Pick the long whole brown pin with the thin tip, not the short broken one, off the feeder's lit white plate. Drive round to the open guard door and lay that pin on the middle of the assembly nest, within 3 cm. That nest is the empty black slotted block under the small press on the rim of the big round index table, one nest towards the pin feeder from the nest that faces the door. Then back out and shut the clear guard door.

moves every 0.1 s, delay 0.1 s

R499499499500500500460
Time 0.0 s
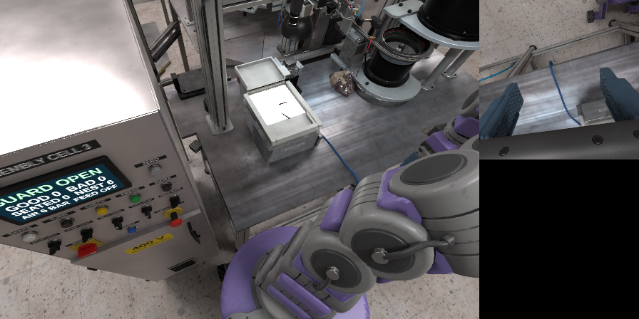C559 R627643332500600500404500471094e598546294 E484559

R491505509501498501460
R479515525503496501460
R471521536504495501460
R470522538504495502500
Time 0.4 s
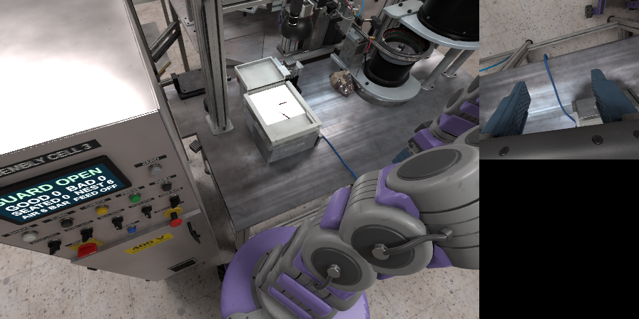C559 R621647340498600502406499467070e597548297 E484559

R470521539504495502500
R470521539504494502500
R469522538504494502500
R470522538505494502500
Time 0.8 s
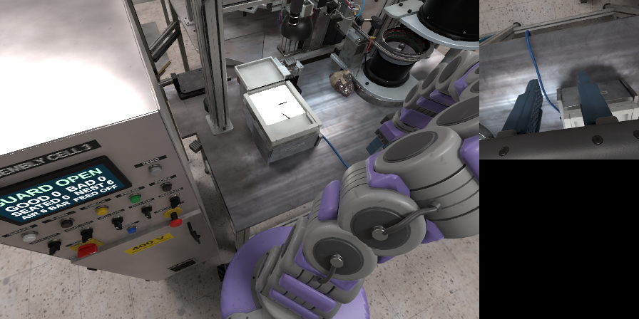C559 R608658357494600507409498459044e594554311 E484559

R470521538505494502500
R469521537505495502500
R470522538505495502500
R470522538505494502500
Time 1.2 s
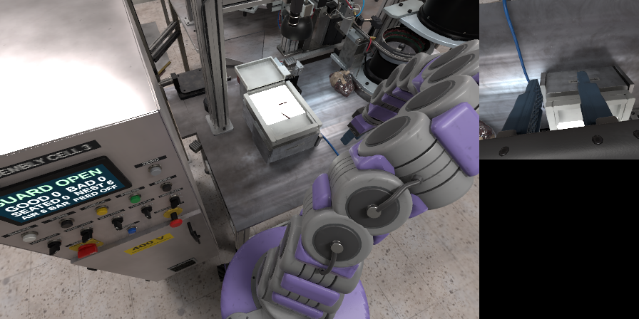C559 R595668374490599511413497451044e590563325 E484559

R469521538505494502500
R469520537505495502500
R470518537505495501500
R470515537505494501500
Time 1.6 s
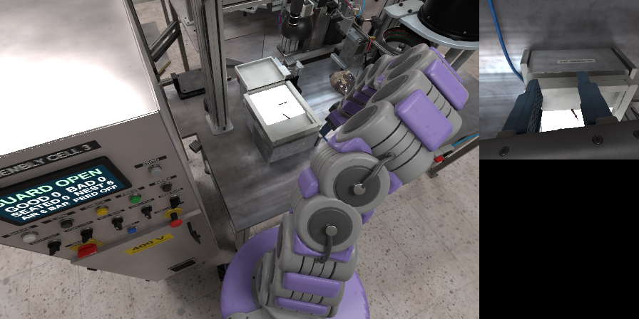C559 R582678391486598516417497444044e583573338 E484559

R470513536505494502500
R471509538505495502500
R470508536505495501500
R470507537505495501500
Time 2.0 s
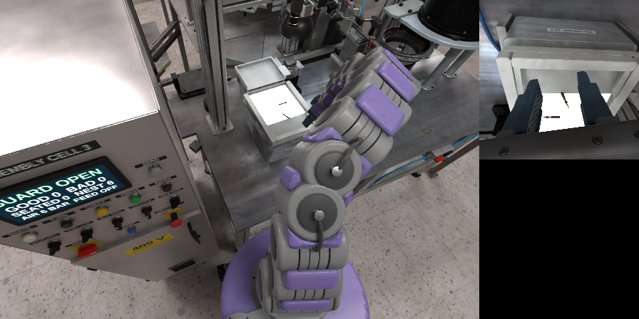C559 R569684407481596520422498437044e573582350 E484559

R469506536505495502500
R470505537505495502500
R478503527504496501500
R490501510
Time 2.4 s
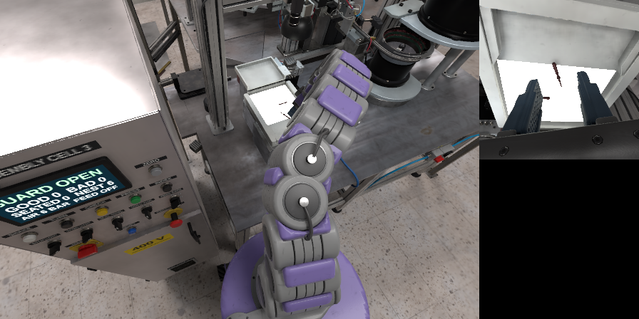C559 R557688423476594524428499431044e561591361 E483559

hold
R500496499
hold
hold
hold
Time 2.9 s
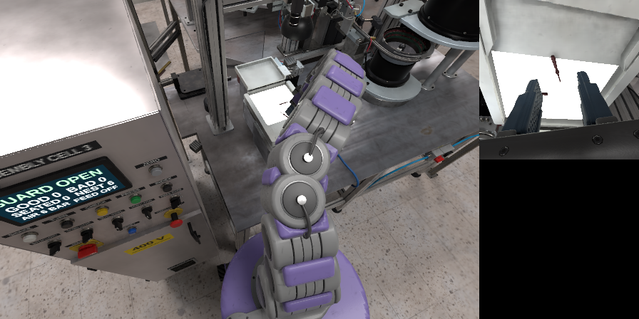C559 R556688424476594525428500431044e559593363 E484559

R499496498
hold
hold
R499499498
hold
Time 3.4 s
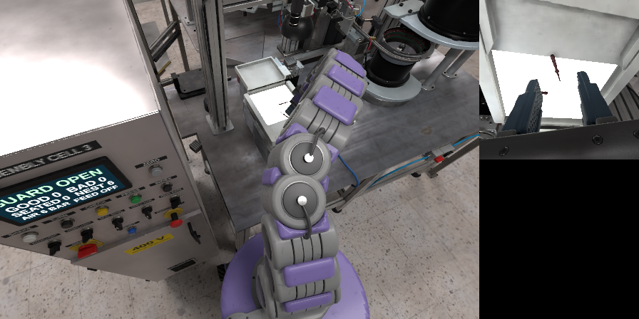C559 R556687424476594525428500431044e559592362 E484559

R499499499500500500480
R496505505500499500500
R493513511500498500500
R493518512
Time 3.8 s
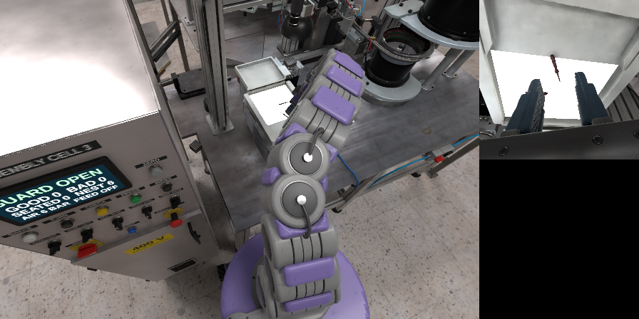C559 R555689425476594524428500430034e558594364 E484559

R494518508500499500500
R496515505
R498514502
R498511499
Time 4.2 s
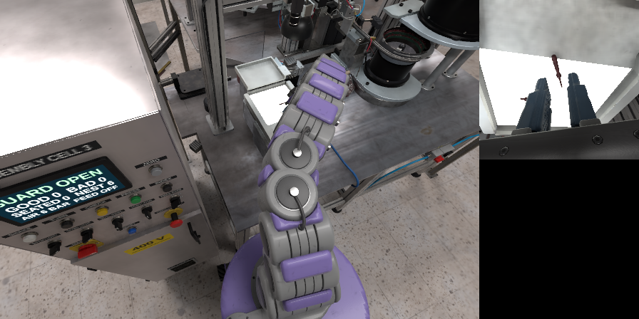C559 R553697430475594523430499429024e555603368 E484559

R499507498
R499504498
R500500499
hold
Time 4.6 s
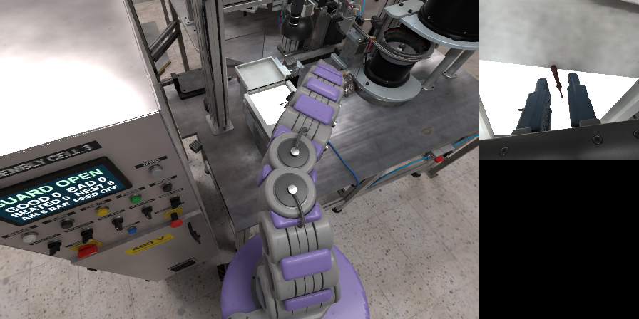C559 R553701430475594523430499429024e554606369 E484559

R500498499501500500476
hold
hold
hold
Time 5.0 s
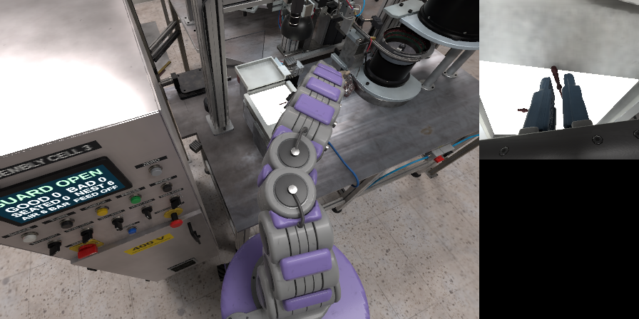C559 R553701430475594524430500429010e555606369 E484559

hold
hold
hold
hold
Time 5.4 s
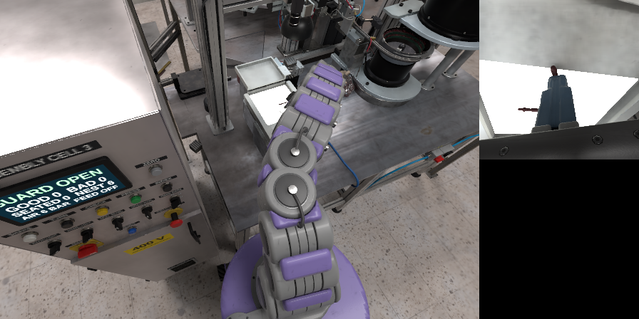C559 R553701430475594524430500429000e555606369 E484559

R499497499
R499495499500500500524
R499494499
R500494499
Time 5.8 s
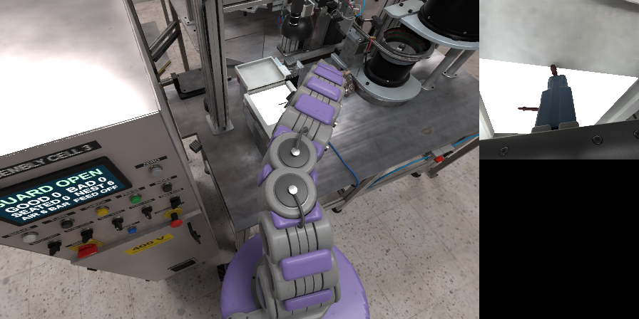C559 R553700430475594524430500429001e555605369 E484559

R500494499
hold
R499497499
hold
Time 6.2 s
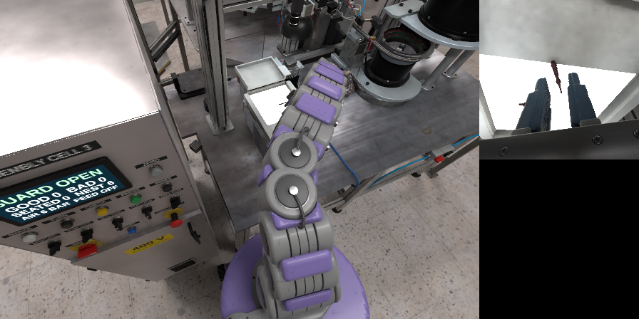C559 R553699430475594524430500429024e555604369 E484559

hold
hold
R499502501
R498506502
R498507501
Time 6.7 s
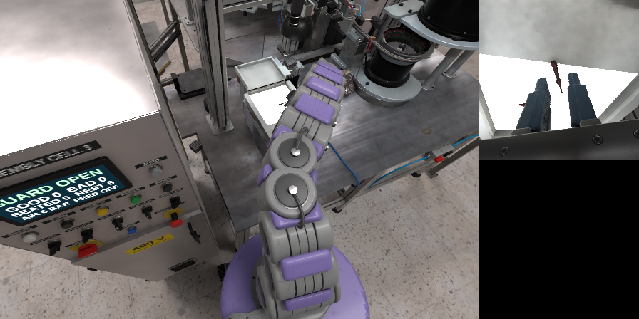C559 R553700431475594524430500429024e555605369 E484559

R498505499
R499502498
hold
hold
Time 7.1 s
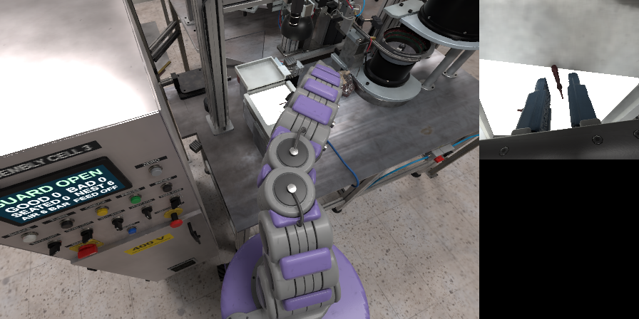C559 R552702431475594524430500429024e554607370 E484559

R499499499500500500476
hold
hold
R500498498
hold
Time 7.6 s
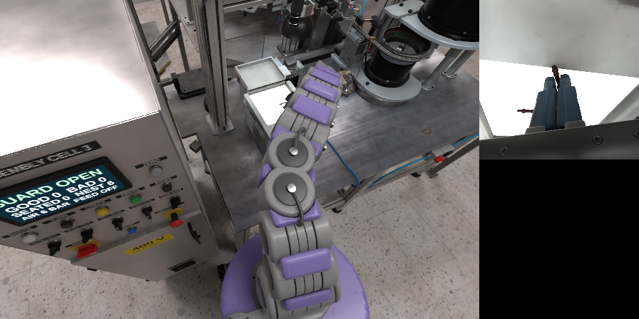C559 R552702431475594524430500429005e554607370 E484559

hold
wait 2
R499485499
R499472498
R498466494
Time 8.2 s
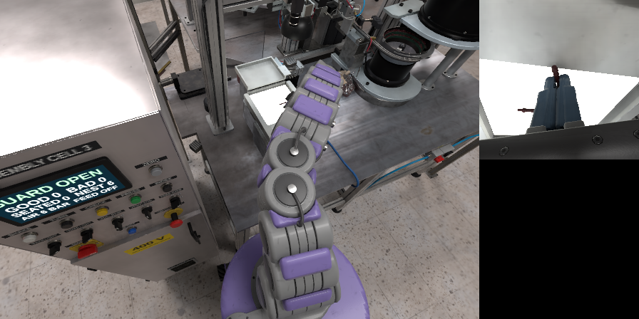C559 R552700430475594524430500429004e554606369 E484559

R497466489500499499500
R495468479501496498500e503468481
R491469470503494498500
R488469466503493498500
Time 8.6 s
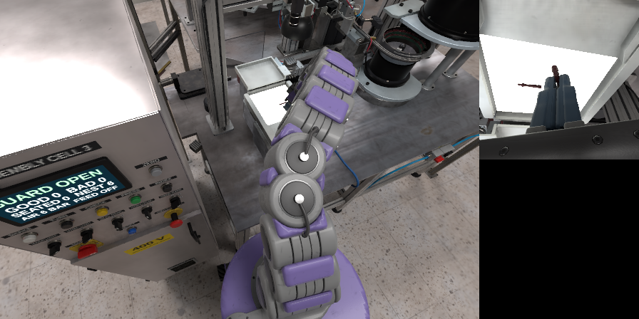C559 R551687426476594525432502427004e556592363 E484559

R489469463502493499500
R489469462503493499500
R488469460503492498500
R487468460502492498500
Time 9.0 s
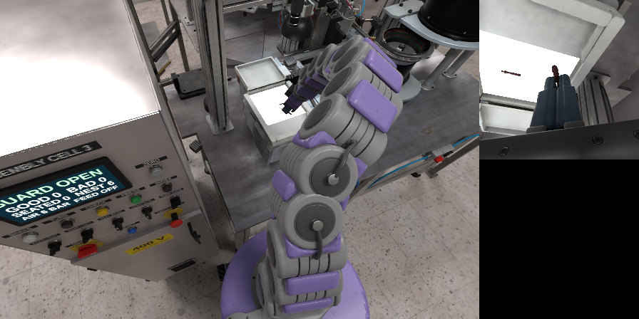C559 R546674411477593529439510421004e562574349 E484559

R487468461502492499500
R487468461503492499500
R487468459503492498500
R487468460503492498500
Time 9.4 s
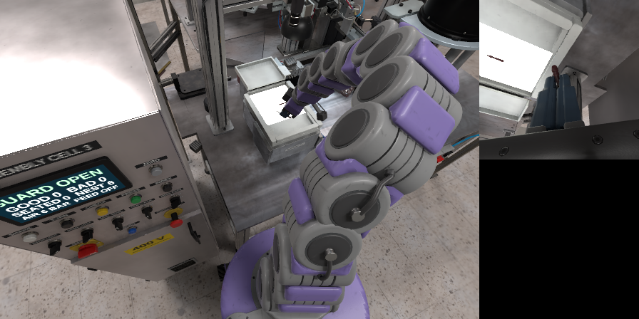C559 R540660394477592531449516415004e563559333 E484559

R487468461502492498500
R487468461502493498500
R486468460503492499500
R487468460503492499500
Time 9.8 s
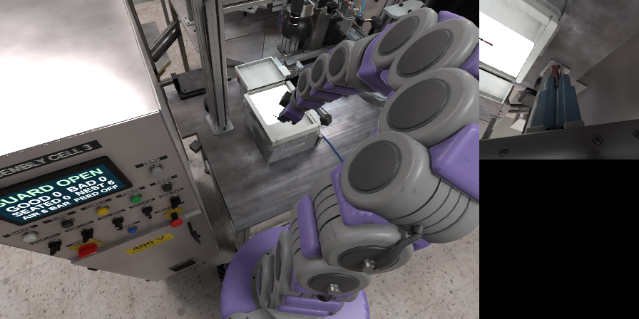C559 R535647377477591534460523411004e560546316 E484559

R487470460502492498500
R491479473501495499500
R497491489500498500500
R500499499
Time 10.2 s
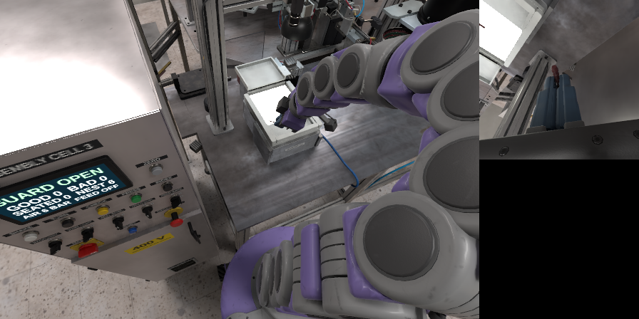C559 R530635363476590536469529409004e559538298 E484559

hold
hold
hold
E505498
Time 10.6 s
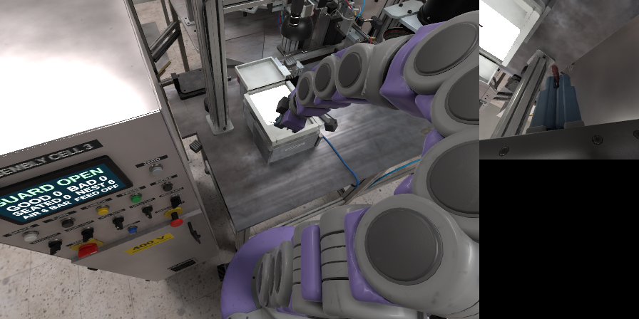C559 R530635362476590536470528409004e559538298 E484559

E523489
E552475
E586459
E615445
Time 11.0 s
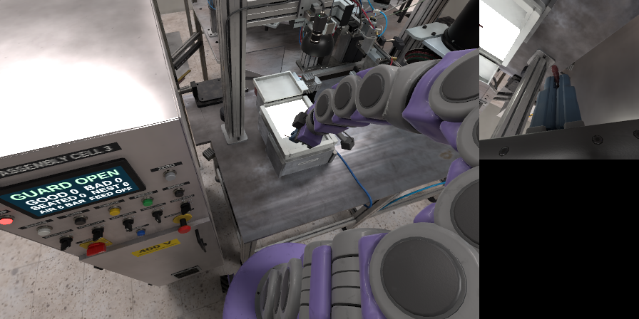C556 R546636356481590538458528414004e567539289 E491555

E635435
E643431
E638433
E622441
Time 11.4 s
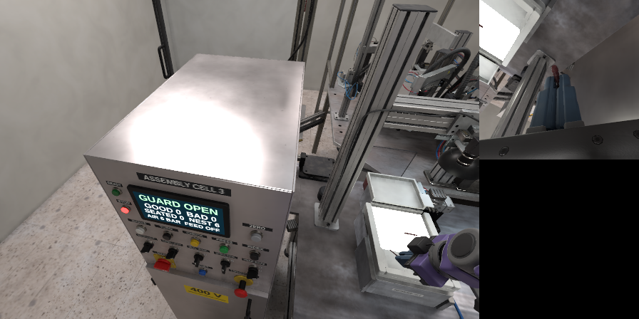C540 R607642308505590543418528451004e587545241 E524540

E594454
E559472
hold
hold
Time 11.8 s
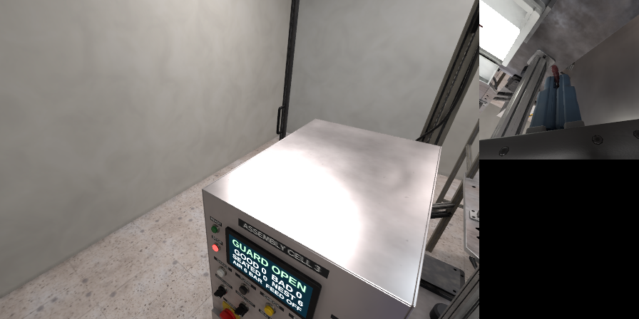C529 R629646260521590538405528486004e585549206 E547529

hold
hold
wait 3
B496502501
B489505502
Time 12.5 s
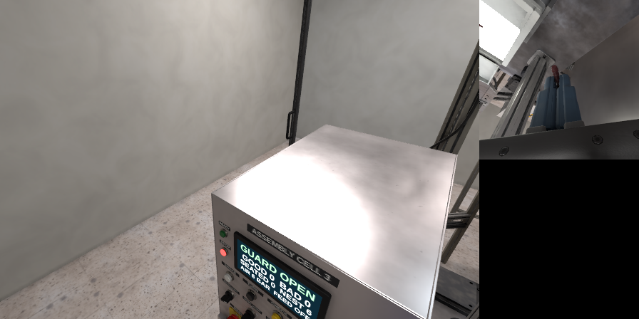C528 R630646257522590537405528488004e585549204 E548528

B480510503
B471515505
B462519506
B455521507
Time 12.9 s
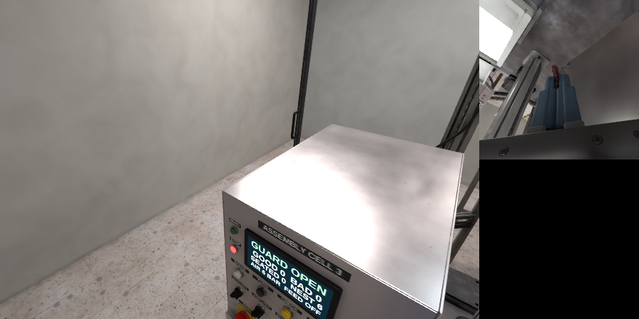C528 R629646258521590537405528488004e582549205 E548528

B449524508
B445526509
B442527510
B440528510
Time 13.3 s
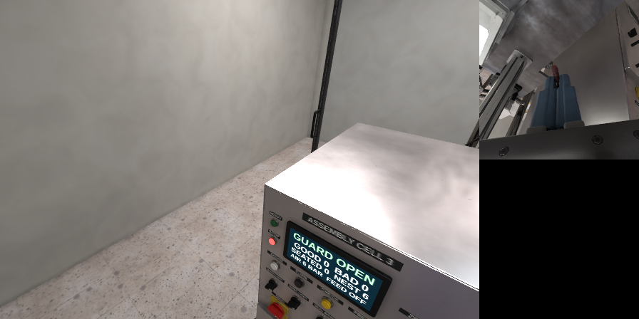C528 R629646258522590537405528488004e583549205 E548528

B440528510
B441528510
B444526509
B448524508
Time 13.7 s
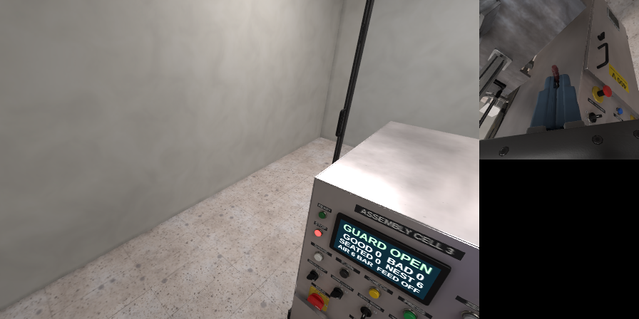C528 R630646257522590537405528488004e585549204 E548528

B454522508
B461519507
B469515505
B478511503
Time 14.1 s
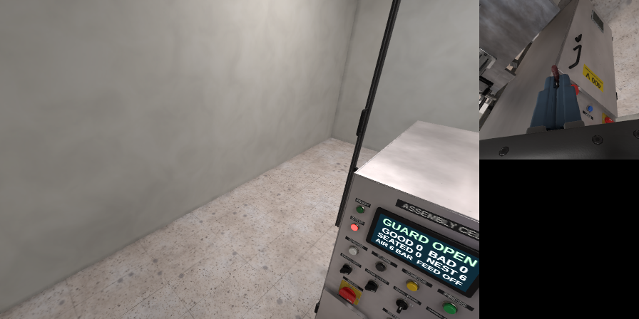C528 R630646257522590537405528488004e586549203 E548528

B487506502
B495503501
B500506500
B501514500
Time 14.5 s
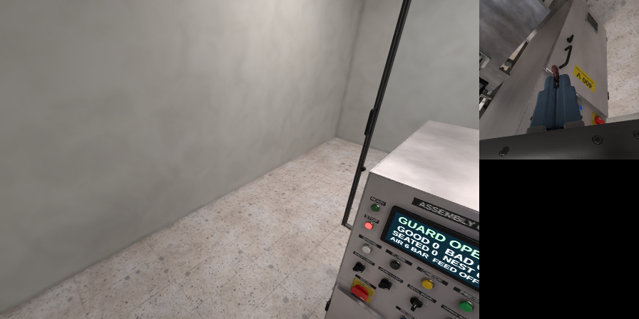C528 R631646257522590537405528488004e586549203 E548528

B501524501
B501533501
B502541500
B502547500
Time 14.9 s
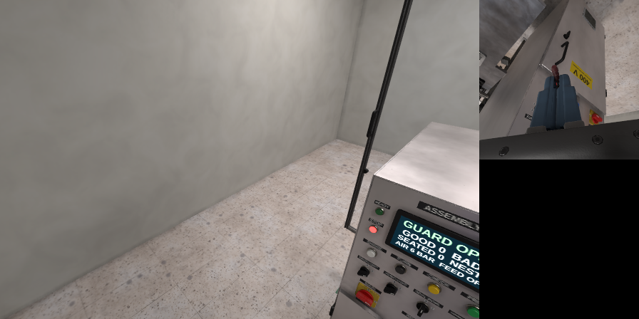C528 R628647259521590538405528488004e581549207 E548528

B502553501
B502557501
B502562501
B502565501
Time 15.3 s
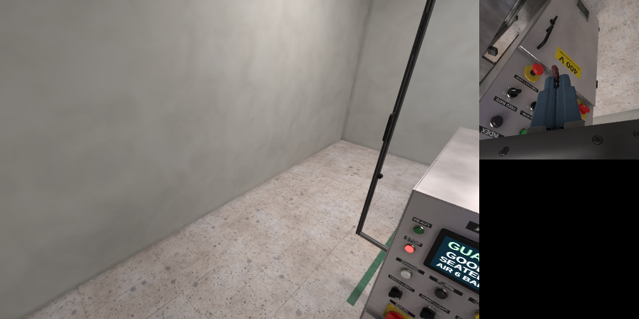C528 R628646259522590537405528488004e582549207 E548528

B502567501
B502568501
B502568501
B502567501
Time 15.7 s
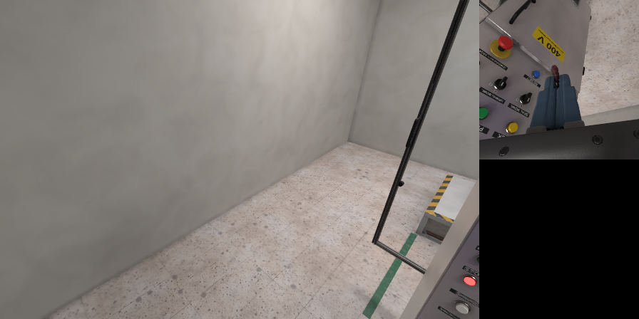C528 R629646258522590537405528488004e583549205 E548528

B502565501
B502560500
B501555500
B501549501
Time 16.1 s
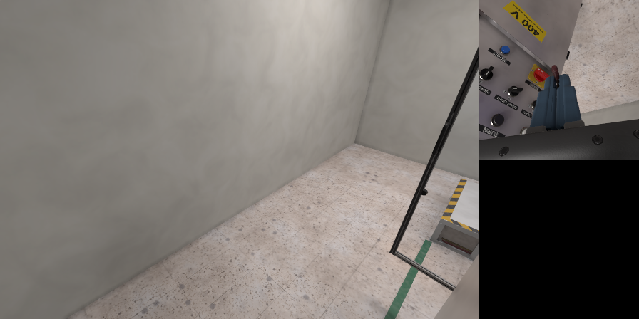C528 R630646257522590537405528488004e585549203 E548528

B501543501
B501535501
B501526500
B501517500
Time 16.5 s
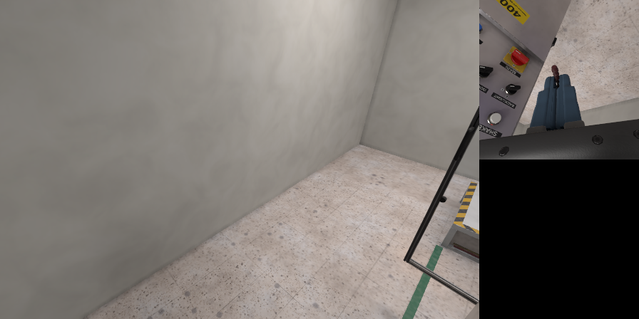C528 R631646256522590537405528488004e586549201 E548528

B500509500
B502505500
B506509500
B512518501
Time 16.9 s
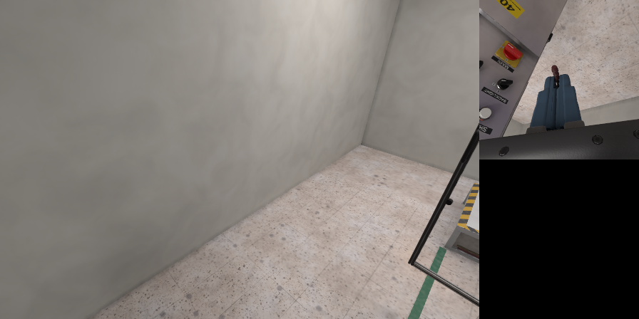C528 R631646256522590537405528488004e587549201 E548528

B517528501
B522537501
B527543501
B531548501
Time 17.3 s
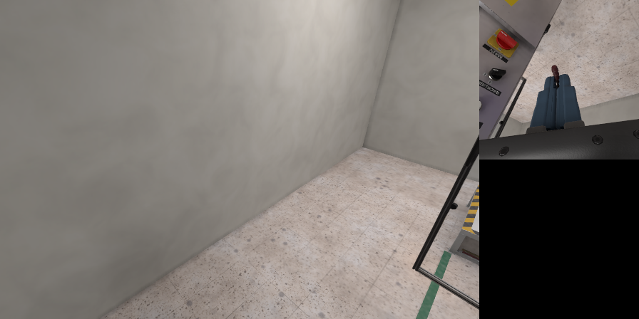C528 R628647259521590538405528488004e582549208 E548528

B533551502
B535553502
B535554502
B535554502
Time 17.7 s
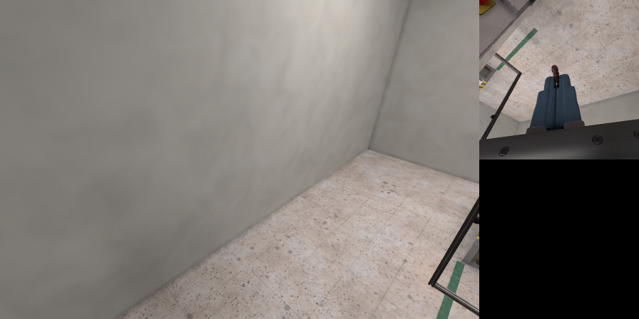C528 R629646259522590537405528488004e583549205 E548528

B534552502
B532549501
B528544501
B524538501
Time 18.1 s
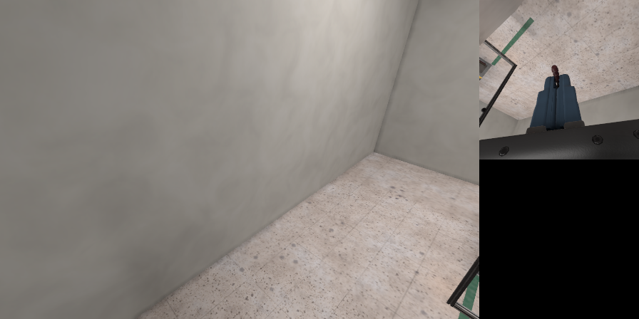C528 R630646257522590537405528488004e585549203 E548528

B519530501
B513521501
B507512501
B503504500
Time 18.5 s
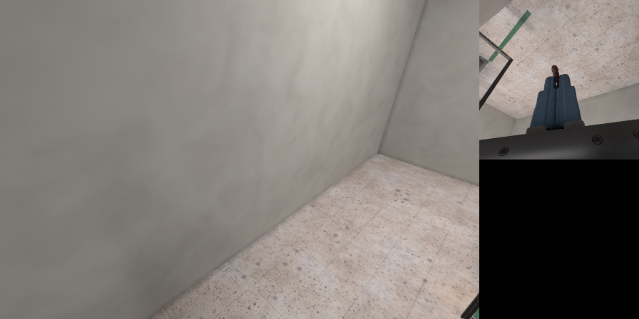C528 R631646256522590537405528488004e586549200 E548528

B504502499
B508504499
B513507499
B518510498
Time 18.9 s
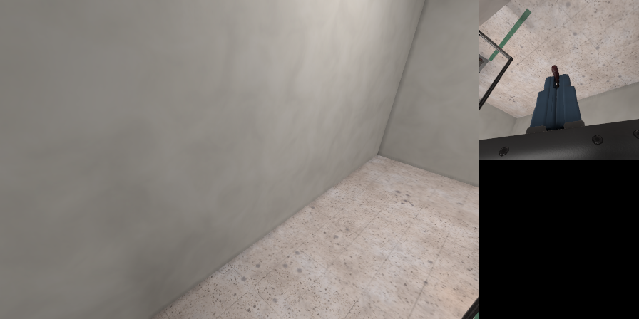C528 R631646257522590537405528489004e585549203 E548528

B524513497
B529515497
B532517496
B537519496
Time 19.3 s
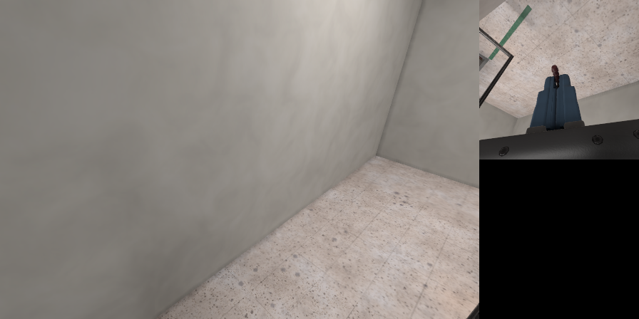C528 R630646258522590537405528488004e584549205 E548528

B541520496
B545522495
B548524494
B552527494
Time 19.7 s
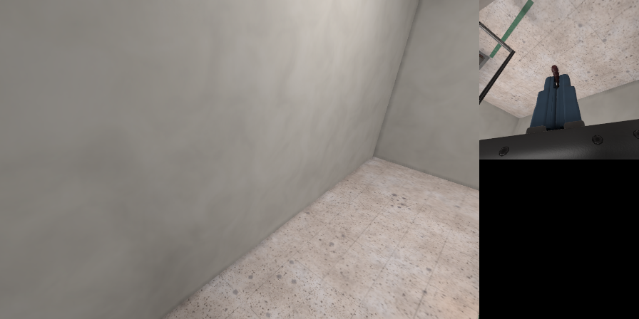C528 R630646258522590537405528488004e584549204 E548528

B555528494
B557529494
B559530494
B561531493
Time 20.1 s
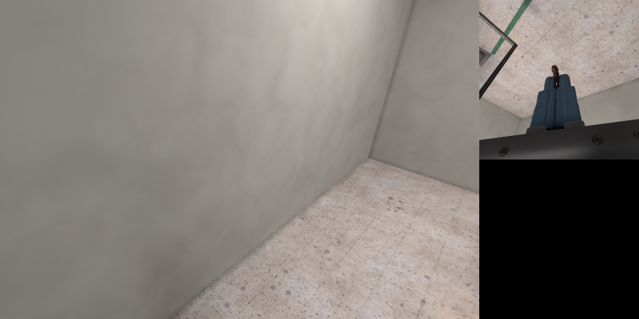C528 R630646258522590537405528488004e584549204 E548528

B563532493
B565533493
B564533493
B564533492
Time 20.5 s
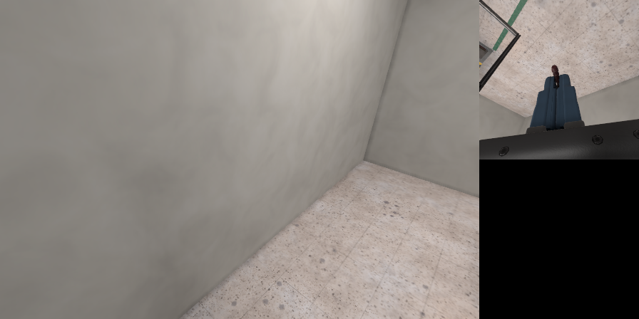C528 R630646258522590537405528488004e584549204 E548528

B565533492
B565533493
B564533493
B563532493
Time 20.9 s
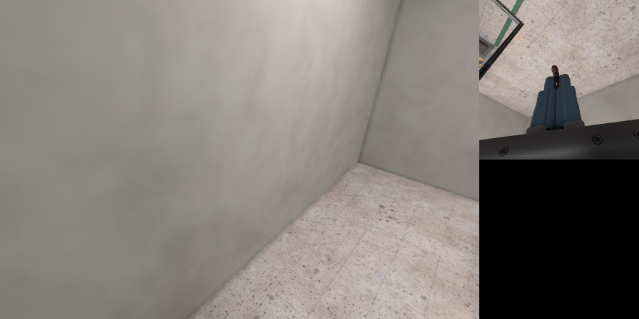C528 R630646257522590537405528488004e584549203 E548528

B561531494
B559530494
B557529493
B554528494
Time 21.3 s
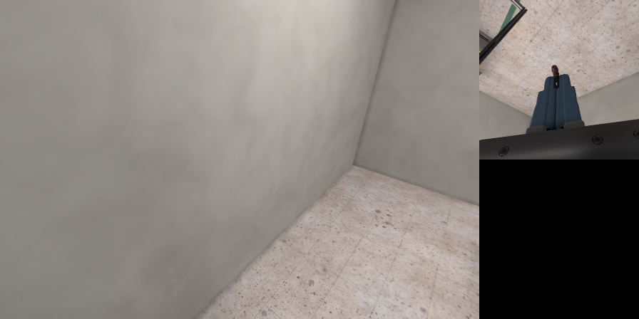C528 R630646257522590537405528488004e585549203 E548528

B551526495
B547524495
B544523495
B540521495
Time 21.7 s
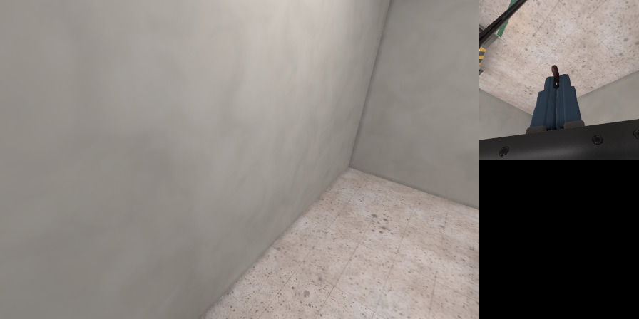C528 R630646257522590537405528488004e585549203 E548528

B536518496
B532516496
B527514497
B522512498
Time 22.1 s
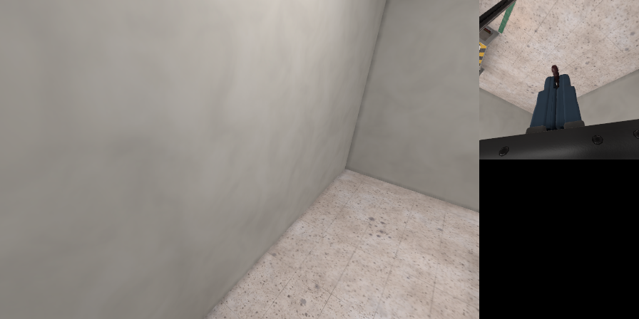C528 R630646257522590537405528488004e585549203 E548528

B517509498
B512506498
B508504499
hold
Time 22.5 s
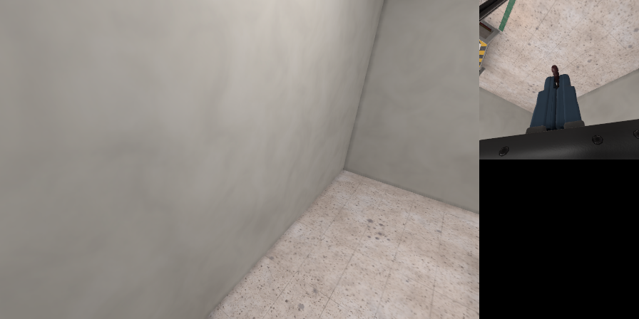C528 R630646257522590537405528488004e585549202 E548528

B503502499
B508504497
B514508494
B520511492
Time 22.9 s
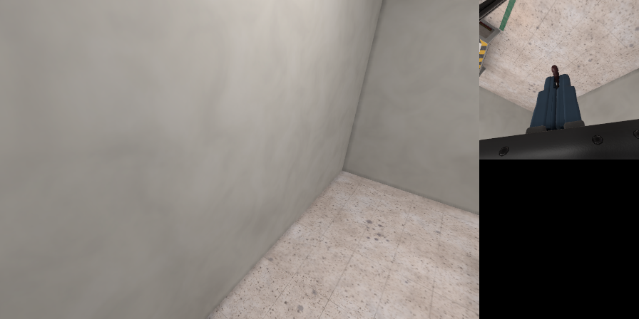C528 R630646258522590537405528488004e585549204 E548528

B526514490
B531517488
B536519486
B541521484
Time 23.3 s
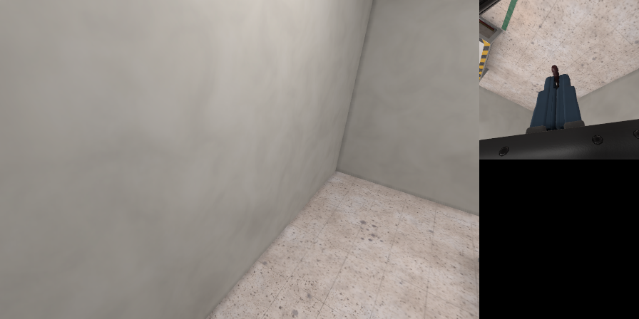C528 R629646258522590537405528488004e584549205 E548528

B545524483
B549526482
B552527480
B556529478
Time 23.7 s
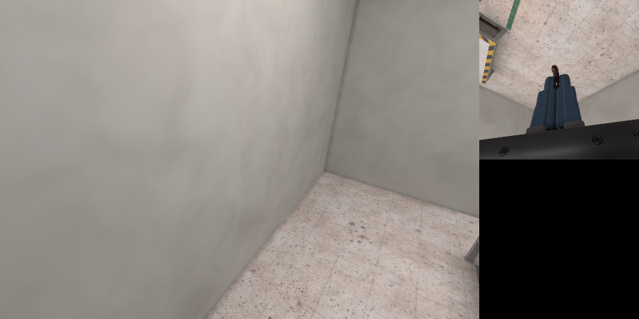C528 R630646258522590537405528488004e584549205 E548528

B559531477
B561532477
B562532476
B563532476
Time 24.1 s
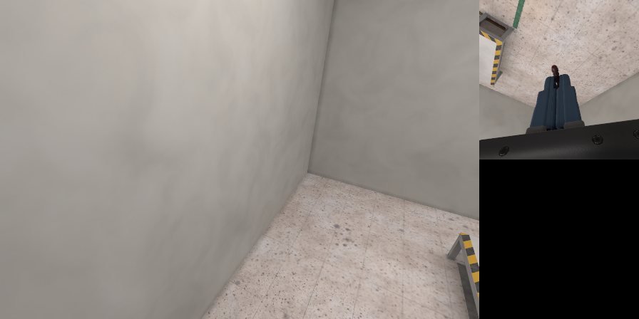C528 R630646258522590537405528488004e584549204 E548528

B564533476
B564533475
B564533475
B562533476
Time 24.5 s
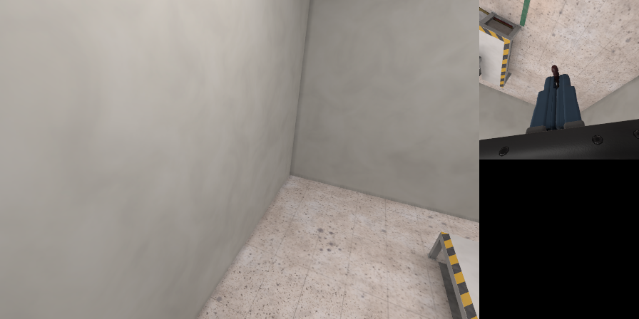C528 R630646257522590537405528488004e585549204 E548528

B561532477
B558530478
B556529478
B552528479
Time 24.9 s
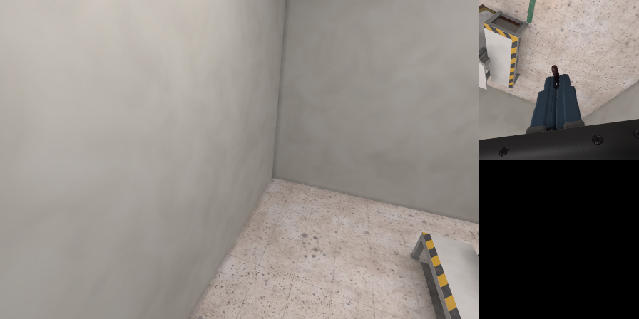C528 R630646257522590537405528488004e585549203 E548528

B550526481
B546524483
B541522484
B536519486
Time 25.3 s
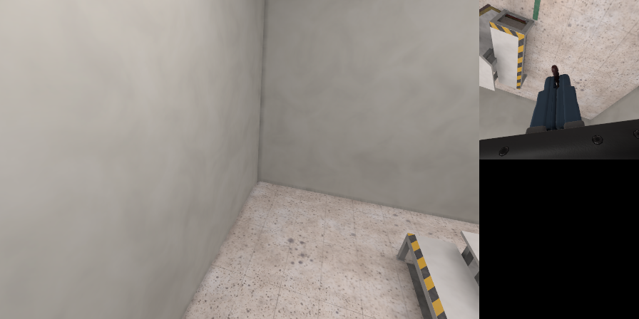C528 R630646257522590537405528488004e585549203 E548528

B531516488
B526514490
B520511492
B515508494
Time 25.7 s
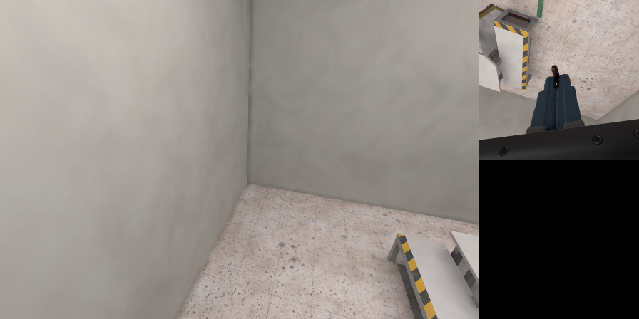C528 R630646257522590537405528488004e585549202 E548528

B509505496
B504502498
B504502496
B510504489
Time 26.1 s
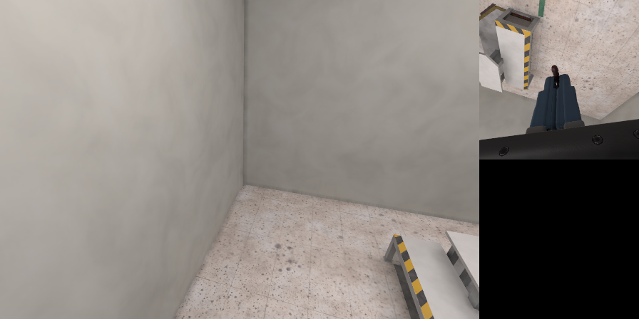C528 R630646257522590537405528488004e585549202 E548528

B517508481
B524511473
B531513465
B538515458
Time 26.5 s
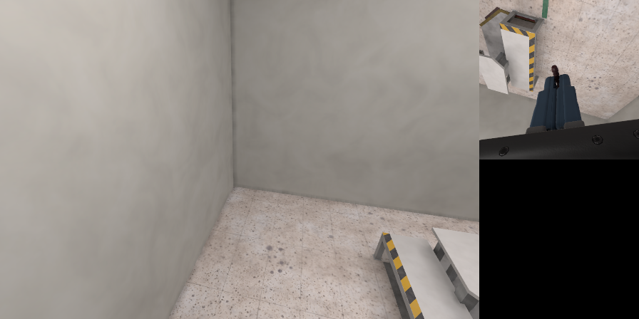C528 R630646258522590537405528488004e584549205 E548528

B544517451
B549519446
B554521441
B558522436
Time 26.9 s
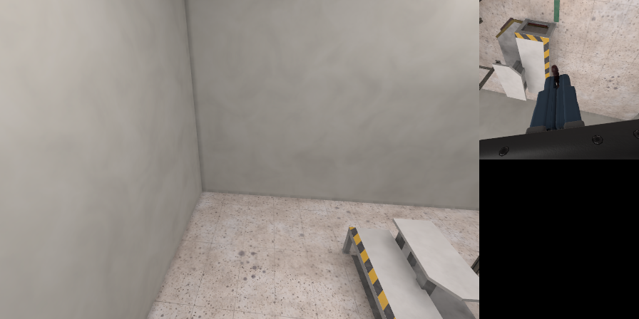C528 R630646258522590537405528488004e585549204 E548528

B562523432
B564523430
B565524428
B566524428
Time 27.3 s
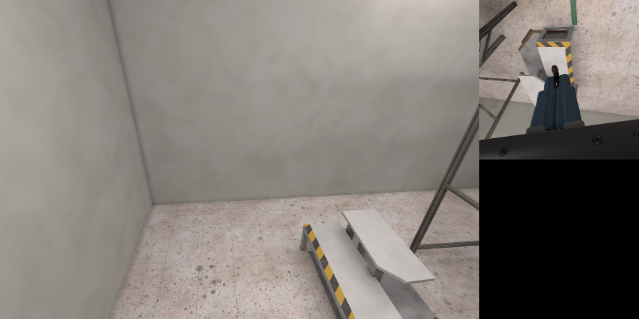C528 R630646257522590537405528488004e585549203 E548528

B566524428
B565524429
B564524430
B560523434
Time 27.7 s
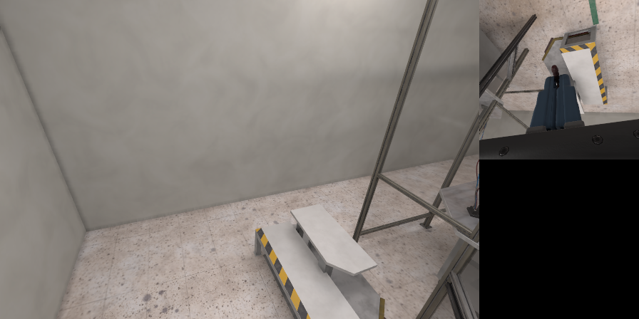C528 R630646257522590537405528488004e585549203 E548528

B556521438
B553520442
B548518448
B542517454
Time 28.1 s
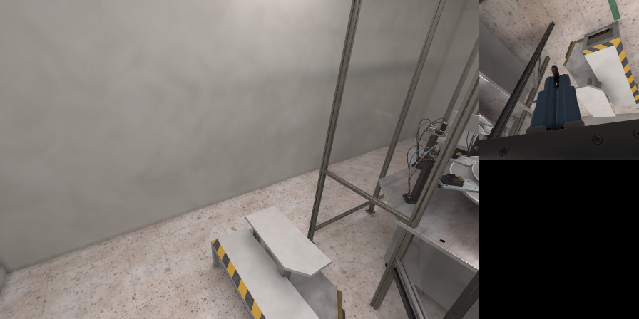C528 R630646257522590537405528488004e585549202 E548528

B536515460
B529512467
B522509475
B515506483
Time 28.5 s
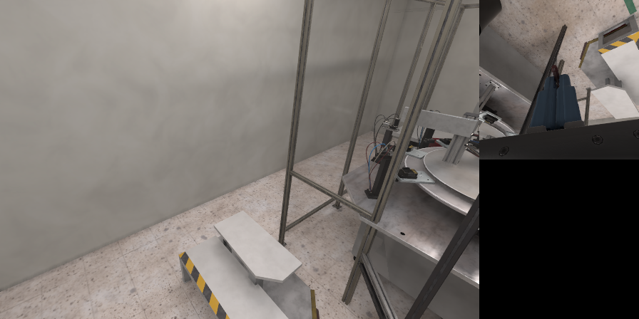C528 R630646257522590537405528488004e585549202 E548528

B508503491
hold
hold
hold
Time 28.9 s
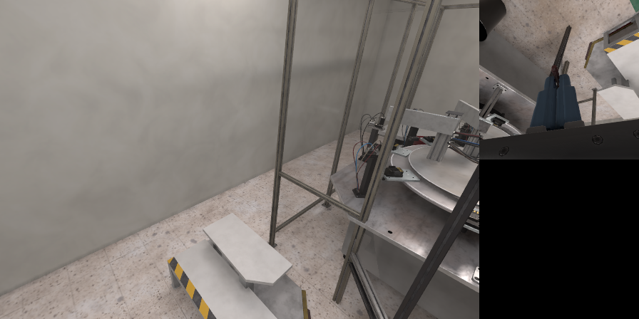C528 R630646257522590537405528488004e585549202 E548528

hold
E498500
E484499
E457498
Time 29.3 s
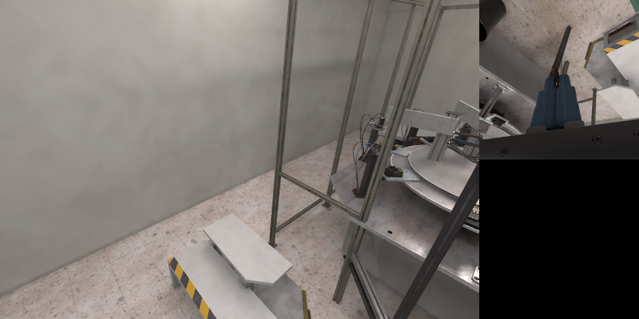C528 R630646258522590537405528488004e585549204 E548528

E423497
E392497
E370496
E358496
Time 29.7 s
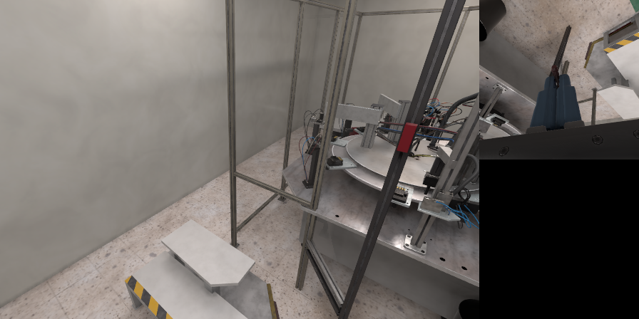C528 R617646291511590542411528463004e588549227 E532527

E359496
E373496
E398497
E433498
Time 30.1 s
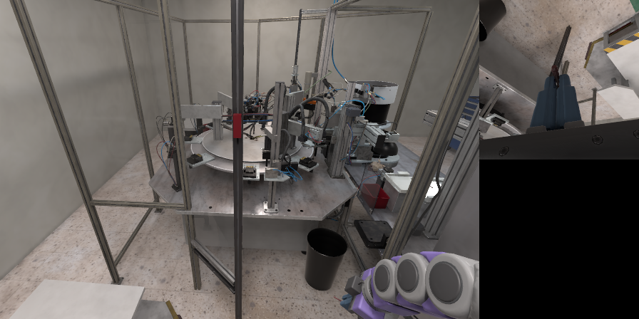C527 R560647345485590540449528419004e573550276 E497526

hold
hold
hold
hold
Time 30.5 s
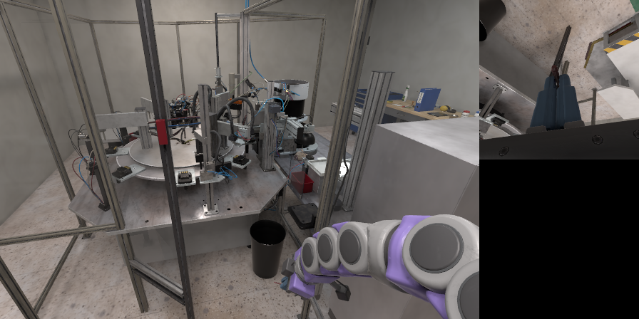C526 R531647355476590536468528409004e560550291 E484526

hold
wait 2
B502500500
B506498500
B512496499
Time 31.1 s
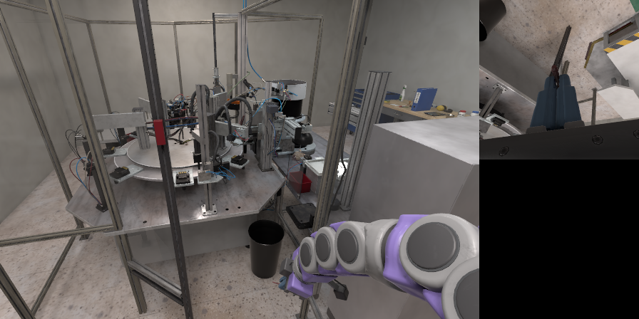C526 R531647356476590536469528409004e559550291 E484526

B518495499
B524493499
B530491499
B536490498
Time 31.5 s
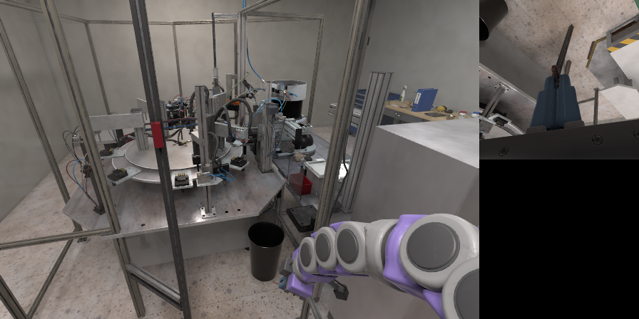C526 R531647356476590536469528409004e560550292 E484526

B541489498
B545487498
B550486498
B554485498
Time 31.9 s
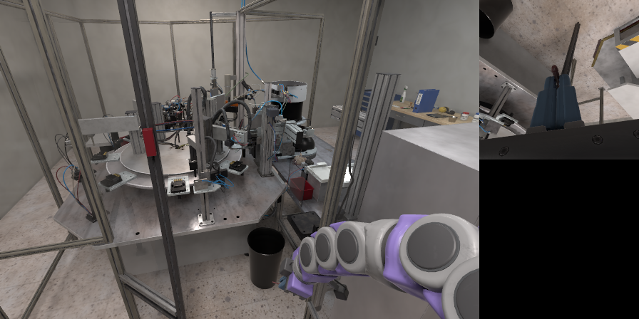C526 R531647356476590536469528409004e560550291 E484526

B557484498
B561483497
B564482497
B565481497
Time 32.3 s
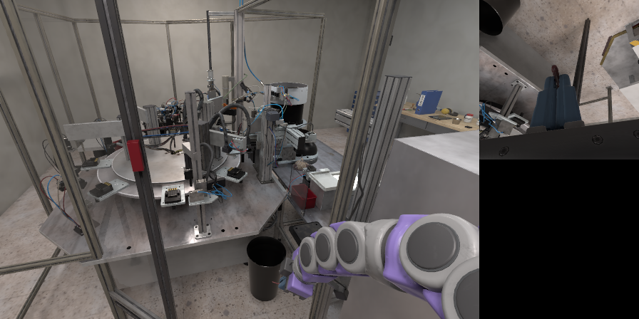C526 R531647356476590536469528409004e560550292 E484526

B568481497
B569481497
B570480497
B569480497
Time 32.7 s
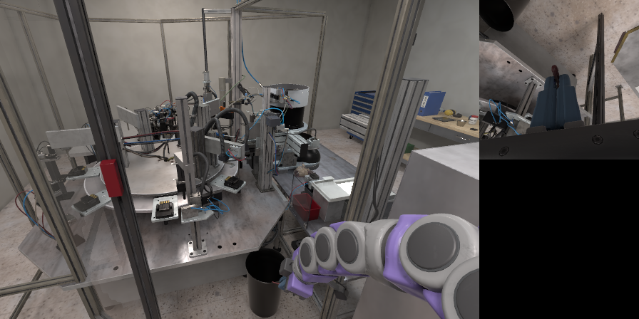C526 R531647356476590536469528409004e560550291 E484526

B569480497
B568481497
B567481498
B565481498
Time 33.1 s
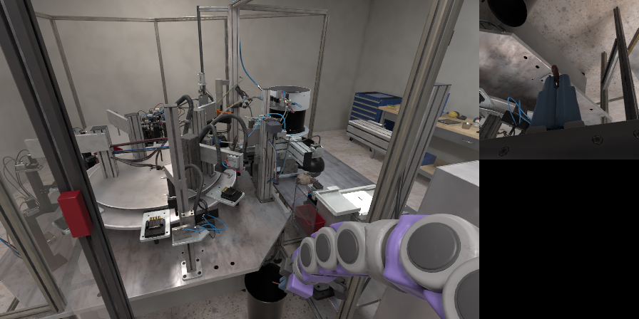C526 R531647355476590536469528409004e560550291 E484526

B563482497
B559483497
B556484498
B552486498
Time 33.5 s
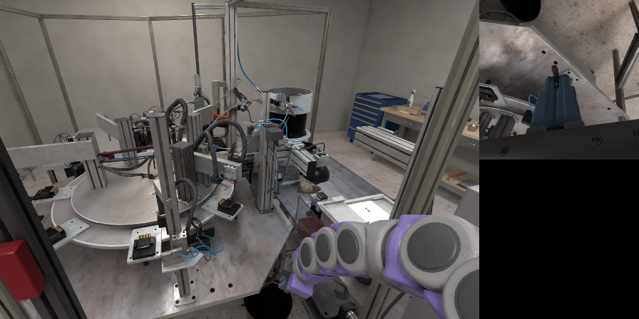C526 R531647355476590536469528409004e559550290 E484526

B548487498
B543488498
B538489498
B533490499
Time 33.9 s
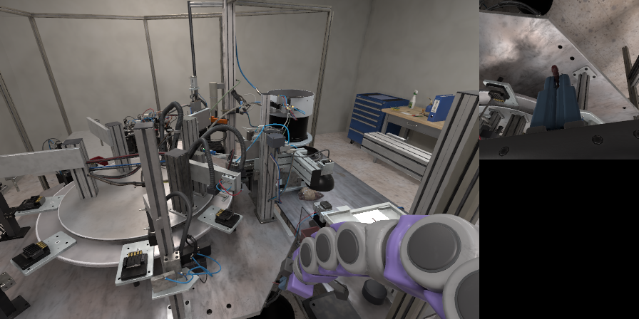C526 R531647355476590536469528409004e559550290 E484526

B528492499
B522494499
B516496499
B509497500
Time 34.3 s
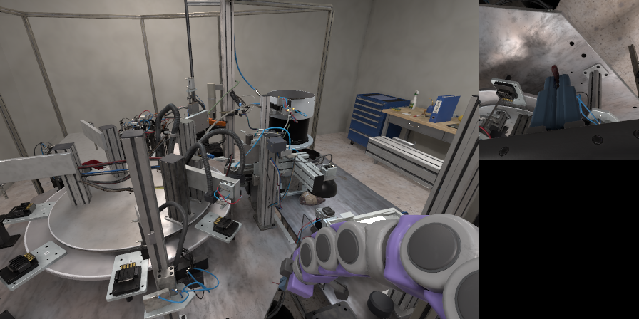C526 R531647355476590536469528409004e559550290 E484526

hold
hold
hold
hold
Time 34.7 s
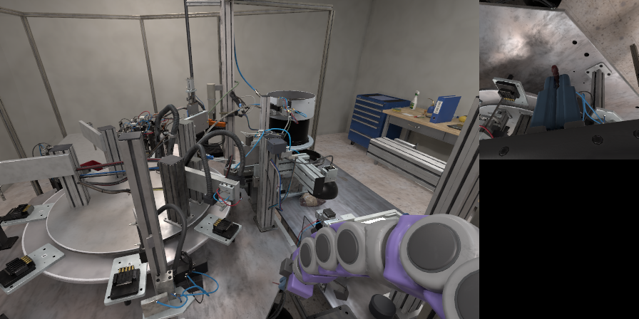C526 R531647355476590536469528409004e559550291 E484526

hold
hold
R487505517501499500500
R475511535502498499500
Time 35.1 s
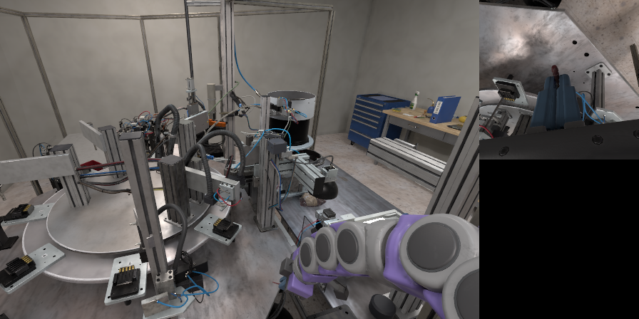C526 R531647355476590536469528409004e559550291 E484526

R470515543503497499500
R471513542504497499500
R471513540504497499500
R470513541504498499500
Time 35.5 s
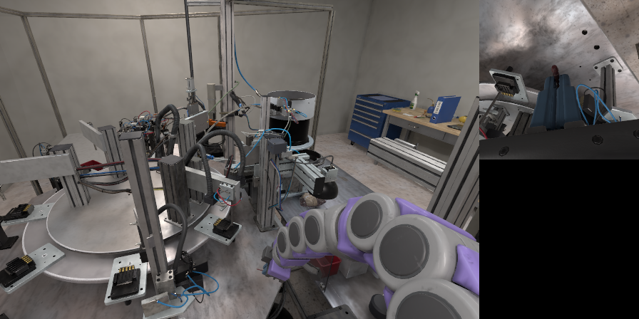C526 R520653373476590537473530409004e551555310 E484526

R470513542504498500500
R470513541504497500500
R471512542505498500500
R471513541504498499500
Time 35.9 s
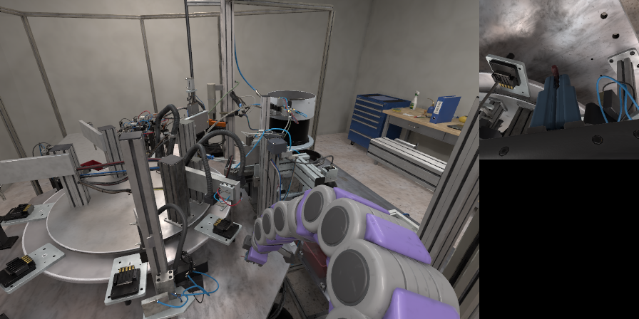C526 R507659391475589539477534409004e540563327 E484526

R471512541504497499500
R472513541505497499500
R474513539505498499500
R476512537505499499500
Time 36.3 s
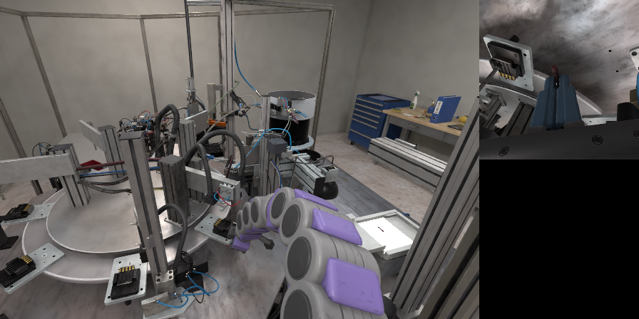C526 R495666410474587542482538409004e529573340 E484526

R480511535508501498500
R484510534511504498500
R487510531512505497500
R488510529512504497500
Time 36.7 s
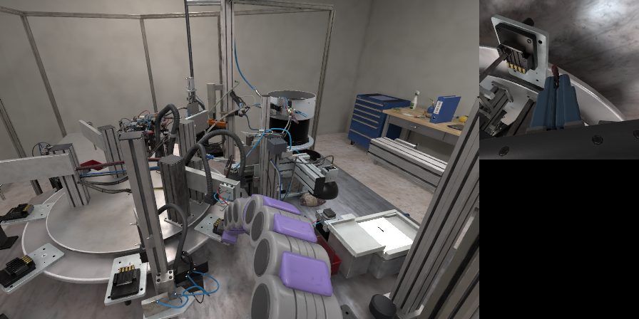C526 R486672426477583550482547414004e517583349 E484526

R489510527512504498500
R490509526511504498500
R492507521509503498500
R494505515507503499500
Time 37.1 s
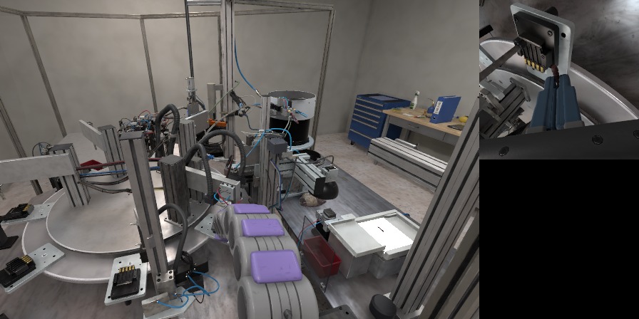C526 R481677439484575564479561424004e505591354 E484526

R495504513506502500500
R494503513506501500500
R495502508505501500500e494515502
Re498508501
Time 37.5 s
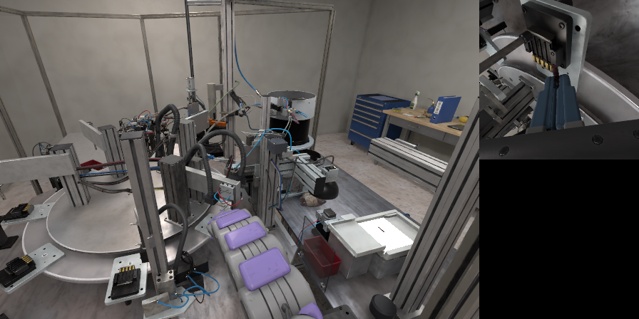C526 R479679446488569572478568431004e499599355 E484526

hold
hold
hold
hold
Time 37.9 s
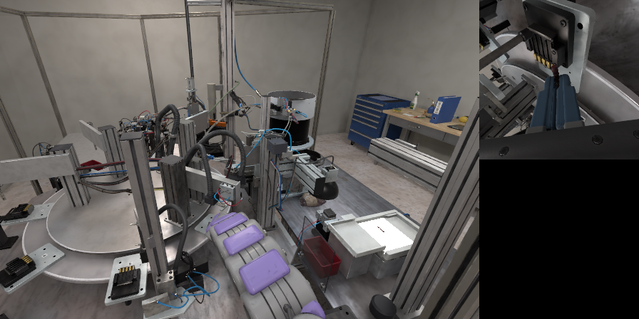C526 R478680447488567573477570432004e498601355 E484526

R501502508501502499500
R502506517503503499500
R501508520504504499500
R502506520505504499500
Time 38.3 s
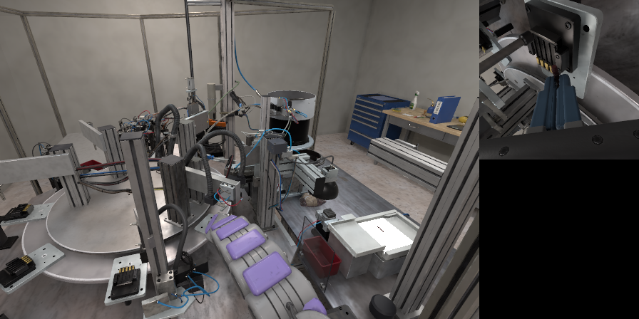C526 R479683452492566575476571434004e499605357 E484526

R503506519505504499500
R503505519505504500500
R503505516504503500500
R504504514503503499500
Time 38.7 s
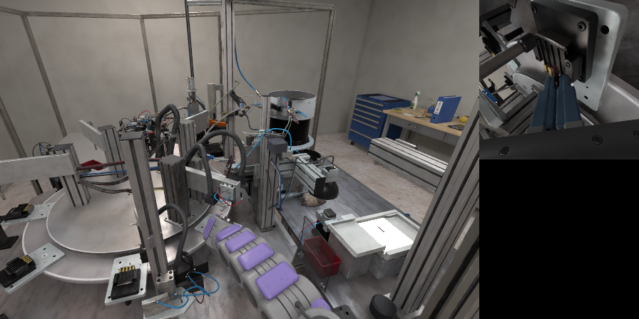C526 R479686460497562578473575440004e502619361 E484526

R504503511
R504503508501502500500
R503503506
R503503505
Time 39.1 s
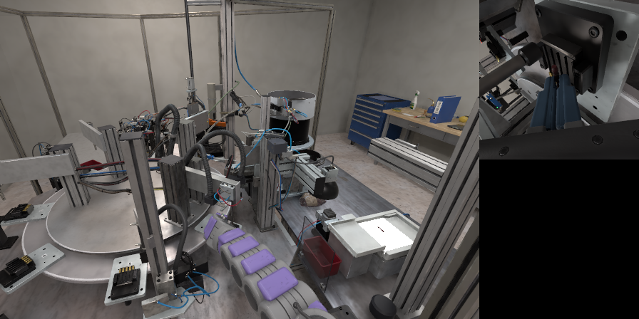C526 R480689465500561579472576442004e503626364 E484526

R503501503500501500500
R502499500500501500510
R501497501501500500509
R501497501
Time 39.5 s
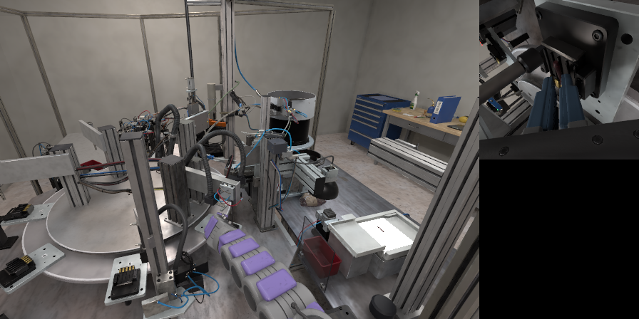C526 R481689467501561579472576442013e503629365 E484526

R501497501500500500500
hold
hold
hold
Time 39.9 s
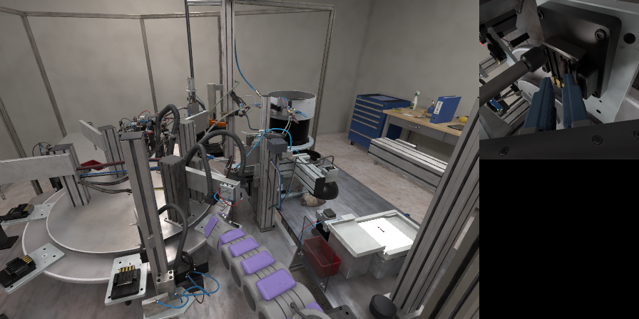C526 R481689467501561579472576442014e503628366 E484526

hold
R498493493501499500500
R495488485501498500500
R495486477499497501500
R497488473497495502500
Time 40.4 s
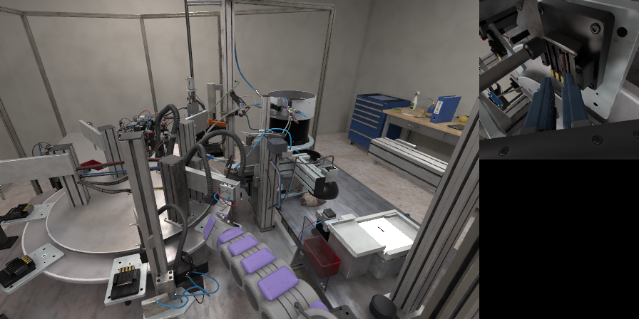C526 R479686463499560580473577442013e502625363 E484526

R500488469495493502500e498463484
R503489467493493502500e496462486
R506489472492495502500e494463493
R505490478492496502500e497468498
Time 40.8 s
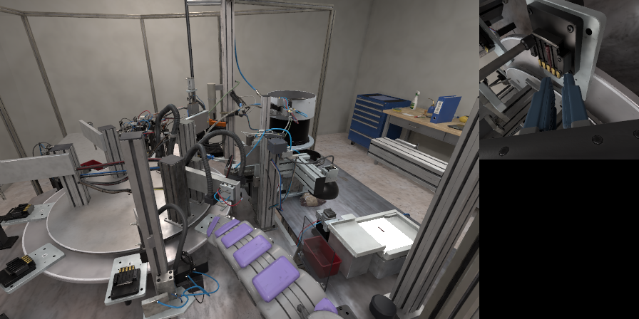C526 R480682450490566575477571434013e501609356 E484526

R504491480493497502500
R506492478492497502500
R509488472490496502500e515472496
R512484467488495503500
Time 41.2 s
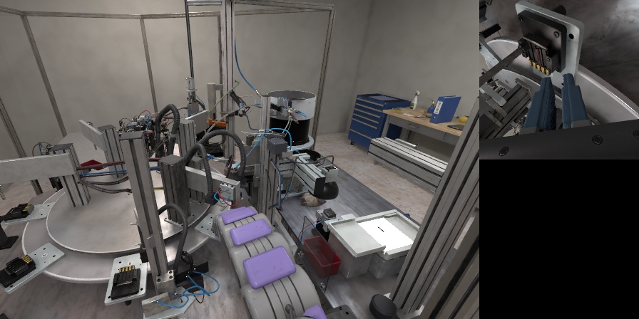C526 R482679441484573567478563426013e502595355 E484526

R516485456484494504500
R518486444481493505531
R520482442482496506500
R521480453487501505500e508465482
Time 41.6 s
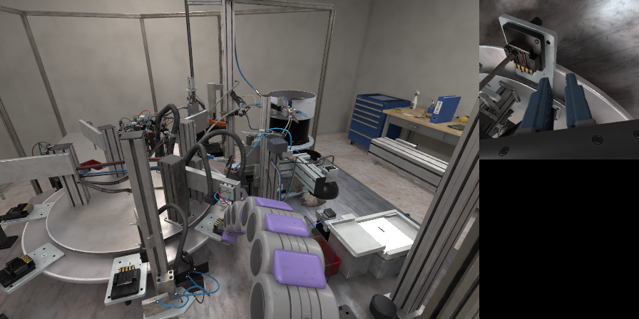C526 R488672424475583550480547414023e516584350 E484526

R524481459490506505500
R530481452491511505500
R534476450493513505500
R527476456493512506500
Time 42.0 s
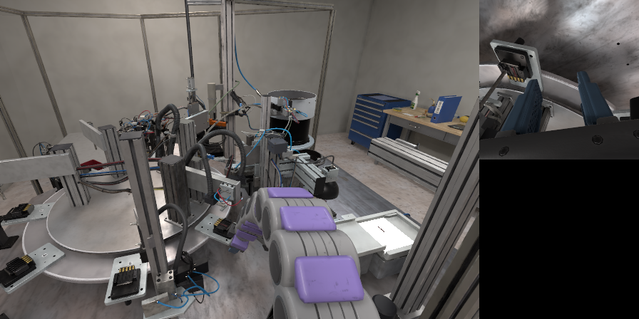C526 R498663407475586544468535412044e522569339 E484526

R525479460492512506500
R527479459493512505500
R527478458494512504500
R526478458493512505500
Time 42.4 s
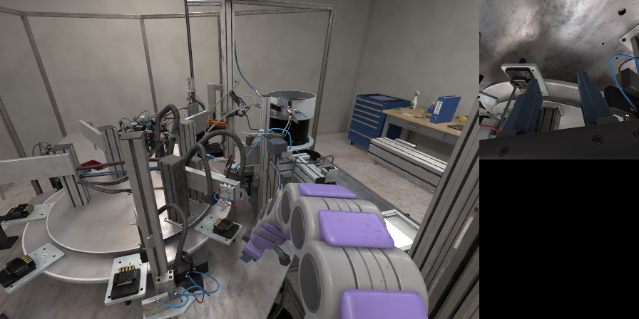C526 R509654389475588541450524417044e532557324 E484526

R526477459493512505500
R526478458493512505500
R526478457493512505500e507481463
R526478459493511505500e505482463
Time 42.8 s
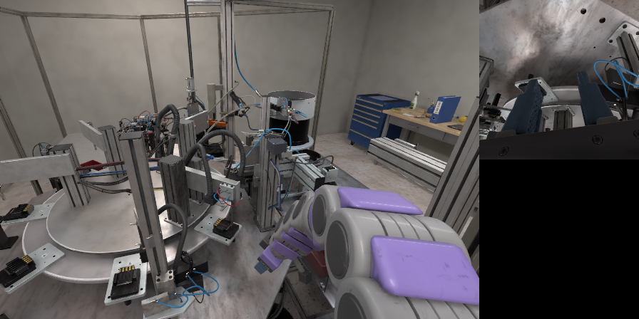C526 R521645371475589538434513426044e538548307 E484526

R525479458493511505500
R525479459493512505500
R517485471495508503500
hold
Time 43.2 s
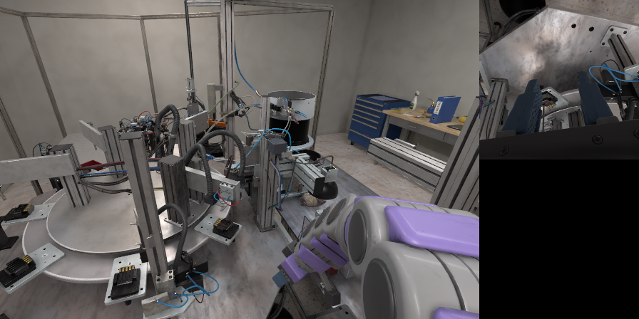C526 R531637354475590535422502438044e541541290 E484526

R500499499
hold
hold
B498500499
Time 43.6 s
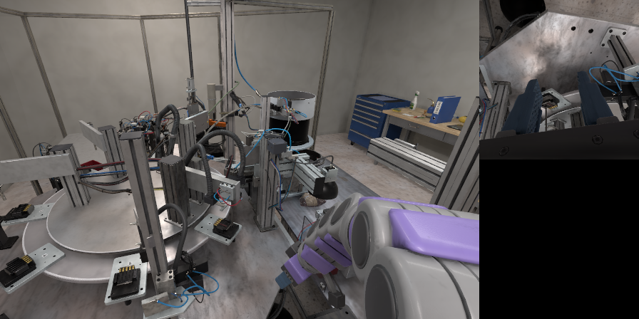C526 R532636353475591534421501439044e541540288 E484526

B494501498
B488502497
B482503495
B476503493
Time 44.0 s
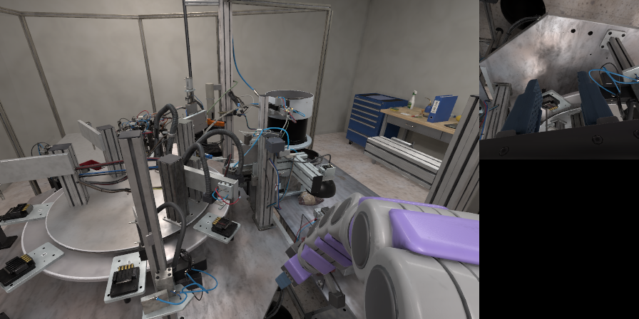C526 R532636353475591534421501438044e541540288 E484526

B471504491
B466505490
B461506489
B457506488
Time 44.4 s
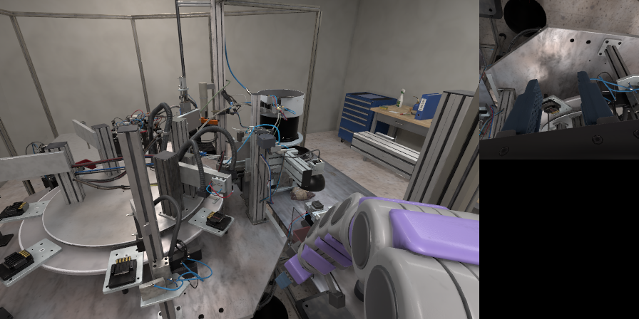C526 R532636353475591534421501438044e540540289 E484526

B452507486
B448508484
B444509483
B441509483
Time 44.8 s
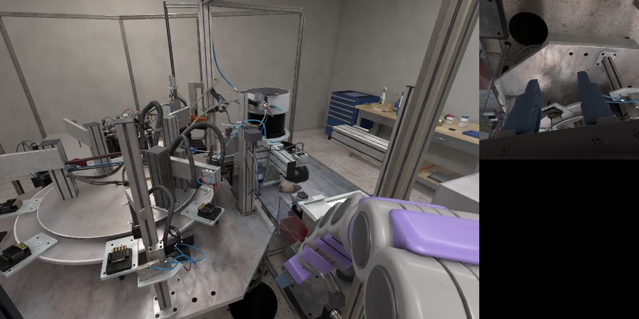C526 R532636353475591534421501438044e540540291 E484526

B437509482
B434510481
B433510480
B431511480
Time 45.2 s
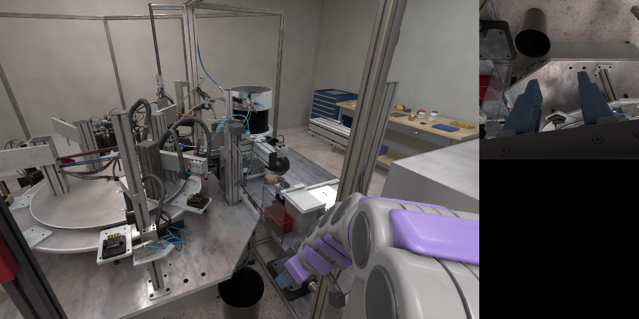C526 R532636353475591534421501438044e540540292 E484526

B430511480
B429511479
B428511479
B428511479
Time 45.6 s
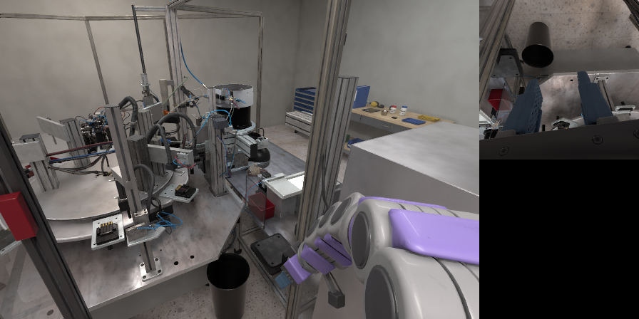C526 R532636353475591534421501438044e540540292 E484526

B428511478
B429511479
B429511480
B432511480
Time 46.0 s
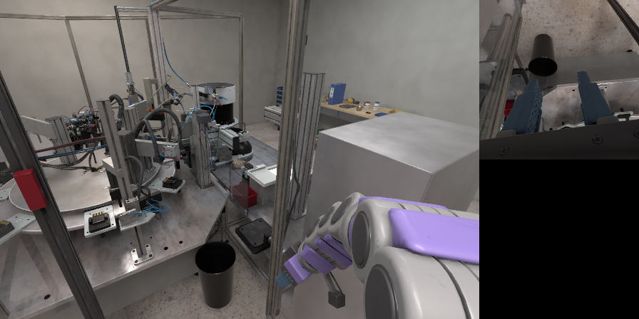C526 R532636353475591534421501438044e540540292 E484526

B433511480
B437510481
B439509482
B442508483
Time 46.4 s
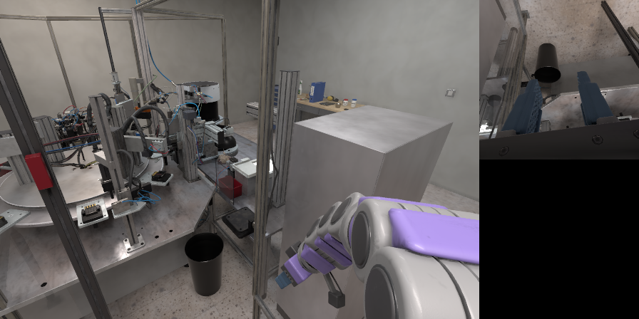C526 R532636353475591534421501438044e540540292 E484526

B446508484
B450508485
B454507487
B458506488
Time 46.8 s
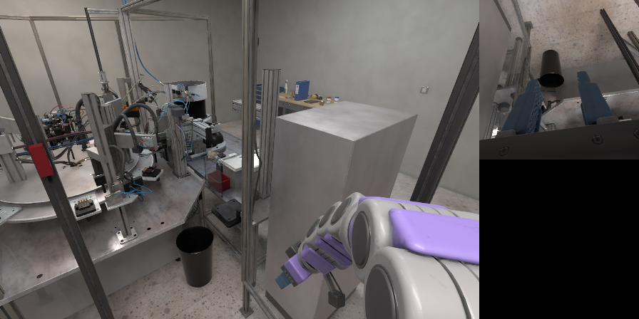C526 R532636353475591534421501438044e540540291 E484526

B463505489
B468504491
B473504492
B479503494
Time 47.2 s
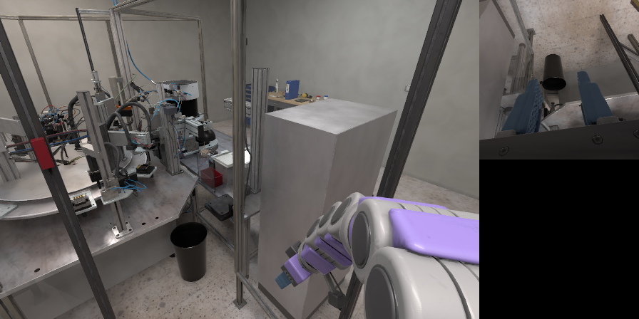C526 R532636353475591534421501438044e541540290 E484526

B485502496
B490502497
hold
hold
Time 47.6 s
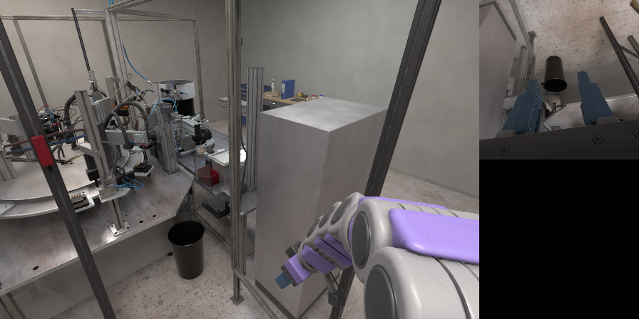C526 R532636353475591534421501438044e541540288 E484526

hold
hold
hold
R522491497503500502500
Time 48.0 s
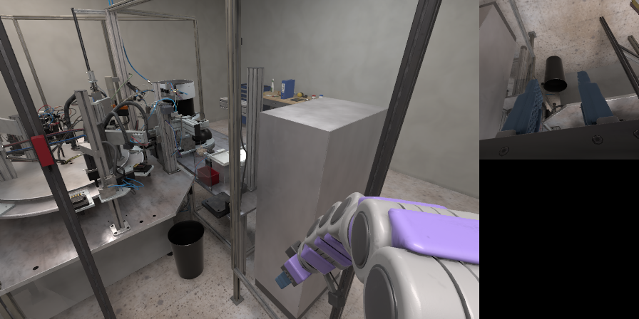C526 R532636353475591534421501438044e541540288 E484526

R544483496505500504500
R554480495506500505500
R553482496506500505500
R551483496506500505500
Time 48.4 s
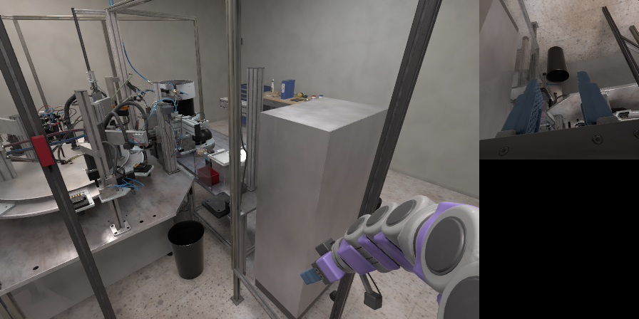C526 R549629352469586540421501438044e556539282 E484526

R551481495506500504500
R552481496506500504500e537505486
R549482496506500505500
R548482499506500505500
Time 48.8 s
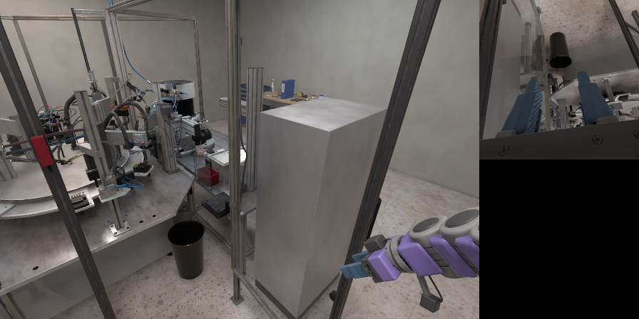C526 R572621351463580548421501438044e574541274 E484526

R546483502506500504500
R541485510506500504500
R537486518506501504500
R532487526505500505500
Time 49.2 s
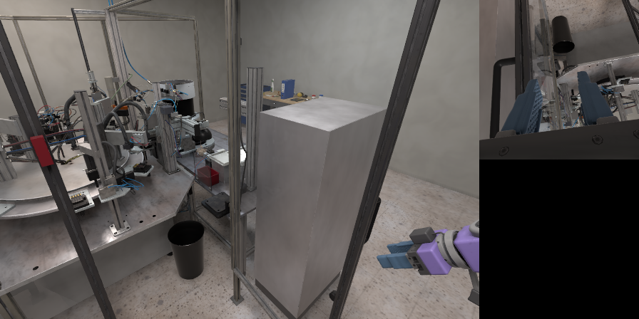C526 R591614354457572554422500438044e590546272 E484526

R529488533506500505500
R526490537506500504500
R525489538507500504500
R525489538507501504500
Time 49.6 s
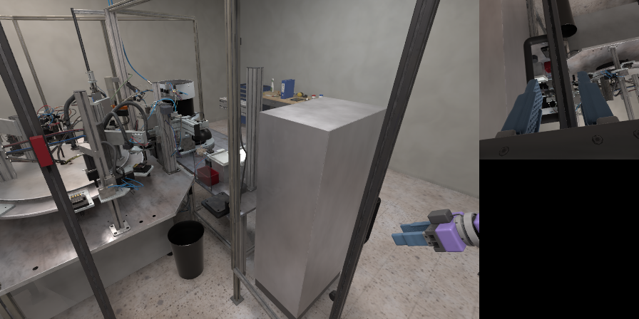C526 R605609368452564560422499438044e601553283 E484526

R523490535506501504500
R512493523504500502500
R501497509
hold
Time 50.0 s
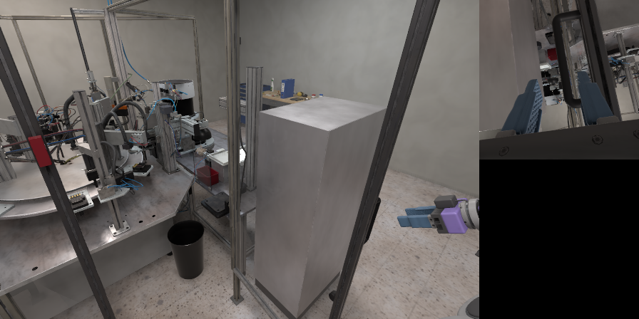C526 R614607379449558563422499438044e607562295 E484526

hold
hold
hold
R491506507
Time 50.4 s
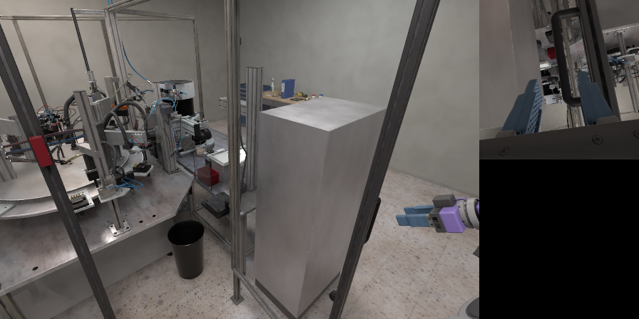C526 R613607379449558564422500438044e607562296 E484526

R482513514
R479516517
R480515515501501500500
R484513514501501500500
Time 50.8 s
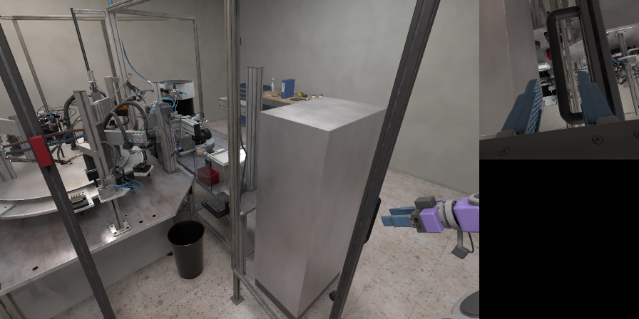C526 R607613386449558564422500438044e605563299 E484526

R486512513
R488512513
R488510512
R493505506
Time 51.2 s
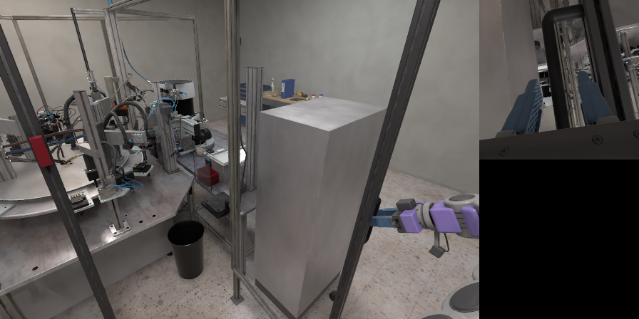C526 R601619392449557564421500438044e603565303 E484526

hold
hold
R499498498500500500468
hold
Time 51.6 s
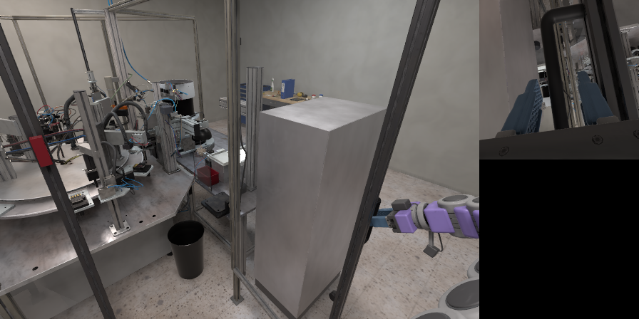C526 R600620394449557565421500438044e602566305 E484526

hold
hold
hold
hold
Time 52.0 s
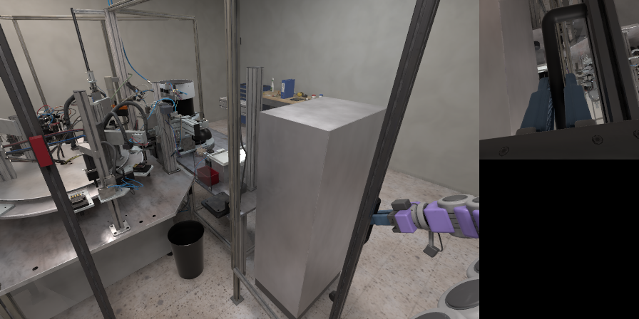C526 R600620394449557564421500438018e602566305 E484526

hold
R499498499500500500494
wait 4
R489498491
R479498484499500499500
R473498480498499498500
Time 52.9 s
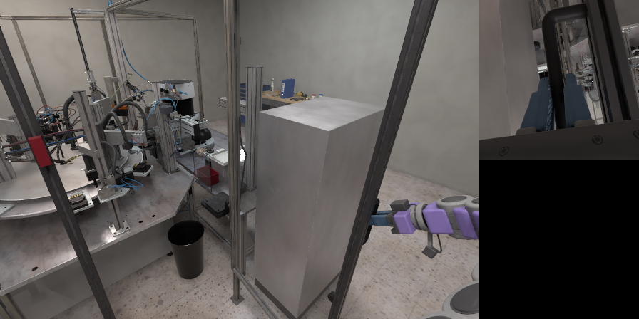C526 R597620392450558565421500439017e601565303 E484526

R472498481498499498500e488483485
R467498479498499499500
R462498478497500499500
R456498476496499498500
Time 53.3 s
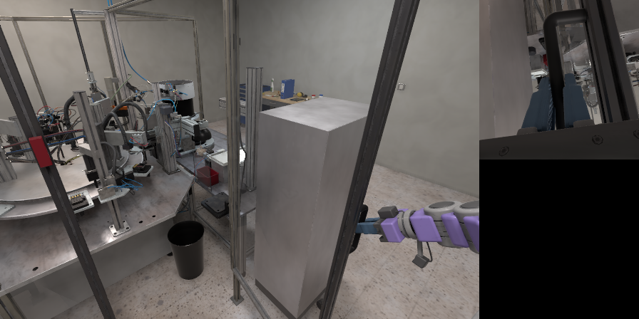C526 R585620383452561563421501439016e595558295 E484526

R454498477496499498500
R452498478496499498500
R451498480496499498500
R450498482496499498500
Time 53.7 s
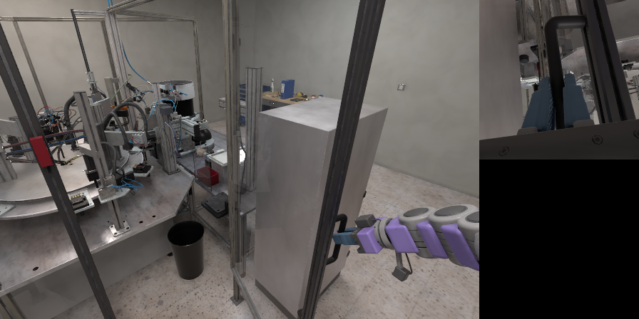C526 R566620373454566560421501439016e584551286 E484526

R450498484496499498500
R449498486496499498500e464486494
R449498488496499498500e462486496
R449498490497499498500e464488496
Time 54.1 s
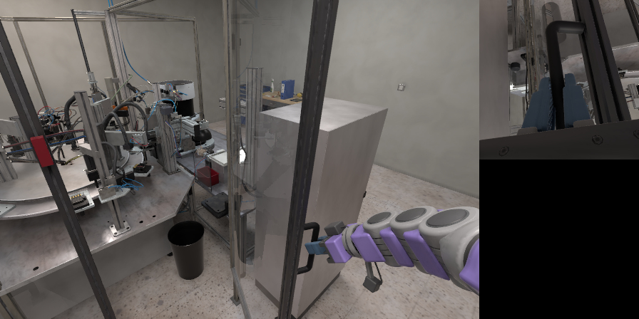C526 R546620365457570557421501439016e570545281 E484526

R449498492497499499500
R448498494497499499500
R448498496
R447498498499499500500
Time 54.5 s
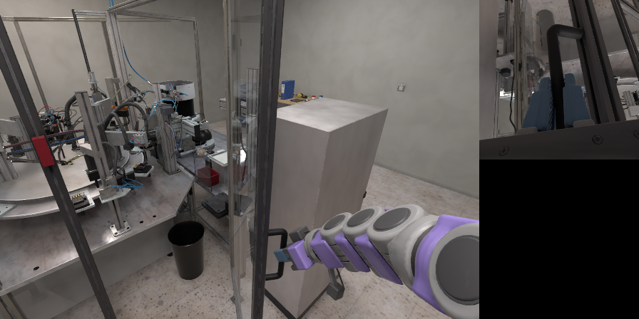C526 R525621359458574553422501438016e554541279 E484526

R448498500
R447498502500498501500
R448498503
R448498505500498501500e465498506
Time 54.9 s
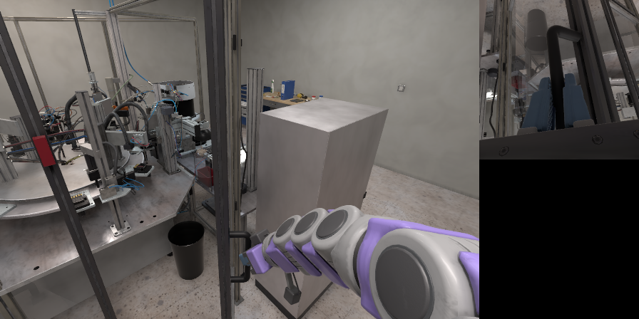C526 R503621357458574553422501437016e541539279 E484526

R448498506e462498507
R448498508
R449498509500499501500
R451498510501498501500
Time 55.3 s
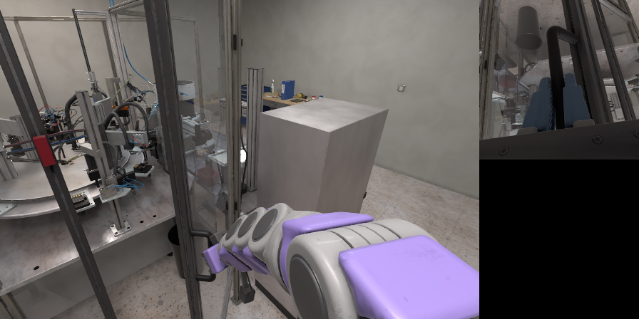C526 R480621357457574552424500436016e525538281 E484526

R451498512502498502500
R451498513502499502500
R452498514502499502500
R452498515503499503500
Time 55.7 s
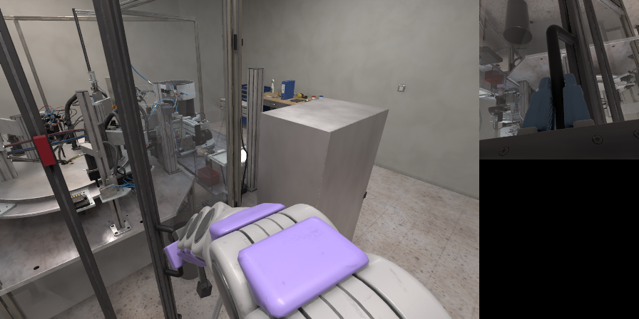C526 R458621360455572552425500434016e510540285 E484526

R452498516503499503500
R453498517503498503500
R454498518503498503500
R455498519503499503500
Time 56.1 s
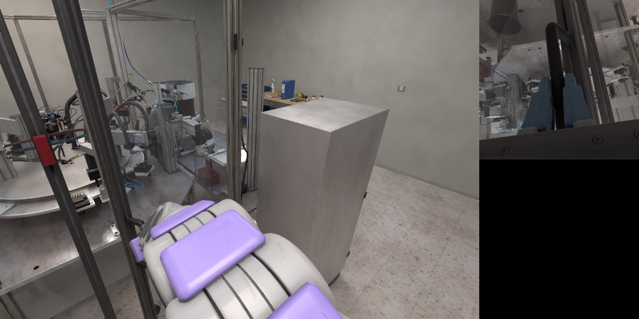C526 R437621367451568554426500433016e496544290 E484526

R455497520503499503500
R456497520503499503500
R456497521504499504500
R456497523505498506500
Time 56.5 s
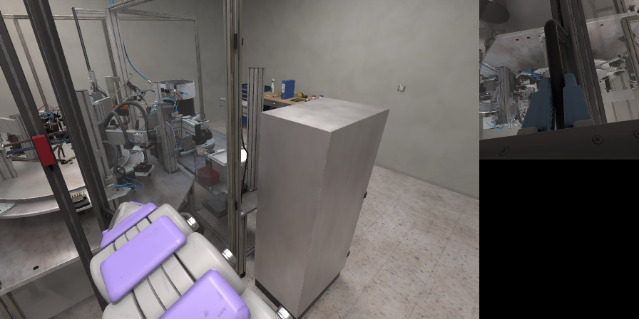C526 R416620375448564556427500432016e480550295 E484526

R457497523507498507500
R458497524507499507500
R459496524507499507500
R460496526507498508507
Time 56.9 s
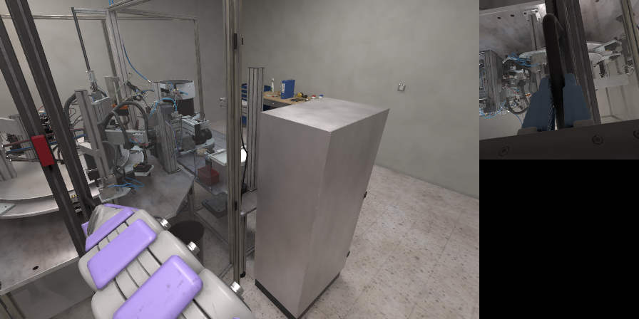C526 R396620387442554561428500431016e468560304 E484526

R463496524507498507500
R469496520506499507506
R474496517505499506500
R478496514504500505500e489522519
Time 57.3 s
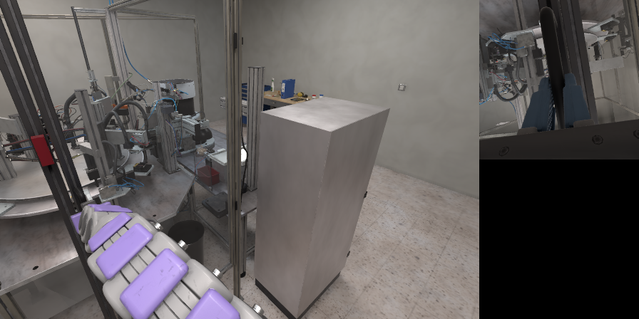C526 R381619398436542564429500429016e461572315 E484526

R478496513503499505500e490522520
R479496513504499505500e490522519
R479496513504499504500e489523519
R482496511503500504500e490522515
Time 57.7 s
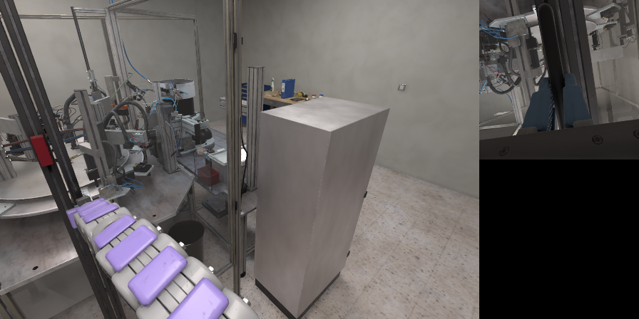C526 R372619406433535566430500429016e456580323 E484526

R485496508503499504500
R489496505
R491496503502499502500
R491496502502499503500
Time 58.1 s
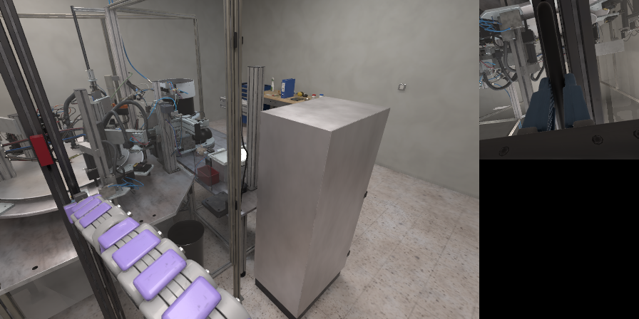C526 R366619411432531567430500428016e453588329 E484526

R487496505
R486497507502499502500
R498500500500500500500
hold
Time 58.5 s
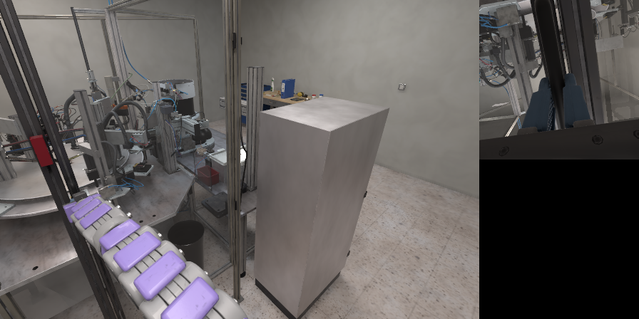C526 R364618413431528567430500428016e451591331 E484526

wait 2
R498500500
R499500500
R500500499
hold
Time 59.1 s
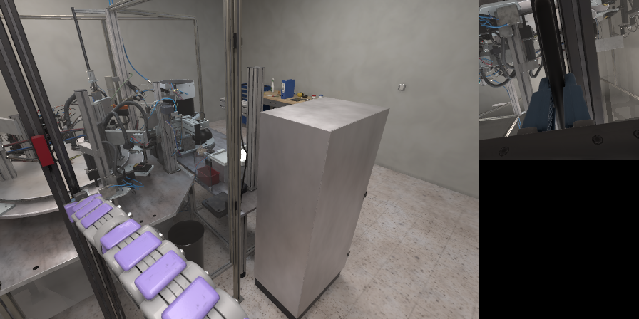C526 R365618413431528567430500428016e452591331 E484526

R501500499500500500524
hold
hold
hold
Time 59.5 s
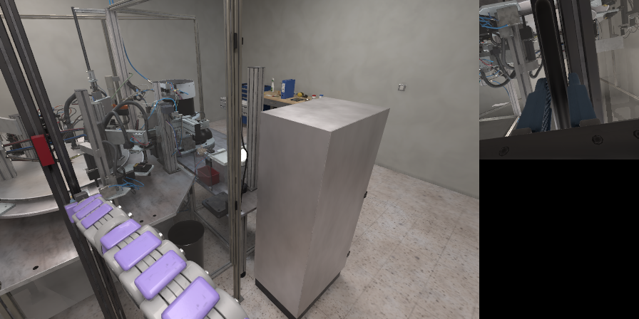C526 R365619413431528567430501428028e453591331 E484526

hold
R502497499
R501497499500500500506
hold
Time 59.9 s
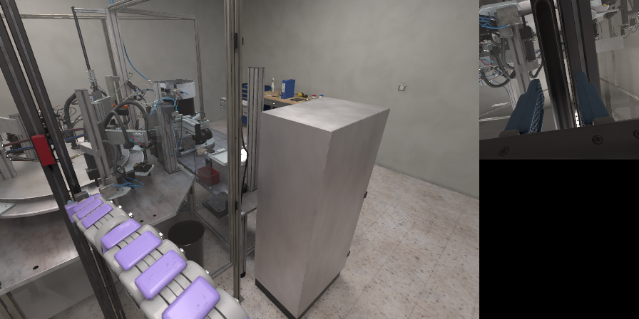C526 R366619413431528567430500428041e453590331 E484526

R502498499
hold
R504497497
R510494491
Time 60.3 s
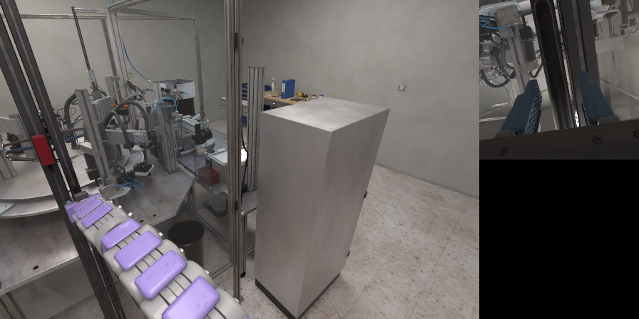C526 R366619413431529567430500428046e454590331 E484526

R516491484499500500500
R519494481497500498500
R520496482495500496500
R522502478492499492500e515490486
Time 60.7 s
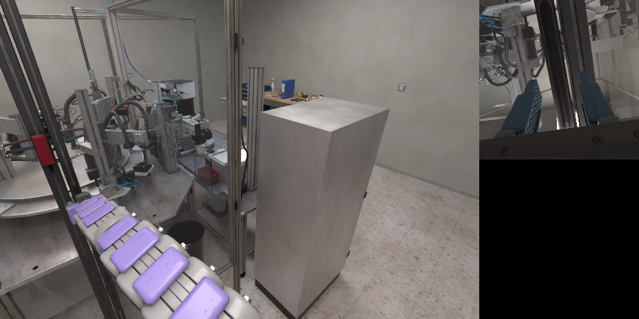C526 R372616407432530567430500429046e457583325 E484526

R526502472490499490500e515486483
R528503468489499489500e514484481
R529503469489499489500e510480479
R529503469488499489500
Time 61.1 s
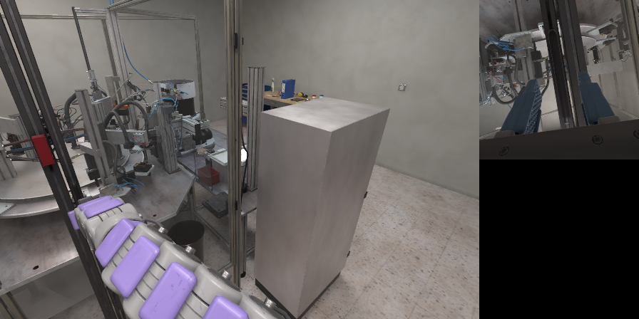C526 R383618396438549561430501429046e464577316 E484526

R529502468488499489500
R522502476491499491500
R510502488
hold
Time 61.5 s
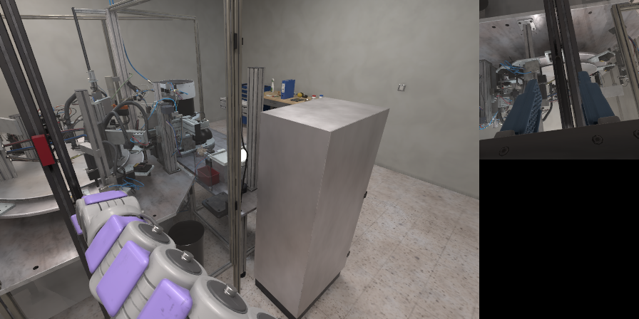C526 R392618386444563554431500428046e466568308 E484526

hold
hold
hold
R503498498
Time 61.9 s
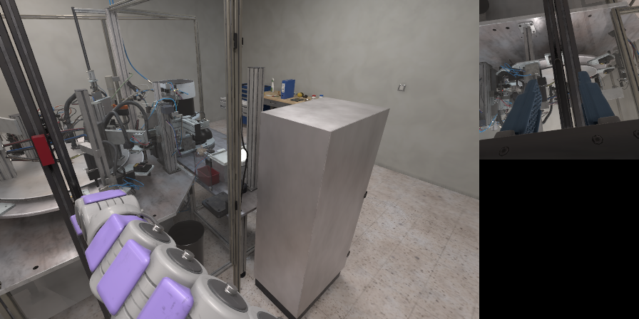C526 R392619385445564553431500428046e466568308 E484526

R505499499
R505499499
hold
hold
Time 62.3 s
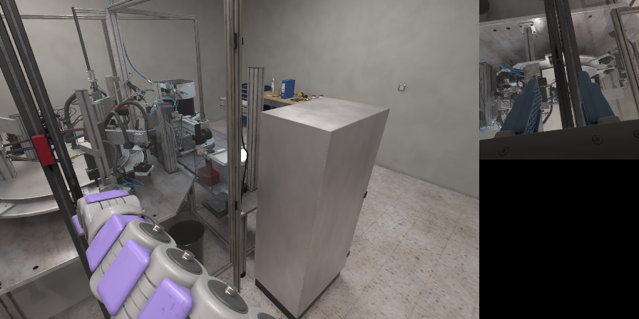C526 R393619386445564553431500428046e467567307 E484526

hold
hold
hold
hold
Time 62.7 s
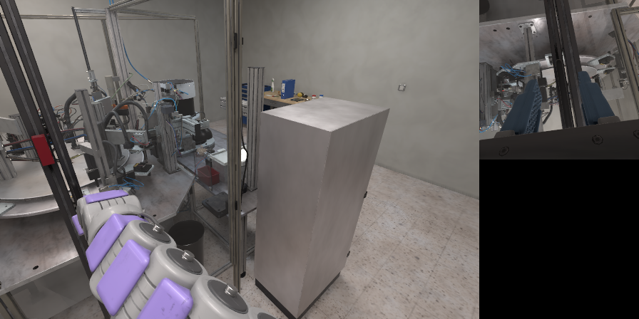C526 R393619385445564553431500428046e467567307 E484526

hold
hold
hold
hold
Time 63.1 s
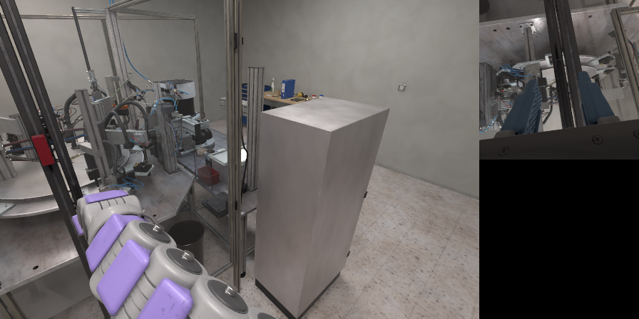C526 R393619385445564553431500428046e467567307 E484526

done
